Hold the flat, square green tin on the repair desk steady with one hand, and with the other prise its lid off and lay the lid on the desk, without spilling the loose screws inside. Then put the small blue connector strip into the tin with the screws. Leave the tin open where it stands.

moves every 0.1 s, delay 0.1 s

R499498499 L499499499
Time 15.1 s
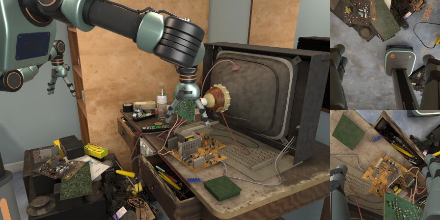C519 R520586479500600500406500535126t500425646i512574647m488574647e507508403 L365586582500600500594500465126t500575645i512426647m488426647e339552511

hold
R497499499
R495500500501500501500
R494500501502500503500
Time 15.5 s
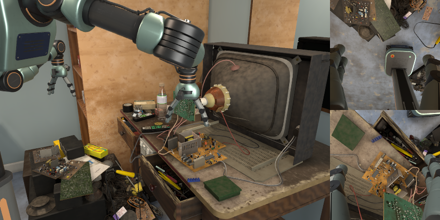C519 R519586480500600500406500535126t500425646i512574647m488574647e507509403 L365586582500600500594500465126t500575645i512426647m488426647e339552511

R492500502503499504500
R490500504503499505500
R489501505504500506500
R487501506505500507500
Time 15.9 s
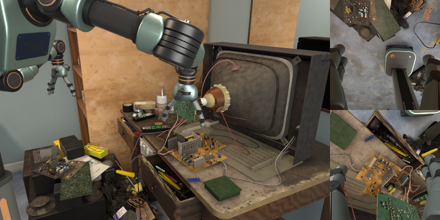C519 R516587482493600504406491534126t500425646i512574647m488574647e507509403 L365586582500600500594500465126t500575645i512426647m488426647e339552511

R486501507506500507500
R484501509507500508500
R483499510507500509500
R483498511508501510500
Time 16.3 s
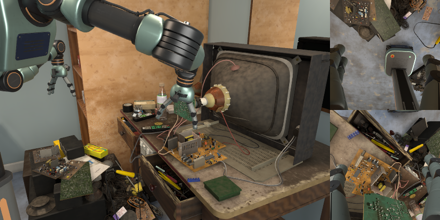C519 R510588486481597514408478532126t500425646i512574647m488574647e506510402 L365586582500600500594500465126t500575645i512426647m488426647e339552511

R482497513509502510500
R482496514510502511500
R483495515511503511500
R484493517512504511500
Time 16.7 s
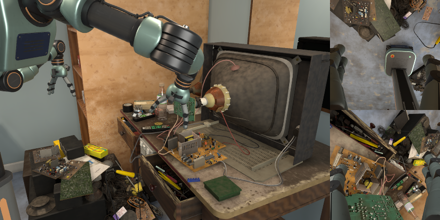C519 R502587493467590528414459530126t500425646i512574647m488574647e505512402 L365586582500600500594500465126t500575645i512426647m488426647e339552511

R485491518512505512500
R488489519513507512500
R491488520514508511500
R495487520514509511500
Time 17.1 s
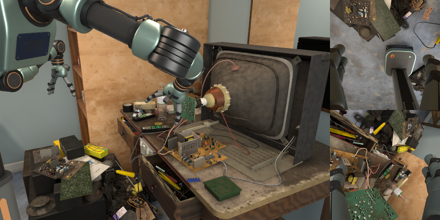C519 R497583502456576548426439528126t500425646i512574647m488574647e504514401 L365586582500600500594500465126t500575645i512426647m488426647e339552511

R499486520513511511500
R503486520513513510500
R508486519513515509500
R514488516512517509500
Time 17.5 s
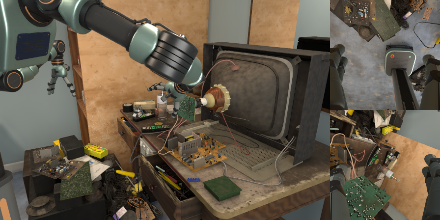C519 R498577512456557570441423525126t500425646i512574647m488574647e503516400 L365586582500600500594500465126t500575645i512426647m488426647e339552511

R519490514511518509500
R524492512510520509500
R529495508508521508500
R533499504506523507500
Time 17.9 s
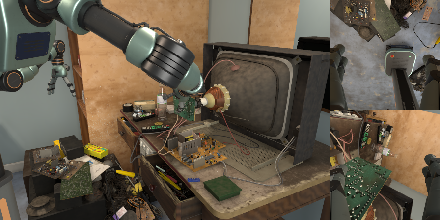C519 R508573519472539588460412527126t500425646i512574647m488574647e501518398 L365586582500600500594500465126t500575645i512426647m488426647e339552511

R536504500504524507500
R546510496501526504500
R558519491498526500500t500495498
R569529484495527497500t500491497 L507500501
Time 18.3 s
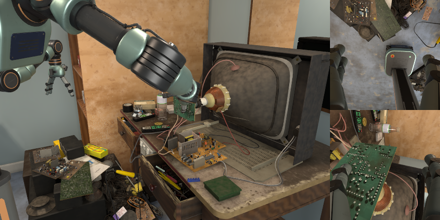C519 R517573518497534594489406533124t500432648i512574647m488574647e498520396 L362586582501600500594499465126t500575645i512426647m488426647e339552511

R511508501499500501500t500489496 L511500501
R503502508502493499500t500491497 L514500502
Rt500498499
Rt500502500
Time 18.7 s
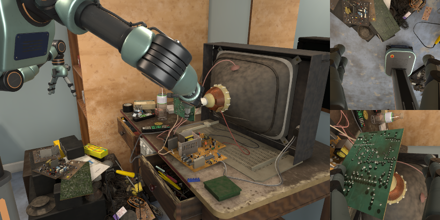C519 R523577516501536593505407536126t500422645i512574647m488574647e499518395 L368586582500600500594500465126t500575645i512426647m488426647e340552511

hold
R500500504 L493500500
R495503500502496493500 L498499499
R487505494502493493500t500504502
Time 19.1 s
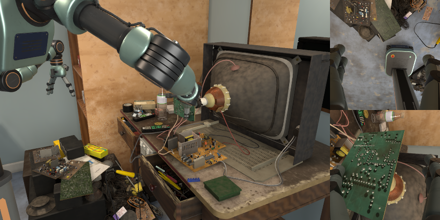C519 R522577516503537593500407537126t500422643i512574647m488574647e499519395 L364586582500600500594500465126t500575645i512426647m488426647e338552512

R481508489501490492500t500504502 L504499499
R476508487500489490500t500502501 L500499499
R474508484500489487500t500500501
R475508482500489486500t500501500i500499500m500499500
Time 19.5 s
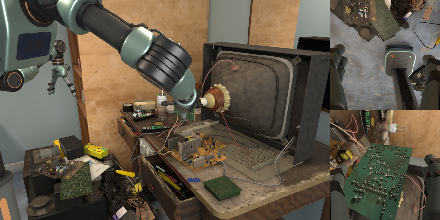C519 R514581512495537593483408535126t500426645i512574647m488574647e498518392 L365586582500600500594500465126t500575645i512426647m488426647e339552511

R481509482499491486500t500505500i500495500m500495500
R487510483499493486500t500504500
R493510484498495487500t500504500i500496500m500496500
R499510486496497488500t500503501i500498501m500498501
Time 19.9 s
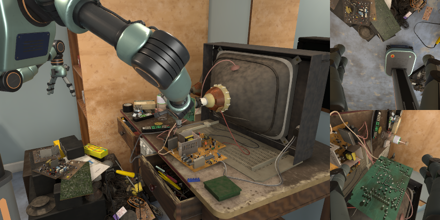C519 R506586505492540591460415533122t500430646i512569647m488569647e497516389 L365586582500600500594500465126t500575645i512426647m488426647e338552511

R504510487494498487500t500514503i500490503m500490503
R507511488493498487500t500503501i500497501m500497501
R508512489493498486500t500511503i500490502m500490502
R510512489492498485500t500493498i500505498m500505498
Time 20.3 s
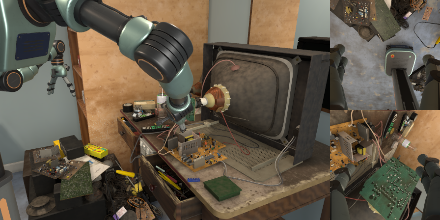C519 R509592500497549587443427539109t500438648i512563649m488563649e498512389 L365586582500600500594500465126t500575645i512426647m488426647e339552511

R512512489490497484500t500503500i500499500m500499500
R513512489490497484500t500493497i500506498m500506498
R514511489490497485500
R517510489489498485500
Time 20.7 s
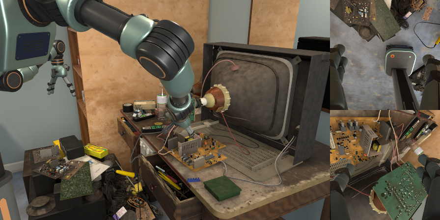C519 R515599495507561579427449546111t500436647i512564648m488564648e499511389 L365586582500600500594500465126t500575645i512426647m488426647e339552511

R517510489488497485500t500497499
R515508490489496487500
R512506490490496489500
R510504492491496491500
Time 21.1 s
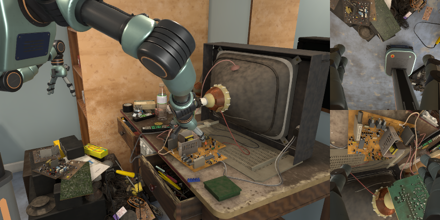C519 R523603490516571568417473548118t500432646i512567647m488567647e500511390 L365586582500600500594500465126t500575645i512426647m488426647e339552511

R506502494494497494500
R502500497497498497500
hold
hold
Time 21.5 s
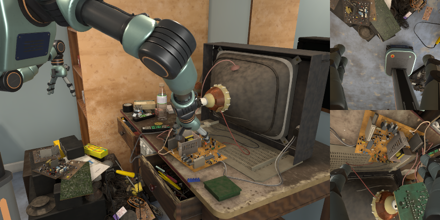C519 R526605488519575563413483546118t500432646i512567647m488567647e500511391 L365586582500600500594500465126t500575645i512426647m488426647e338552511

hold
hold
R503500496497497496500
R508502493492493492500
R512504490488489488500
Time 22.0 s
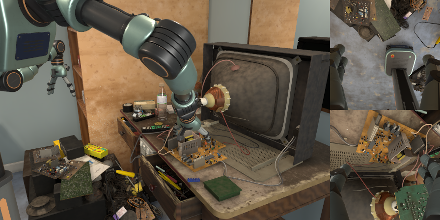C519 R527606487520577561411489544118t500432646i512567647m488567647e500511391 L365586582500600500594500465126t500575645i512426647m488426647e338552511

R515505487484485486500
R518505485481482486500
R519504483481480487500
R519503482480479490500
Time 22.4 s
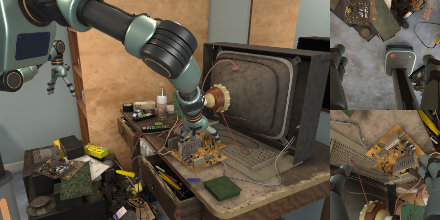C519 R534609481523586545403515521118t500432646i512567647m488567647e501511393 L365586582500600500594500465126t500575645i512426647m488426647e338552511

R518502481480479493500
R516502480481479496500
R516501479482479498500
R516500478484480501500
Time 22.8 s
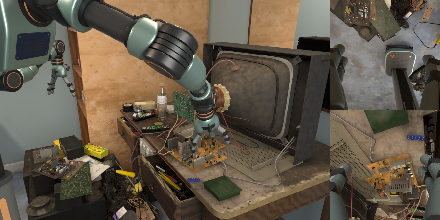C519 R542610472519595525404524484118t500432646i512567647m488567647e502513395 L365586582500600500594500465126t500575645i512426647m488426647e338552511

R516499477485483504500
R514498477487489506500
R512498479489494507500
R510497480492497507500
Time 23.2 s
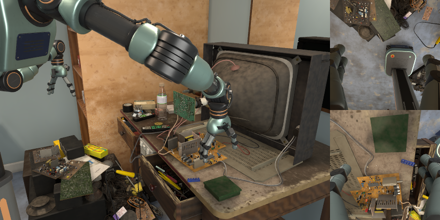C519 R549611462508599508409510460118t500432646i512567647m488567647e502516399 L365586582500600500594500465126t500575645i512426647m488426647e338552511

R507497483494500506500
R503497489496500503500
R500498496498500501500
hold
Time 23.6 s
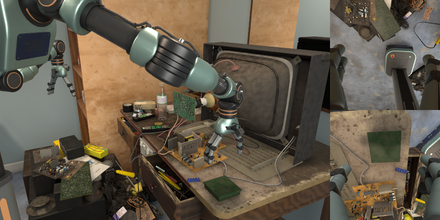C519 R552610456499600500409500458118t500432646i512567647m488567647e502519402 L365586582500600500594500465126t500575645i512426647m488426647e338552511

hold
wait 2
R498498499
R497497498
hold
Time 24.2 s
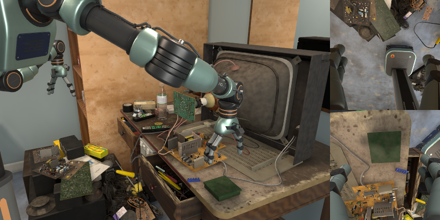C519 R552610456500600500409500458118t500432646i512567647m488567647e502519402 L365586582500600500594500465126t500575645i512426647m488426647e338552511

hold
hold
R499500500 L499501499
R499506500e500509501 L498507499e500507501
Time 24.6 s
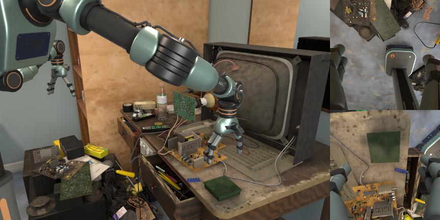C519 R551610456500600500409500458118t500432646i512567647m488567647e503518402 L365586582500600500594500465126t500575645i512426647m488426647e338552511

R498515499e500517500 L498516499e500516501
R498521499e499523501 L499521500e500521501
R499523499e498526502 L499523500e501521500
R499521499e499524502 L499521499e500520500
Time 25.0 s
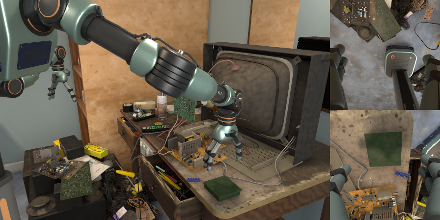C519 R551618456500600500409500458118t500432646i512567647m488567647e502525402 L365594582500600500594500465126t500575645i512426647m488426647e338558511

R499516499e501519500 L499518499e501520501
R499507499e502510499 L499509499e501513502
hold
hold
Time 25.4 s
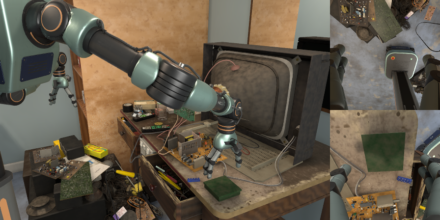C519 R551624456500600500409500459118t500432646i512567647m488567647e503532402 L365601582500600500594500465126t500575645i512426647m488426647e338566511

hold
hold
R498512499
R497525498
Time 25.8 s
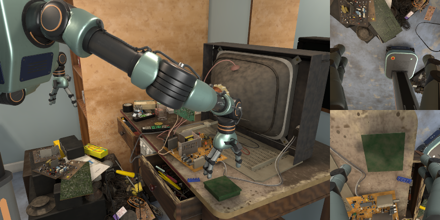C519 R551624456500600500409500458118t500432646i512567647m488567647e502532402 L365600582500600500594500465126t500575645i512426647m488426647e338566511

R497533497
R498535497
R498529498
R498519499500499499500
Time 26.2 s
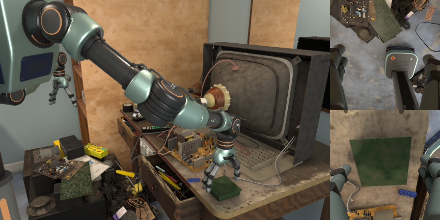C519 R551640455499600500409499458118t500432646i512567647m488567647e497545408 L365601582500600500594500465126t500575645i512426647m488426647e338566511

R498511500
R499507500
R499504499
R499501499
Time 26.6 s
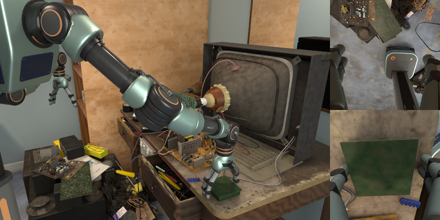C519 R551645455500600500409500458118t500432646i512567647m488567647e494550412 L365601582500600500594500465126t500575645i512426647m488426647e338566511

R499500499
hold
hold
R498493499t500505500i500496500m500496500
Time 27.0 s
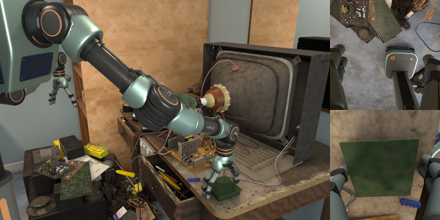C519 R551645455500600500409500458118t500432646i512567647m488567647e494550412 L365601582500600500594500465126t500575645i512426647m488426647e338566511

R498488499t500509500i500492500m500492500
R499490499t500512500i500489500m500489500
Rt500506500i500489499m500489499
Rt500496500i500499500m500500499
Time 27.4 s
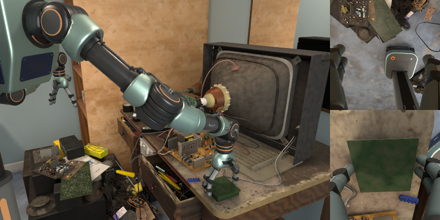C519 R550642455500600500409500458100t500441646i512558647m488558647e495548410 L365600582500600500594500465126t500575645i512426647m488426647e339566511

Rt500505502i500495501m500495501
Rt500519502i500487502m500487502
Rt500531499i500477500m500477500
hold
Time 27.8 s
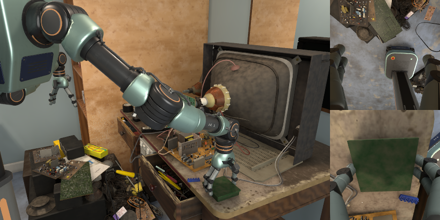C519 R550642455500600500409500458095t500443647i512555647m488554647e495548410 L365601582500600500594500465126t500575645i512426647m488426647e338566511

Rt500528498i500477499m500477499
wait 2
R499497500
R499495500
R499492501
R498490502
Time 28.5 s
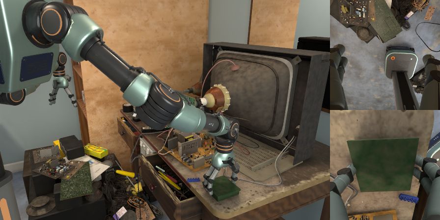C519 R550641455500600500409500458094t500443646i512554647m488554647e495548409 L365601582500600500594500465126t500575645i512426647m488426647e338566511

R497487504
R496485505
R494483507501501500500
R492482507
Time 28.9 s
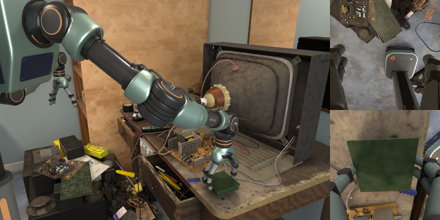C519 R550637457500600500409500458094t500443646i512554647m488554647e497545407 L365601582500600500594500465126t500575645i512426647m488426647e338566511

R490483508500501500500
R489484509
R487486509500501500500
R485487509
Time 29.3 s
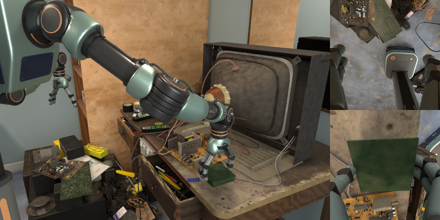C519 R546630461500600500409500459094t500443646i512554647m488554647e499541404 L365601582500600500594500465126t500575645i512426647m488426647e338566511

R484489509500501501500
R483489510
R481489510500502500500
R480489510
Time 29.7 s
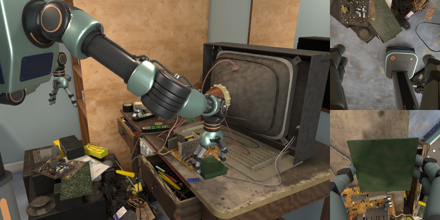C519 R540625466500600500408500461094t500443646i512554647m488554647e499538403 L365601582500600500594500465126t500575645i512426647m488426647e338566511

R480489510501502500500
R480489510
R479490509500502500500
R478490509
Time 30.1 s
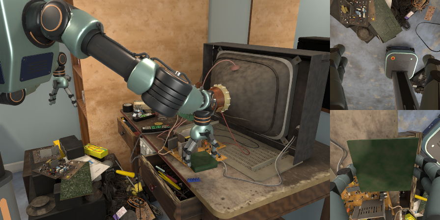C519 R532621470500600501407500463094t500443646i512554647m488554647e500537401 L365601582500600500594500465126t500575645i512426647m488426647e338566511

R477490510500502500500
R477490509
R477490509500502501500
R476491509500502501500
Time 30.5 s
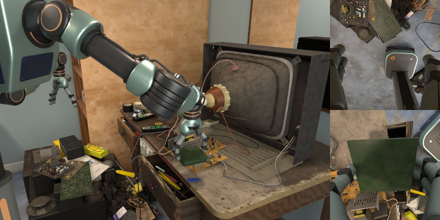C519 R522618475500600500406500466094t500443646i512554647m488554647e499538401 L365601582500600500594500465126t500575645i512426647m488426647e338566511

R475492509500502500500
R474493509500503500500
R474493510500503500500
R475494510500502500500
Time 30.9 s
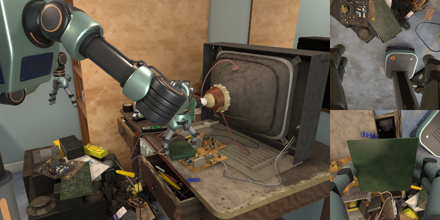C519 R512615480500600500405500469094t500443646i512554647m488554647e496543402 L365601582500600500594500465126t500575645i512426647m488426647e338566511

R477496510500502500500
R478497511500503500500
R480498512500503500500
R481499513500502500500
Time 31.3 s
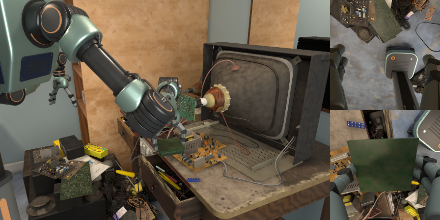C519 R502613485500600500404500473094t500443646i512554647m488554647e489553406 L365601582500600500594500465126t500575645i512426647m488426647e339566511

R483500513500502500500
R485500513500502500500
R487500512500502500500
R489500511500502500500
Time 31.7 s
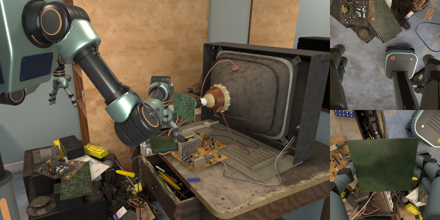C519 R495613491500600500403500476094t500443646i512554647m488554647e479563413 L365601582500600500594500465126t500575645i512426647m488426647e339566511

R491500510
R493500508500501500500
R495499505
R497499502500501499500
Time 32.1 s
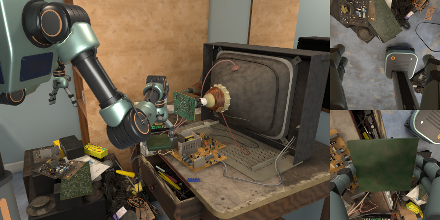C519 R491614496500600500402500479094t500443646i512554647m488554647e473568419 L365601582500600500594500465126t500575645i512426647m488426647e339566511

R498499501
R499499500501500500500
hold
hold
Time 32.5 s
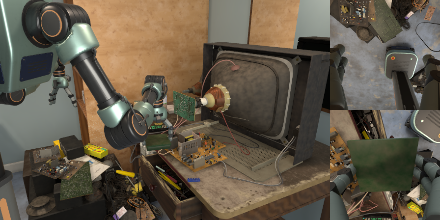C519 R490614497500600500402500479094t500443646i512554647m488554647e472569420 L365601582500600500594500465126t500575645i512426647m488426647e338566511

hold
hold
hold
R500499499
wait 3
R498498500 L504496499503503496500t500495500i500505500m500505500
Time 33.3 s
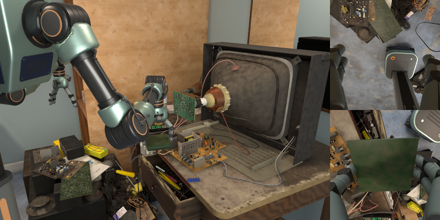C519 R491614497500600501402500479094t500443646i512554647m488554647e472569420 L365601582500600500594500465126t500575645i512426647m488426647e338566511

R497499502500501500500 L510494499505506491500
R495499505 L514493499507507488500t500495500i500505500m500505500
R493499508500501500500 L516493499508508487500t500496500i500504500m500504500
R492499512500502500500 L517492499508509486500t500496500i500504500m500504500
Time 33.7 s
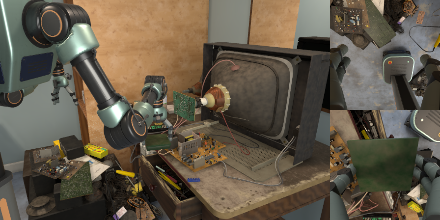C519 R490614498500600500402500480094t500443646i512554647m488554647e471570422 L370599582511599506591492458122t500570646i512431647m488431647e337568509

R490500515 L517492500508509486500t500498501i500502501m500502501
R487499520500502499500 L518492500508509486500t500487503i500511502m500511502
R485499524500503499500 L518492500508509486500t500498501i500502501m500502501
R485498526500503500500 L517493499508509486500t500489501i500509501m500509501
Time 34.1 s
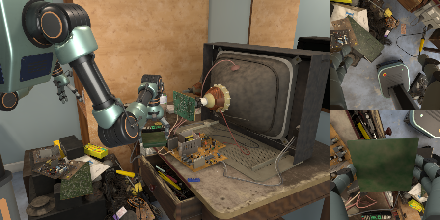C519 R486615505500600500401500483094t500443646i512554647m488554647e463573430 L378595582533593514581480445112t500565647i512436648m488436648e333570505

R485497527500503500500 L516493499508509486500t500502499i500498499m500498499
R484496529500503500500t500529499m500479499 L517492499508509485500t500494500i500505500m500505500
R485496528500503500500 L518492500508509485500t500508498i500494498m500494498
R486495528501503500500 L518493500508508486500
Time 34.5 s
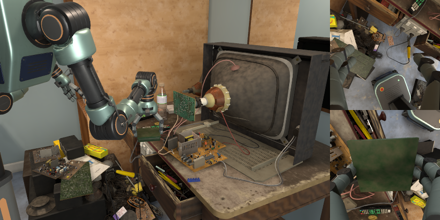C519 R480614518500600500401500488094t500443646i512554647m488554647e453575445 L387592582554582519567471431101t500559647i512441648m488441648e328572502

R486493528501503500500 L517493500508508487500
R485491529501503500500 L518492500509509486500
R486491528500503500500 L518493500508509486500i500498500m500498500
R486489528500503500500 L518493499508509486500
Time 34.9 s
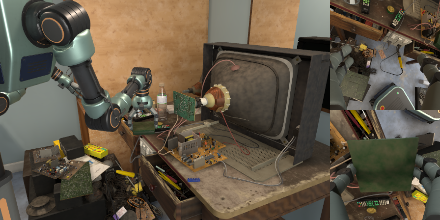C519 R474612531500600500400500492094t500443646i512554647m488554647e447572458 L395589583572566519551468420112t500566646i512436647m488436647e326573500

R487488527 L518493500508509486500
R487487526501502500500 L518493500508509486500
R487486525501503500500 L519492500508509486500
R488484525 L519492500509509486500
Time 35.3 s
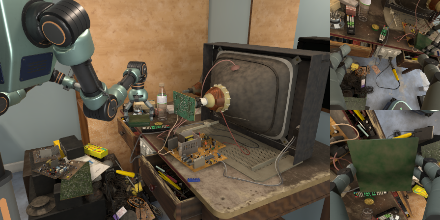C519 R468607544500600500400500496094t500443646i512554647m488554647e442567470 L404586583587547515532469410114t500566646i512435647m488435647e326573501

R488484524500502500500 L518492500509508486500
R488483523500503500500 L518493500508508486500
R488482523 L519493500508509486500
R489481522501502500500 L519493500508509487500
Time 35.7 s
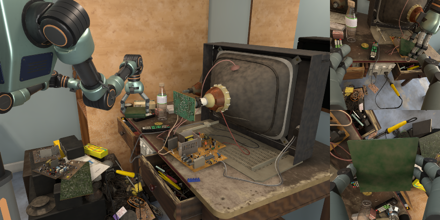C519 R463600555500600500400500500094t500443646i512554647m488554647e440560481 L413582583597525507513476404114t500566646i512435647m488435647e330571504

R489480521501502500500 L519493500508509487500
R489479521500502500500 L517493500508508488500
R490480519500502500500 L514494500506506490500
R490479518501502500500 L508496499503504494500
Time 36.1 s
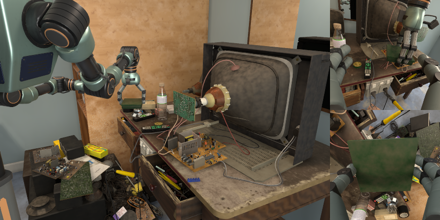C519 R458592565500600500400500503094t500443646i512554647m488554647e439551490 L421579584600505495496486401114t500566646i512435647m488435647e336567511

R491478517501502500500 L502498498
R491477516
R491479515500501500500
R492480514
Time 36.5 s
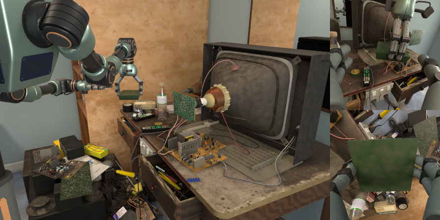C519 R454583574500600501400500505094t500443646i512554647m488554647e439542497 L423578583600500492492489401114t500566646i512435647m488435647e338565514

R493481513500501500500 L500499499
R495484511
R496486508
R497489505501501500500
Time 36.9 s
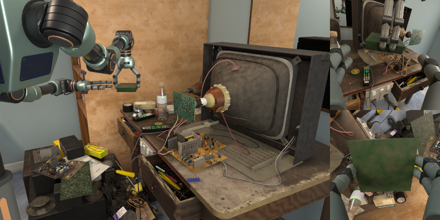C519 R451576581500600500400500507094t500443646i512554647m488554647e439532503 L423578584600500492492489401114t500566646i512435647m488435647e338565514

R497491503
R498494501
R499496500
hold
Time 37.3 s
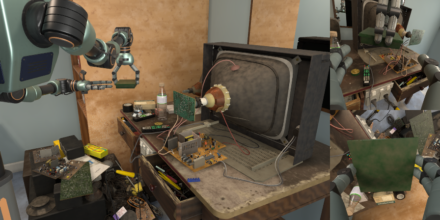C519 R450572583500600501400500508094t500443646i512554647m488554647e439528504 L423578583600500492492489401114t500566646i512435647m488435647e338565514

hold
hold
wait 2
R501498497 L500497497
hold
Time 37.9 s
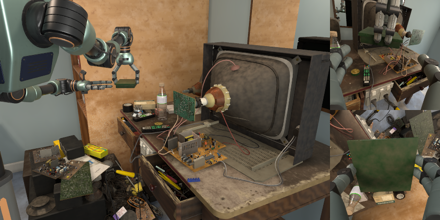C519 R450572583500600501400500508094t500443646i512554647m488554647e439527504 L423578583600500492492489401114t500566646i512435647m488435647e338565514

hold
hold
L506499499
L514499499
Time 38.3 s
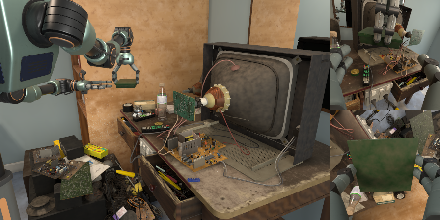C519 R450572583500600501400500508094t500443646i512554647m488554647e439528504 L423578583600500492492489401114t500566646i512435647m488435647e338565513

R500499498 L527498498
L538499498
L543498498
L541499498t500495500i500504500m500504500
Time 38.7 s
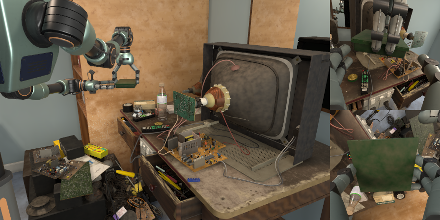C519 R450572583500600501400500508094t500443646i512554647m488554647e439528504 L436578583600500492492489401114t500566646i512435647m488435647e345562515

L530499498t500487500i500512500m500512500
R499498498499500500500 L517498499i500512500m500512500
L507498498i500501500m500512500
L501498497t500496500i500497500m500512500
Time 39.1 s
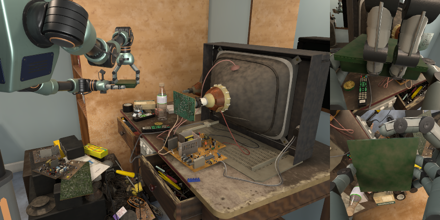C519 R451572583500600500400500508094t500443646i512554647m488554647e440527505 L448578583600500492492489401094t500555646i512442646m488445647e354555519

L500498496t500497500m500512500
L499498496t500495500m500512500
R500499498 Lt500493500m500505500
L499499496t500493500m500504500
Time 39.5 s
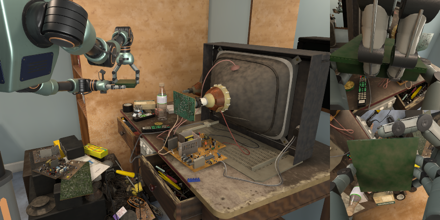C519 R450572583500600500400500508094t500443646i512554647m488554647e440527505 L448578582600500492492489401085t500550646i512438646m488459647e354555518

Lt500493500m500502500
L500498496t500492500i500514502m500511499
L500498496t500477497i500528502m500522496
L500498496t500465492i500540500m500529492
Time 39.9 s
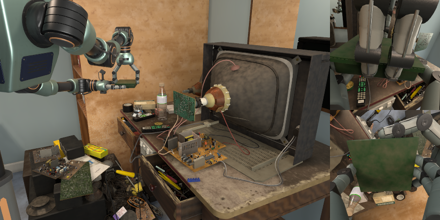C519 R450572583500600500400500507094t500443646i512554647m488554647e440527505 L448578581600500492492489401077t500546646i512437646m488465646e354556518

L500498496m500522494
Lt500462489i500545497m500517494
R500498499501501500500 L499498497t500463489m500508498
L499498497501499500500t500465490m500503500
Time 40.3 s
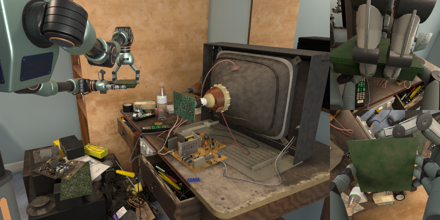C519 R450572583500600500400500507094t500443646i512554647m488554647e440527505 L448578581600500491492489401061t500542645i512436645m488492639e354556517

Li500544499
Lt500468492i500543500m500498502
Lt500470492i500541500m500498501
Lt500471493i500540500m500497501
Lt500472494i500539501
hold
Rt500535498i500474499m500475499 Lt500473494m500498501
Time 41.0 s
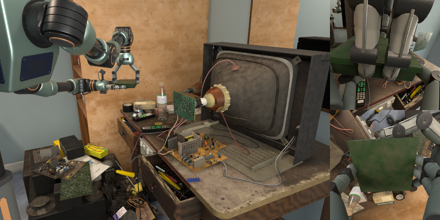C519 R450572583500600500400500507094t500443646i512554647m488554647e440527504 L448578581600500492492489401062t500542645i512436644m488490641e354557517

Rt500542495i500468498m500469498 Li500540501
Rt500543494i500467497m500468497 Lt500472494i500541500m500499500
R500497499t500543494 Li500542500m500501500
R500495499m500467497
R500493499
R500491499
R500490499
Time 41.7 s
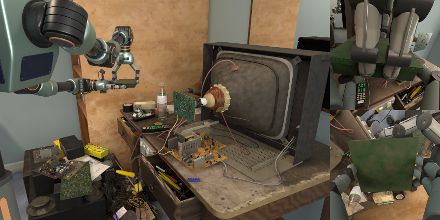C519 R450571583500600500400500507093t500444646i512554647m488554647e440527505 L448577581600500491492489401062t500542645i512436644m488490641e354557517

R500489499
R500488499
R499487499
R499491497
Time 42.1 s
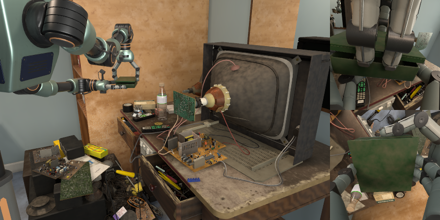C519 R451568583501600501400500507093t500444646i512554647m488554647e440526505 L448578580600500492492489401062t500542645i512436644m488490641e354557516

R499490497
R500487498
R500487498
R500489498
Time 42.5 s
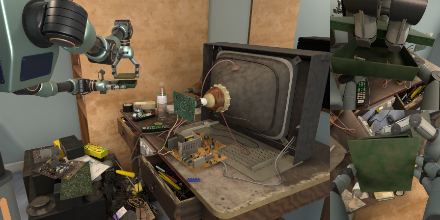C519 R451563583500600501400500508093t500444646i512554647m488554647e440524506 L448578581600500492492489401062t500542645i512436644m488490641e354557516

R499492498
R499495498
hold
hold
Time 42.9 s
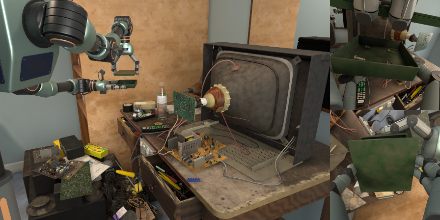C519 R451560583500600500400500508093t500444646i512554647m488554647e440522506 L448578581600500492492489401062t500542645i512436644m488490641e354557516

R508495496505499500500
R517491494510498499500
R526489490514496497500
R533488486516495496500
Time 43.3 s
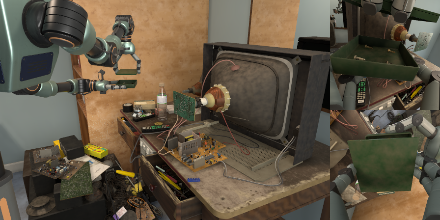C519 R454558582501600508400500506093t500444646i512554647m488554647e440528504 L448578581600500492492489401062t500542645i512436644m488490641e354557516

R535491478516495495500
R535496471515495493500
R531504463512495492500
R524511456509495492500
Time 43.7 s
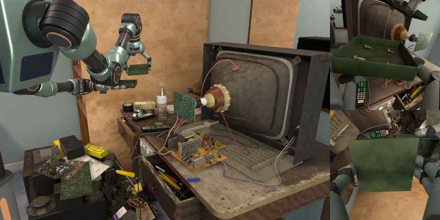C519 R469555574507595532400508499093t500444646i512554647m488554647e444546494 L448578581600500492492489401062t500542645i512436644m488490641e354557516

R517517452506496492500
R512520452503496493500
R509522452502497494500
R507523453501498495500
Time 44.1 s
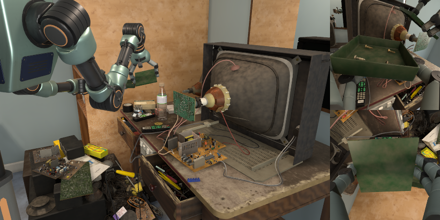C519 R477562554516589542402520494093t500444646i512554647m488554647e447564475 L448578580600500492492489401062t500542645i512436644m488490641e354557516

R506525453499498495500
R505526453498497495500
R506527452497497495500 Lt500472494i500543500m500499500
R508526453496498496500
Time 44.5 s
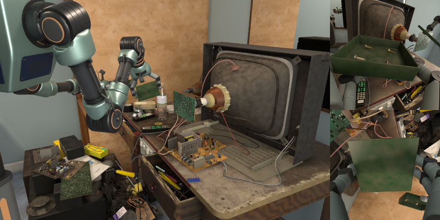C519 R480574533521588543405528490093t500444646i512554647m488554647e449574451 L448578581600500492492489401061t500542645i512436644m488490641e354557516

R510526454496498497500
R512526455496497497500
R514527456495497497500 Lt500471493i500544500m500501500
R516527457494498498500
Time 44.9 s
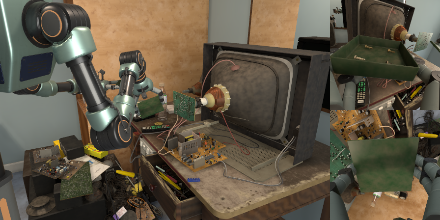C519 R484586513525589538407532484093t500444646i512554647m488554647e462573422 L448578580600500492492489401062t500542645i512436644m488489641e354557517

R518528458493497499500
R520528461493497499500
R525528464493497499500
R529529467492496500500
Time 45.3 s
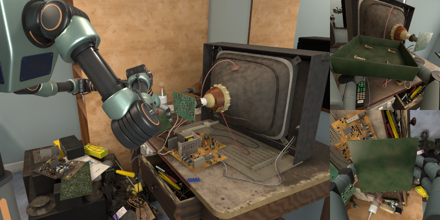C519 R492598494525592530408533477093t500444646i512554647m488554647e484554398 L448578580600500492492489401061t500542645i512436644m488490641e354557517

R533527471491496502500
R539524475491496503500
R543521481492496503500
R547519485492496504500
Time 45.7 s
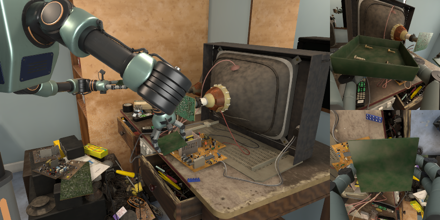C519 R507611481521596520409527468093t500444646i512554647m488554647e500530394 L449578580600500492492489401061t500542645i512436644m488490641e354557517

R548517491492496504500
R550518496492495505500
R546520502493495506500
R540522506494495507500
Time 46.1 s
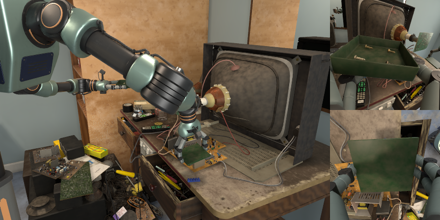C519 R529620476513599509410515459093t500444646i512554647m488554647e499536399 L448578580600500492492489401061t500542645i512436644m488490641e354557517

R533526509495496506500
R523530510496497505500
R516531509496497503500
R508527505498498501500
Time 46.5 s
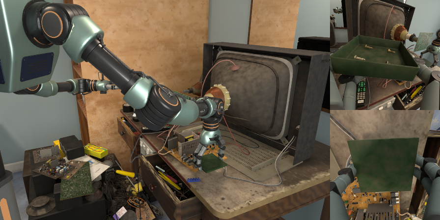C519 R544632479501600503411502454093t500444646i512554647m488554647e493552419 L449578581600500492493489401061t500542645i512436644m488490641e354557517

R502523502499499500500
R499515500 L499498498
R498509500
R499505499
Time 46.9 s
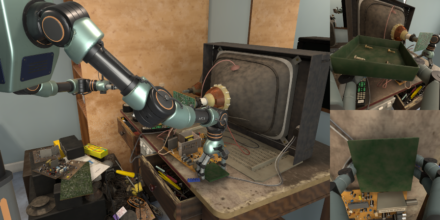C519 R546643481499600500412499452093t500444646i512554647m488554647e491556430 L449578580600500492493489401061t500542645i512436644m488490641e354557516

R499502499
Rt500545492i500463496m500464496
hold
hold
R500500500t500543493i500465496m500465496
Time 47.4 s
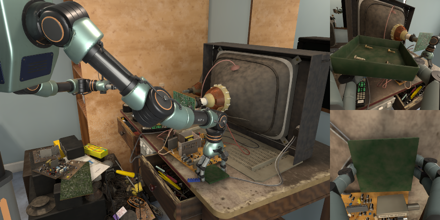C519 R547645481500600500413500452093t500444646i512554647m488554647e490556432 L448578580600500492492489401061t500542645i512436644m488490641e354557517

R500499500t500529498i500476499m500476499
R500499500t500508501i500494501m500495501
R501499500t500496500i500505500m500505500
R500499500t500496500i500505500m500506500
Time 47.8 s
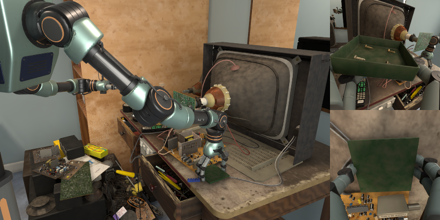C519 R547645481500600500412500452094t500443645i512555647m488554647e490556432 L449578580600500492492489401061t500542645i512436644m488490641e354557517

R499497500t500496500i500505500m500505500
R499484499t500496500
R498470498i500501500m500501500
R491464494501501498500t500499500m500499500
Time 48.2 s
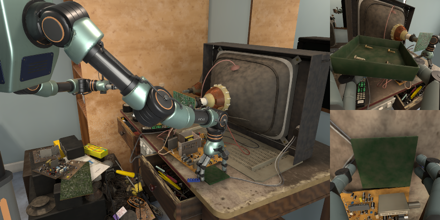C519 R547642481500600500412500452104t500439646i512560647m488560647e491556431 L449578581600500492492489401061t500542645i512436644m488490641e354557517

R483464491503502496500t500501500
R475466489504503495500i500499500
R467471489505504494500
R460474490506505493500t500497500i500503500m500503500
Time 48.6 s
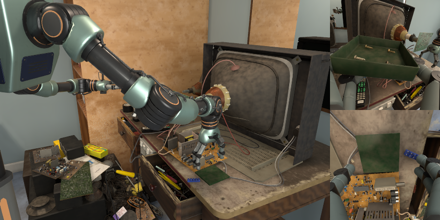C519 R541627478506600503411507454104t500439646i512560647m488560647e495549411 L449578580600500492492489401061t500542645i512436644m488490641e354557517

R454477495507505494500
R449479500507504495500m500503500
R448479505508504496500
R449478510509504496500
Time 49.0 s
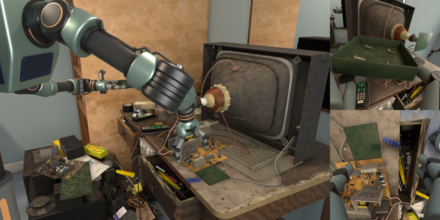C519 R522617476517598512410520462109t500436646i512563647m488562647e501530396 L449578580600500492492489401061t500542645i512436644m488490641e354557517

R452477515509504497500
R457474520509504498500
R462470526509504499500
R468469531508504499500 Lt500472493i500545500m500499500
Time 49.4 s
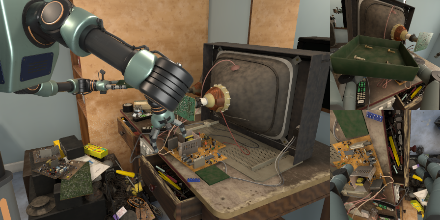C519 R501607484523594524409530471110t500436646i512563647m488563647e498533393 L449578580600500492492489401061t500542645i512436644m488490641e354557517

R473469535507503500500
R475469538507503501500
R479471539507503501500 Lt500470492i500546499m500501499
R481471541506503502500 Lt500468492i500547499m500502499
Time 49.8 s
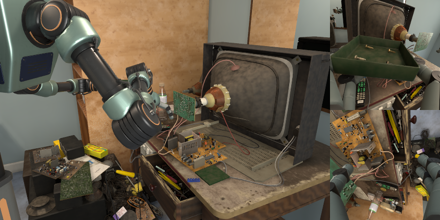C519 R490594499525591533408533479110t500436646i512563647m488563647e478560403 L449578580600500492492489401062t500543645i512437645m488490641e354557517

R483472543505503502500 Lt500468491
R485472544505503503500
R487472545505503504500
R489472544504502504500
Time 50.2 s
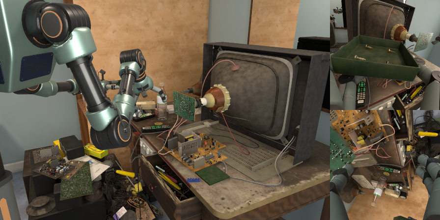C519 R483581519523589540406531486110t500436646i512563647m488563647e457575432 L449578581600500492493489401061t500542645i512437645m488491640e354557517

R490472546503502504500
R491472546502503504500 Lt500469492i500545499m500499500
R491473545501503505500
R491473546500503505500
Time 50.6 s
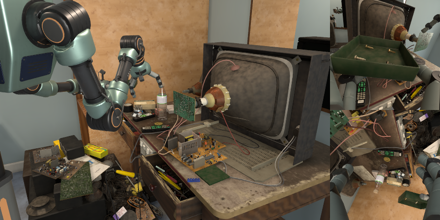C519 R479570540519589542404525491110t500436646i512563647m488563647e448572460 L449578581600500492493489401061t500542645i512437645m488491640e354557517

R491475546499503505500
R488476548498503506500 Li500547499
R484479546496504507500
R478483543493505507500
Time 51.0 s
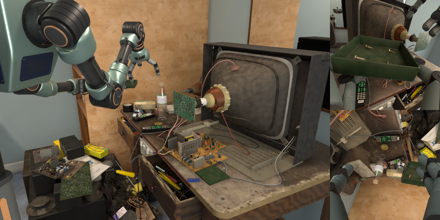C519 R475559561513591540401516495110t500436646i512563647m488563647e446558482 L449578581600500492493489401062t500542645i512437645m488490640e354557516

R470490538489506507500
R465499529487506507500
R464508519485505506500
R466516511484505505500
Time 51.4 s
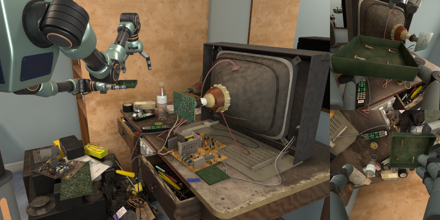C519 R463555578505597524400505502110t500436646i512563647m488563647e442539498 L448578581600500492493489401062t500542645i512437645m488490640e354557516

R472524506485504503500
R481530503489502502500
R490534500
R497529498499500500500
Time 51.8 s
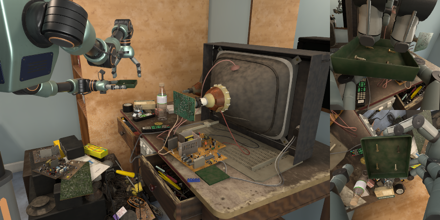C519 R451565582501600501400500507110t500436646i512563647m488563647e439526505 L448578581600500492492489401062t500542645i512437645m488490640e354557516

R500517497500500500500
R500504498
hold
hold
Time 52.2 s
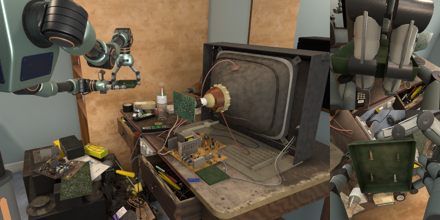C519 R450574582500600500400500508110t500436646i512563647m488563647e439529504 L448578581600500492492489401062t500542645i512437645m488490640e354557516

hold
Rt500503500m500499500
Rt500512500i500492500m500491500
Rt500512500i500490500m500489500
Ri500490500m500490500
Rt500498501i500502500m500501500
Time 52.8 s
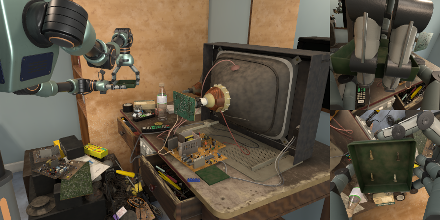C519 R450574582500600500400500508096t500443646i512557647m488556647e439529504 L448578581600500492492489401062t500542645i512437645m488490640e354557516

Rt500506502i500498501m500496501
Rt500517501i500490501m500489501
Rt500521500i500485501m500485501
Rt500521500i500484500m500481500
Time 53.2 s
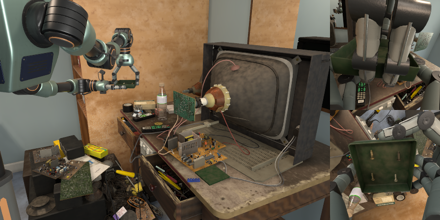C519 R450574582500600500400500507092t500445647i512554648m488554647e439529504 L448578581600500492492489401062t500542645i512437645m488490640e354557516

Rt500524498i500483499m500481499
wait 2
Ri500485500
Lt500471493i500539500m500501500
Lt500487498i500520503
L500499500t500501500i500500501m500499500
L500499501t500502500i500498500m500498500
Rt500523499i500486500m500483500 L500498501t500502500i500497500m500496500
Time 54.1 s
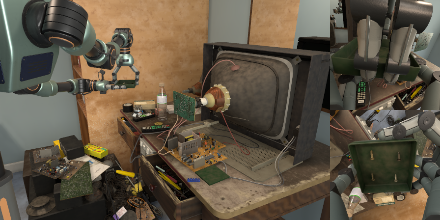C519 R450574582500600500400500507090t500445646i512552647m488553647e439529504 L448578581600500492492489401065t500545645i512436645m488491640e354557517

L500498501t500502500i500496500m500495501
L500498501t500507500i500492500m500481504
L499499501t500517500i500491501m500462506
L499499501t500518500m500460505
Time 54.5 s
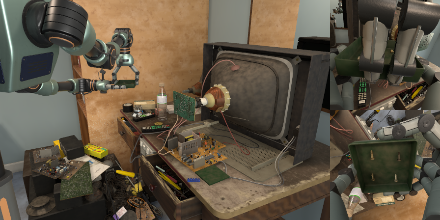C519 R450574582500600500400500507090t500446646i512553647m488553647e439529504 L449578582600500492492489401080t500551645i512429645m488479643e354556518

Lt500513500i500498502m500467502
L500499499t500503500i500501501m500480499
L500499499i500503501m500489499
Li500504500
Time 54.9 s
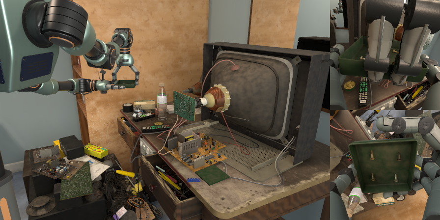C519 R450574582500600500400500507090t500446646i512553647m488553647e439529504 L449578583600500492492489401115t500565645i512425646m488441647e354555519

Li500505500
L499498498i500506500
Li500506500
Li500506500
hold
L495499498
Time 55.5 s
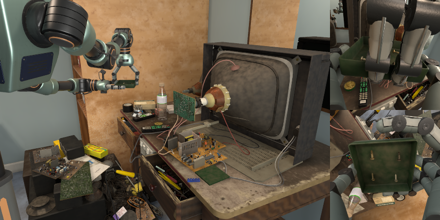C519 R450574582500600500400500507090t500446646i512553647m488553647e439529504 L449578583600500492492489401111t500565645i512435647m488437646e354555519

L482498499
L469498500
R499500497 L459499501
R500501496 L457498501
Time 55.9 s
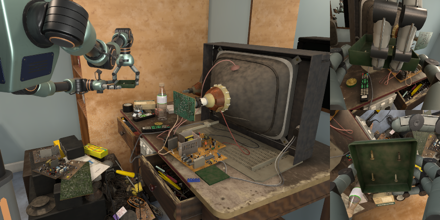C519 R450574582500600500400500507090t500446646i512553647m488553647e439529504 L441578583600501493493489401110t500564645i512437647m488437646e350559517

R501503494 L460498500
R503505492 L467499500
R504508490 L478499499
R505510488 L488499499
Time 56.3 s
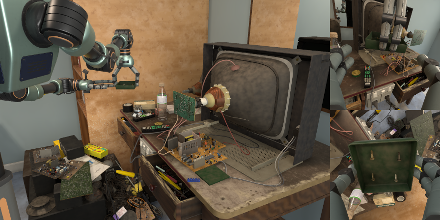C519 R451576581500600500400500508090t500446646i512553647m488553647e439532503 L424578585600500493493489401110t500564645i512437647m488437646e339564515

R507513485500499500500 L495499499
R508516483
R509517481500499500500
R509517480500498500500
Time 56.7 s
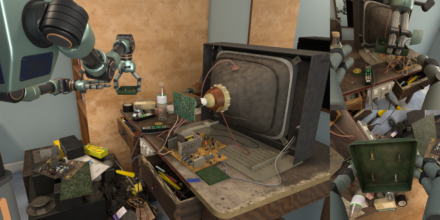C519 R453582575500600500400500507090t500446646i512553647m488553647e438540498 L421578585600500492492489401110t500564645i512437647m488437646e337564515

R509518479
R510518479500498500500
R511518478
R511518476500498500500
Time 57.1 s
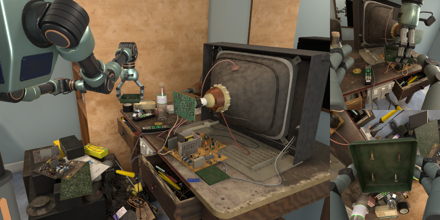C519 R457590566500600501400500504090t500446646i512553647m488553647e438550491 L421578585600500492492489401110t500564645i512437647m488437646e337564515

R511517475500498500500
R512516475500498500500
R512515475500498500500
R512514473500498500500
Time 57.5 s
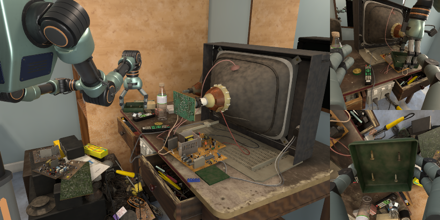C519 R462598556500600501400500501090t500446646i512553647m488553647e440559482 L421578585600500492492489401110t500564645i512437647m488437646e337564515

R512513472500498500500
R513513472500498500500
R513512472499497500500
R513511471499497500500
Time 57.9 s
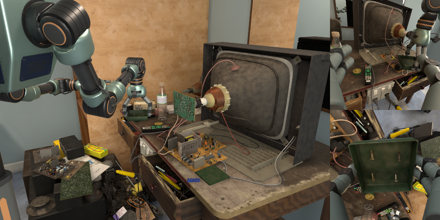C519 R468605544500600501400500498090t500446646i512553647m488553647e442567471 L421578585600500492492489401110t500564645i512437647m488437646e337564515

R513510470500498500500
R513508469500498500500
R513506470500497500500
R514506469500497500500
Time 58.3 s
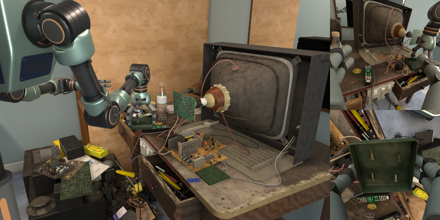C519 R473609531500600501400500494090t500446646i512553647m488553647e446572459 L421578585600500492492489401110t500564645i512437647m488437646e337564515

R514505470500497500500
R514503469500497500500
R515501470500497500500
R515501470500497500500
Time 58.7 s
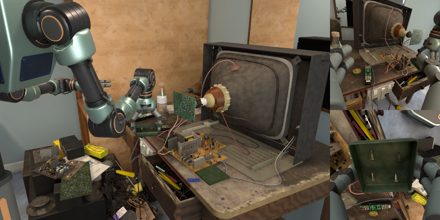C519 R479612518500600501401500489090t500446646i512553647m488553647e454575445 L421578585600500492492489401110t500564645i512437647m488437646e337564515

R515501472500497500500
R514500473500497500500
R515499474
R513498477499498500500
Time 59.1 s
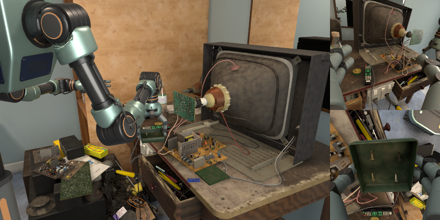C519 R486612505500600501401500484090t500446646i512553647m488553647e464573431 L421578585600500492492489401110t500564645i512437647m488437646e337564515

R511498481499497500500
R509499485500498500500
R507498488
R505498491500499500500
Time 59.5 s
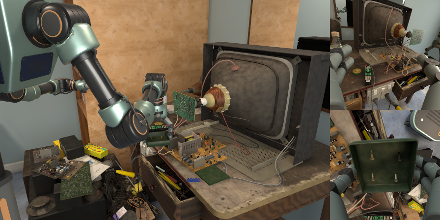C519 R491612497500600500402500481090t500446646i512553647m488553647e473568421 L421578585600500492492489401110t500564645i512437647m488437646e337564515

R504499494
R502499496500499500500
hold
hold
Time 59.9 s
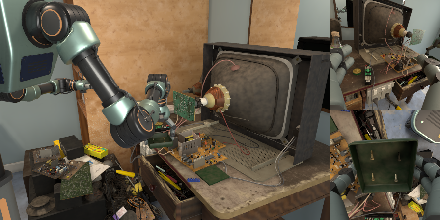C519 R493612494500600500402500480090t500446646i512553647m488553647e477566417 L421578585600500492492489401110t500564645i512437647m488437646e337564515

R499499499
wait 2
R499499500 L498499499
hold
L498499500
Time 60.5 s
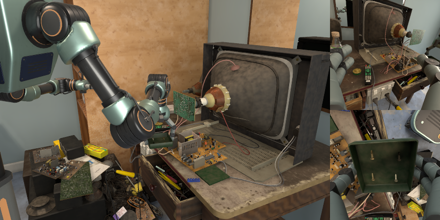C519 R493612494500600500402500480090t500446646i512553647m488553647e476566417 L421578585600500492492489401110t500564645i512437647m488437646e337564515

hold
L499499499
hold
R500498498
R501498496
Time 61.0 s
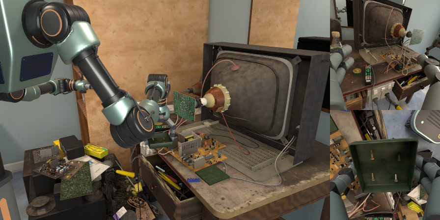C519 R493612494500600500402500480090t500446646i512553647m488553647e476566417 L421578585600500492492489401110t500564645i512437647m488437646e337564515

R503499494500499500500
R505499492
R507499490500499500500
R510499488500498500500
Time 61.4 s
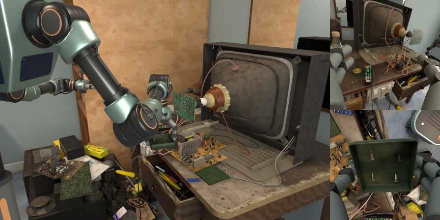C519 R495612492500600500402500479090t500446646i512553647m488553647e479564414 L421578585600500492492489401110t500564645i512437647m488437646e337564515

R513499486500497500500
R515500485
R516501485500498500500
R518503485501497500500
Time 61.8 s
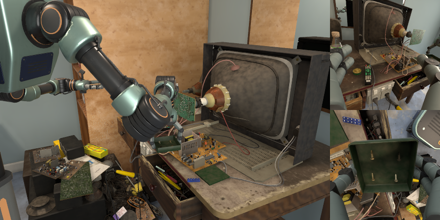C519 R501613486500600500403500476090t500446646i512553647m488553647e487556408 L421578585600500492492489401110t500564645i512437647m488437646e337564515

R520504485501497500500
R522505486500497499500
R522506487
R523507487500498500500
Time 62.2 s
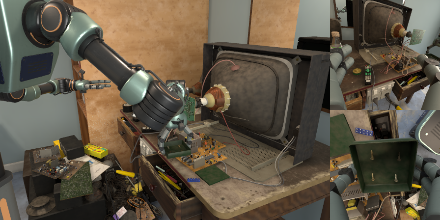C519 R511615480500600500404500471090t500446646i512553647m488553647e494545402 L421578585600500492492489401110t500564645i512437647m488437646e337564515

R523507488500497500500
R522507489
R521508489500498500500
R520508488500498500500
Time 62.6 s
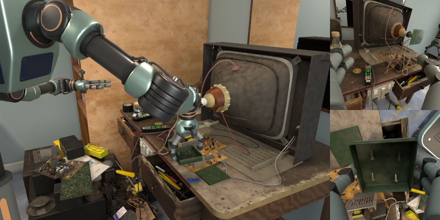C519 R521619474500600500405500468090t500446646i512553647m488553647e498539401 L421578585600500492492489401110t500564645i512437647m488437646e337564515

R520508488500498500500
R520508488500498499500
R519507489500498499500
R518506488500498499500
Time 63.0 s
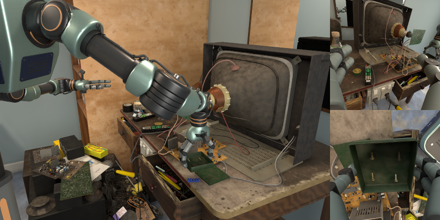C519 R530624469500600500406500465090t500446646i512553647m488553647e499538401 L421578585600500492492489401110t500564645i512437647m488437646e337564515

R518507489500498500500
R517507489500498500500
R517507489
R516507489500499499500
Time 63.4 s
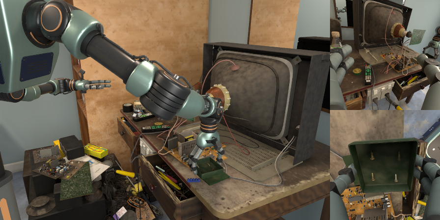C519 R539627464499600500407500462090t500446646i512553647m488553647e499539402 L421578585600500492492489401110t500564645i512437647m488437646e337564515

R515508489500498499500
R513508490
R512509490500499500500
R511509490
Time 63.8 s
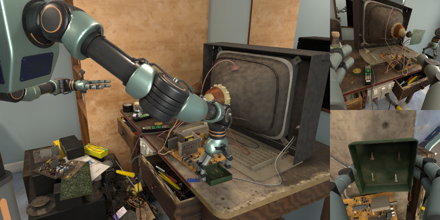C519 R545632460500600500408500460090t500446646i512553647m488553647e498541404 L421578585600500492492489401110t500564645i512437647m488437646e337564515

R510510490500499500500
R509510492
R508511492500499499500
R506512493
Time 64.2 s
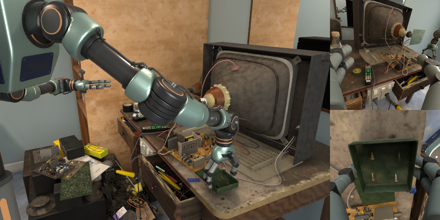C519 R550637456499600500409499459090t500446646i512553647m488553647e497544407 L421578585600500492492489401110t500564645i512437647m488437646e337564515

R504510495
R502509496
R501508497500499500500
R499506498
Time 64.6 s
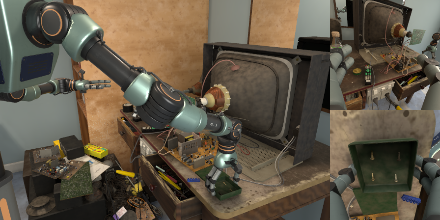C519 R552642454500600500409500458090t500446646i512553647m488553647e496547410 L421578585600500492492489401110t500564645i512437647m488437646e337564515

R499503499
hold
R499500499
hold
hold
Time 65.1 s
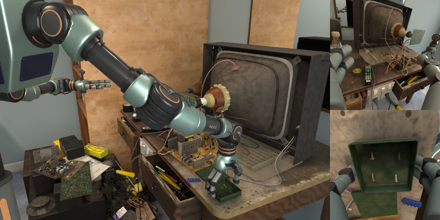C519 R552644454500600500409500458090t500446646i512553647m488553647e495549412 L421578585600500492492489401110t500564645i512437647m488437646e337564515

Rt500515500i500490500m500489500
Rt500503500i500498500m500497500
Rt500499500i500501500m500501500
Rt500497500i500502500m500502500
Rt500497500i500503500m500503500
Rt500495500i500504500m500504500
hold
Rt500498500
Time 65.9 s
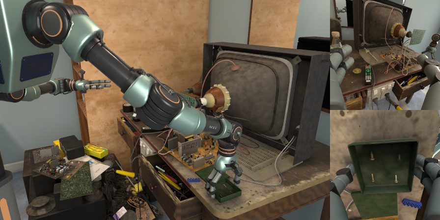C519 R552644454499600500409500458098t500442646i512557647m488557647e495549412 L421578585600500492492489401110t500564645i512437647m488437646e337564515

hold
hold
R499494500
R499481500500502499500
R498473500500505499500t500508500i500495500m500494500
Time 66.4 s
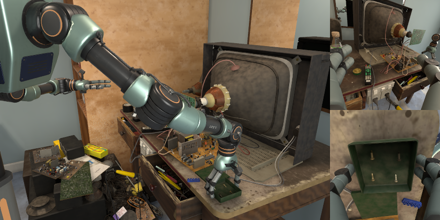C519 R552643454499600500409500458102t500440646i512559647m488559647e495549412 L421578585600500492492489401110t500564645i512437647m488437646e337564515

R495478501500511500500t500514500i500489500m500488500
R494489502501516501500t500512500i500489500m500488500
R495496502501519500500t500507500i500488500m500488500
R495498502500518500500t500503500i500488500m500488500
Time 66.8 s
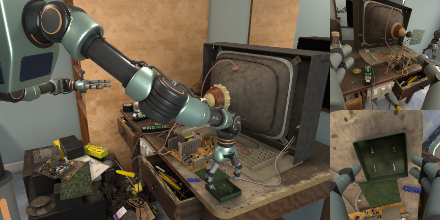C519 R551635454500600500404500473082t500451646i512550647m488549646e498543406 L421578585600500492492489401110t500564645i512437647m488437646e337564515

R495498502500519500500t500503500i500488500m500488500
R495498502500518500500t500505500i500488500m500488500
R495498502500518500500t500508500i500488500m500488500
R494499502500518500500t500509500i500488500m500488500
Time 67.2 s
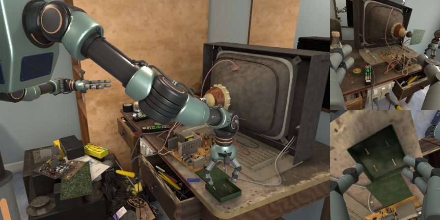C519 R550635456500600500400500501065t500455646i512537647m488536647e498542405 L421578585600500492492489401110t500564645i512437647m488437646e337564515

R494499502500518500500t500511500i500488500m500488500
R495498503500519500500t500512500i500494500m500495500
R495498502500518500500t500512500i500494500m500495500
R495498502500518500500t500506500i500498500m500499500
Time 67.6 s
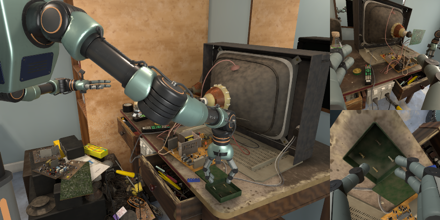C519 R548635457500600500404500529040t500467646i512524647m488524647e497543405 L421578585600500492492489401110t500564645i512437647m488437646e337564515

R495498502500519500500t500510497i500489497m500489497
R494498502500519500500t500505500i500499500m500499500
R494499502500518500500t500511497i500492498m500493498
R495499502500518500500t500498501i500504501m500504501
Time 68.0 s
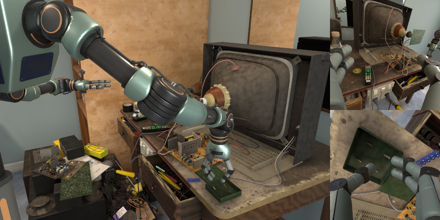C519 R546635458500600500416500555023t500477644i512517646m488517645e497543404 L421578585600500492492489401110t500564645i512437647m488437646e337564515

R495498502500518500500t500499501m500503501
R494498502500518500500
R494498502500519500500
R495499502500518500500
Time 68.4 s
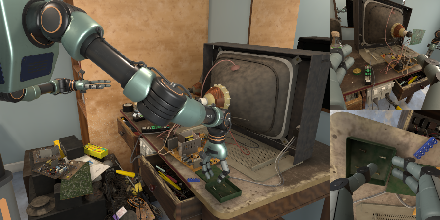C519 R544635459500600500435500576025t500478645i512520646m488520646e496543404 L421578585600500492492489401110t500564645i512437647m488437646e337564515

R495499502500518499500
R494498503500518499500
R494498502501518500500
R495498502501519500500
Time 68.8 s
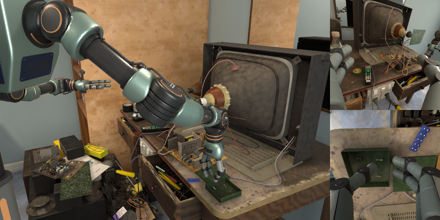C519 R542635461501600500458501591026t500478646i512521646m488521646e496544404 L421578585600500492492489401110t500564645i512437647m488437646e337564515

R496498502500518500500
R494499503500518500500
R491499505500516500500
R486500508500513500500
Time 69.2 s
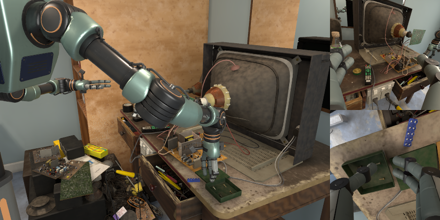C519 R540635462501600500486500599026t500478646i512521646m488521646e496544404 L421578585600500492492489401110t500564645i512437647m488437646e337564515

R475503515500508500500
R469506519500504500500
R474505516
R482502511
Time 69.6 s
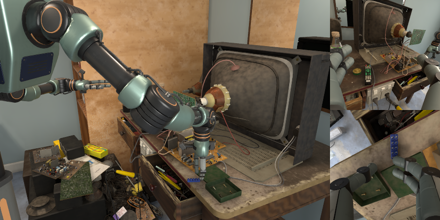C519 R531637468500600500499500600026t500478646i512521646m488521646e492550405 L421578585600500492492489401110t500564645i512437647m488437646e337564515

R491500504
hold
hold
hold
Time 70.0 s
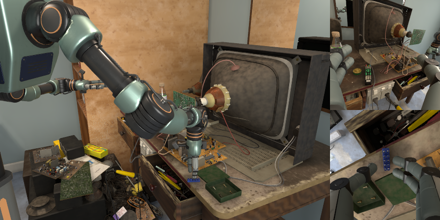C519 R527638471500600500500500600026t500478646i512521646m488521646e489553406 L421578585600500492492489401110t500564645i512437647m488437646e337564515

R499505501500499500500
R499511503500498500500
R499514503500498500500
R499514501
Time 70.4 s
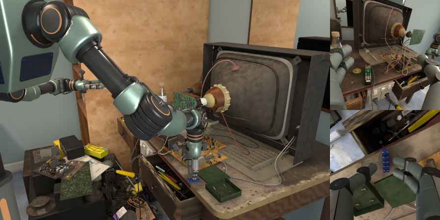C519 R527640472500600500498500600026t500478646i512521646m488521646e488555408 L421578585600500492492489401110t500564645i512437647m488437646e337564515

R499509499
hold
hold
Rt500504500i500496500m500496500
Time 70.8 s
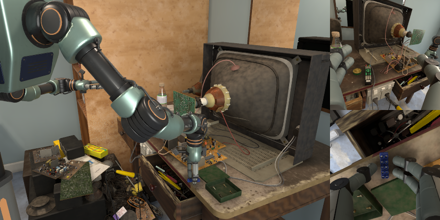C519 R527645472500600500497500600026t500478646i512521646m488521646e486558410 L421578585600500492492489401110t500564645i512437647m488437646e337564515

Rt500505500m500495500
Rt500505500i500495500
Rt500505500i500495500m500495500
Rt500505500i500495500m500495500
Rt500505500i500495500m500495500
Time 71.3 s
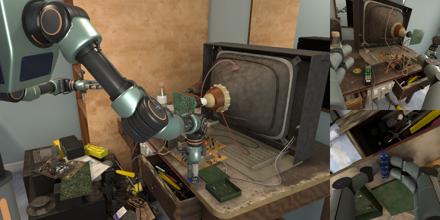C519 R527644472500600500497500600016t500483646i512516646m488516647e486558410 L421578585600500492492489401110t500564645i512437647m488437646e337564515

Rt500501500i500495500m500495500
Rt500503498i500498499m500498499
Rt500507497i500496498m500496498
Rt500512495i500494497m500493497
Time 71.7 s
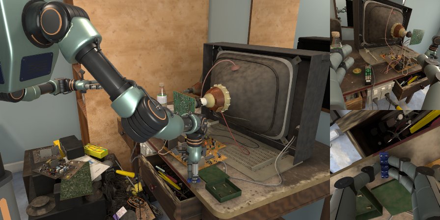C519 R527644472500600500497500600011t500485646i512513647m488513647e486557410 L421578585600500492492489401110t500564645i512437647m488437646e337564515

Ri500493497
Ri500492497m500492497
hold
hold
R499486499
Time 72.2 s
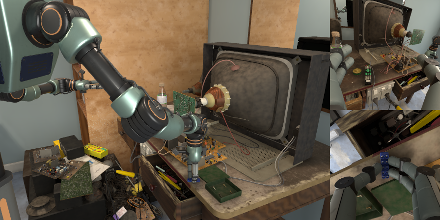C519 R527644472500600500497500600009t500487645i512513646m488513647e486558410 L421578585600500492492489401110t500564645i512437647m488437646e337564515

R501475498
R508476493
R517481487
R529489478500499500500
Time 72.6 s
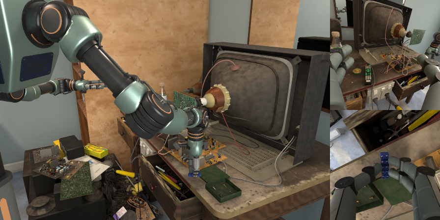C519 R528637471500600500497500600009t500487645i512513646m488513647e490552406 L421578585600500492492489401110t500564645i512437647m488437646e337564515

R538496472
R540501470
R536503474
R525503481
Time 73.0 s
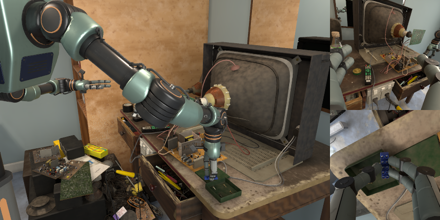C519 R544635460500600500496500600009t500487645i512513646m488513647e496544405 L421578585600500492492489401110t500564645i512437647m488437646e337564515

R515502488
R506500494
hold
hold
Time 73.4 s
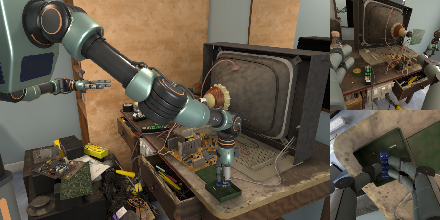C519 R552636454500600500496500600009t500487645i512513646m488513647e497544407 L421578585600500492492489401110t500564645i512437647m488437646e337564515

hold
R499501499500497500500
R499503499500494500500
R499503499500492500500
R499503499500492499500
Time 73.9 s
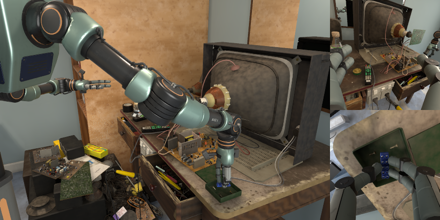C519 R552637454500600500492500600009t500487645i512513646m488513647e497544407 L421578585600500492492489401110t500564645i512437647m488437646e337564515

R499503499500492499500
R499503499500493500500
R499502499500494500500
R499502500500494500500
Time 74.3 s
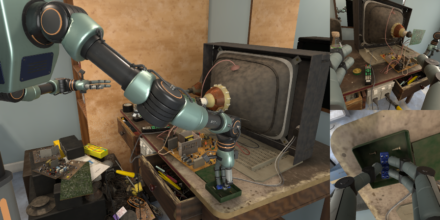C519 R552639454500600500480501598009t500487645i512513646m488513647e496546408 L421578585600500492492489401110t500564645i512437647m488437646e337564515

R499502499500495500500
R499501499501495500500
R499501499501495500500
R499501499500496500500
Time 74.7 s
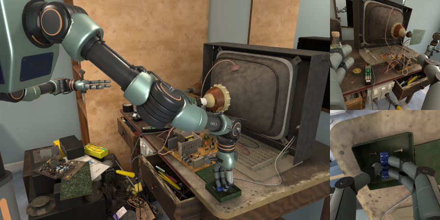C519 R552641454500600500472500596009t500487645i512513646m488513647e496547409 L421578585600500492492489401110t500564645i512437647m488437646e337564515

R499501499500497500500
R499500499500497500500
R499500500500497499500
R499500500500497499500
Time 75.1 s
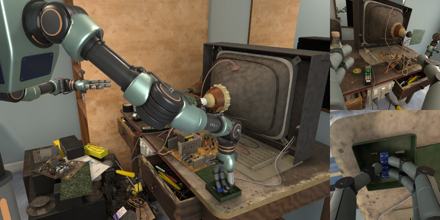C519 R552642453500600500466500594009t500487645i512513646m488513647e495547410 L421578585600500492492489401110t500564645i512437647m488437646e337564515

R498500499500497500500
R499500499500498500500
R499500499500498500500
R499500499500498500500
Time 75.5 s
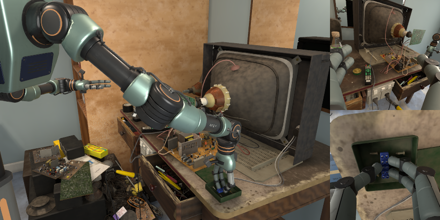C519 R552642454500600500463500593009t500487645i512513646m488513647e495548410 L421578585600500492492489401110t500564645i512437647m488437646e337564515

R499500499500498500500
R499500499500498500500
hold
R499499499500499500500
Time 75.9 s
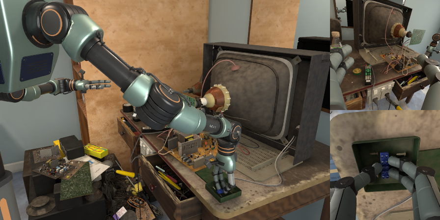C519 R552643453500600500460500591009t500487645i512513646m488513647e495548411 L421578585600500492492489401110t500564645i512437647m488437646e337564515

hold
R499499500500499499500t500507497i500494497m500493497
Rt500502499i500498499m500498499
R499498499500500500500t500499500i500501500m500501500
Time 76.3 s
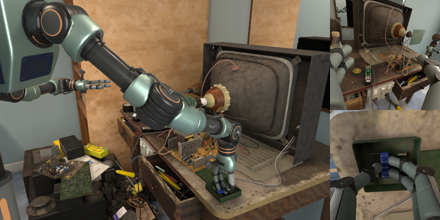C519 R552643453500600500458500591009t500486645i512513646m488513647e495549411 L421578585600500492492489401110t500564645i512437647m488437646e337564515

R499498499t500498500i500502500m500503500
Rt500497500i500504500m500504500
Rt500497500i500504500m500504500
Rt500497500
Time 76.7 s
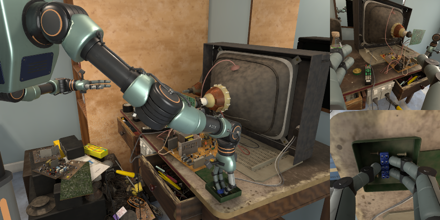C519 R552643453500600500458500591014t500484645i512515646m488515647e495549411 L421578585600500492492489401110t500564645i512437647m488437646e337564515

hold
hold
Rt500499500
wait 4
R498498500
hold
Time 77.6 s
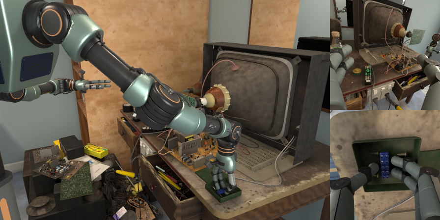C519 R552643453500600500458500591021t500480645i512518646m488518647e495549411 L421578585600500492492489401110t500564645i512437647m488437646e337564515

hold
hold
R499489499
R500477499
R501467500
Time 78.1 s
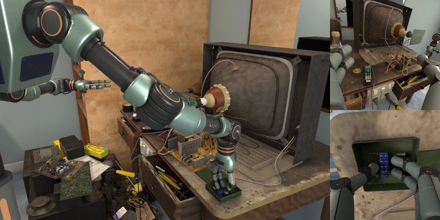C519 R552642454500600500458500591021t500480645i512518646m488518647e495547410 L421578585600500492492489401110t500564645i512437647m488437646e337564515

R502460501t500496500i500504500m500504500
R504459503t500490500i500510500m500510500
R507459504t500491500
R507467504
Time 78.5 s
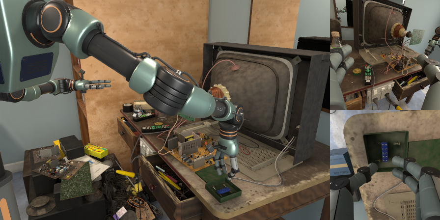C519 R554626454501600500458501591028t500477646i512522646m488521647e502534403 L421578585600500492492489401110t500564645i512437647m488437646e337564515

R505477502
R502487501
hold
hold
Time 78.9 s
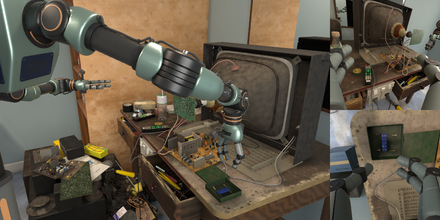C519 R556616456500600500458500591040t500471646i512528646m488528647e506525403 L421578585600500492492489401110t500564645i512437647m488437646e337564515

hold
hold
hold
hold
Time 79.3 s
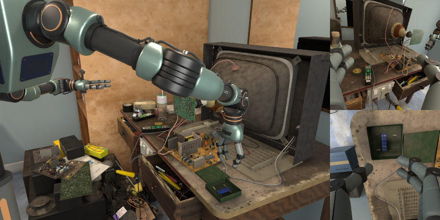C519 R556616456500600500458500591040t500471646i512528646m488528647e506526403 L421578585600500492492489401110t500564645i512437647m488437646e337564515

hold
hold
hold
hold
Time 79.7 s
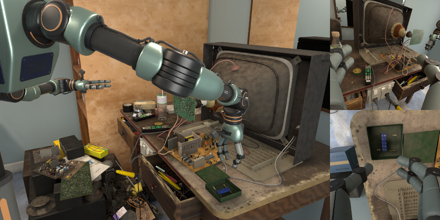C519 R557616456500600500458500591040t500471646i512528646m488528647e506526403 L421578585600500492492489401110t500564645i512437647m488437646e337564515

done
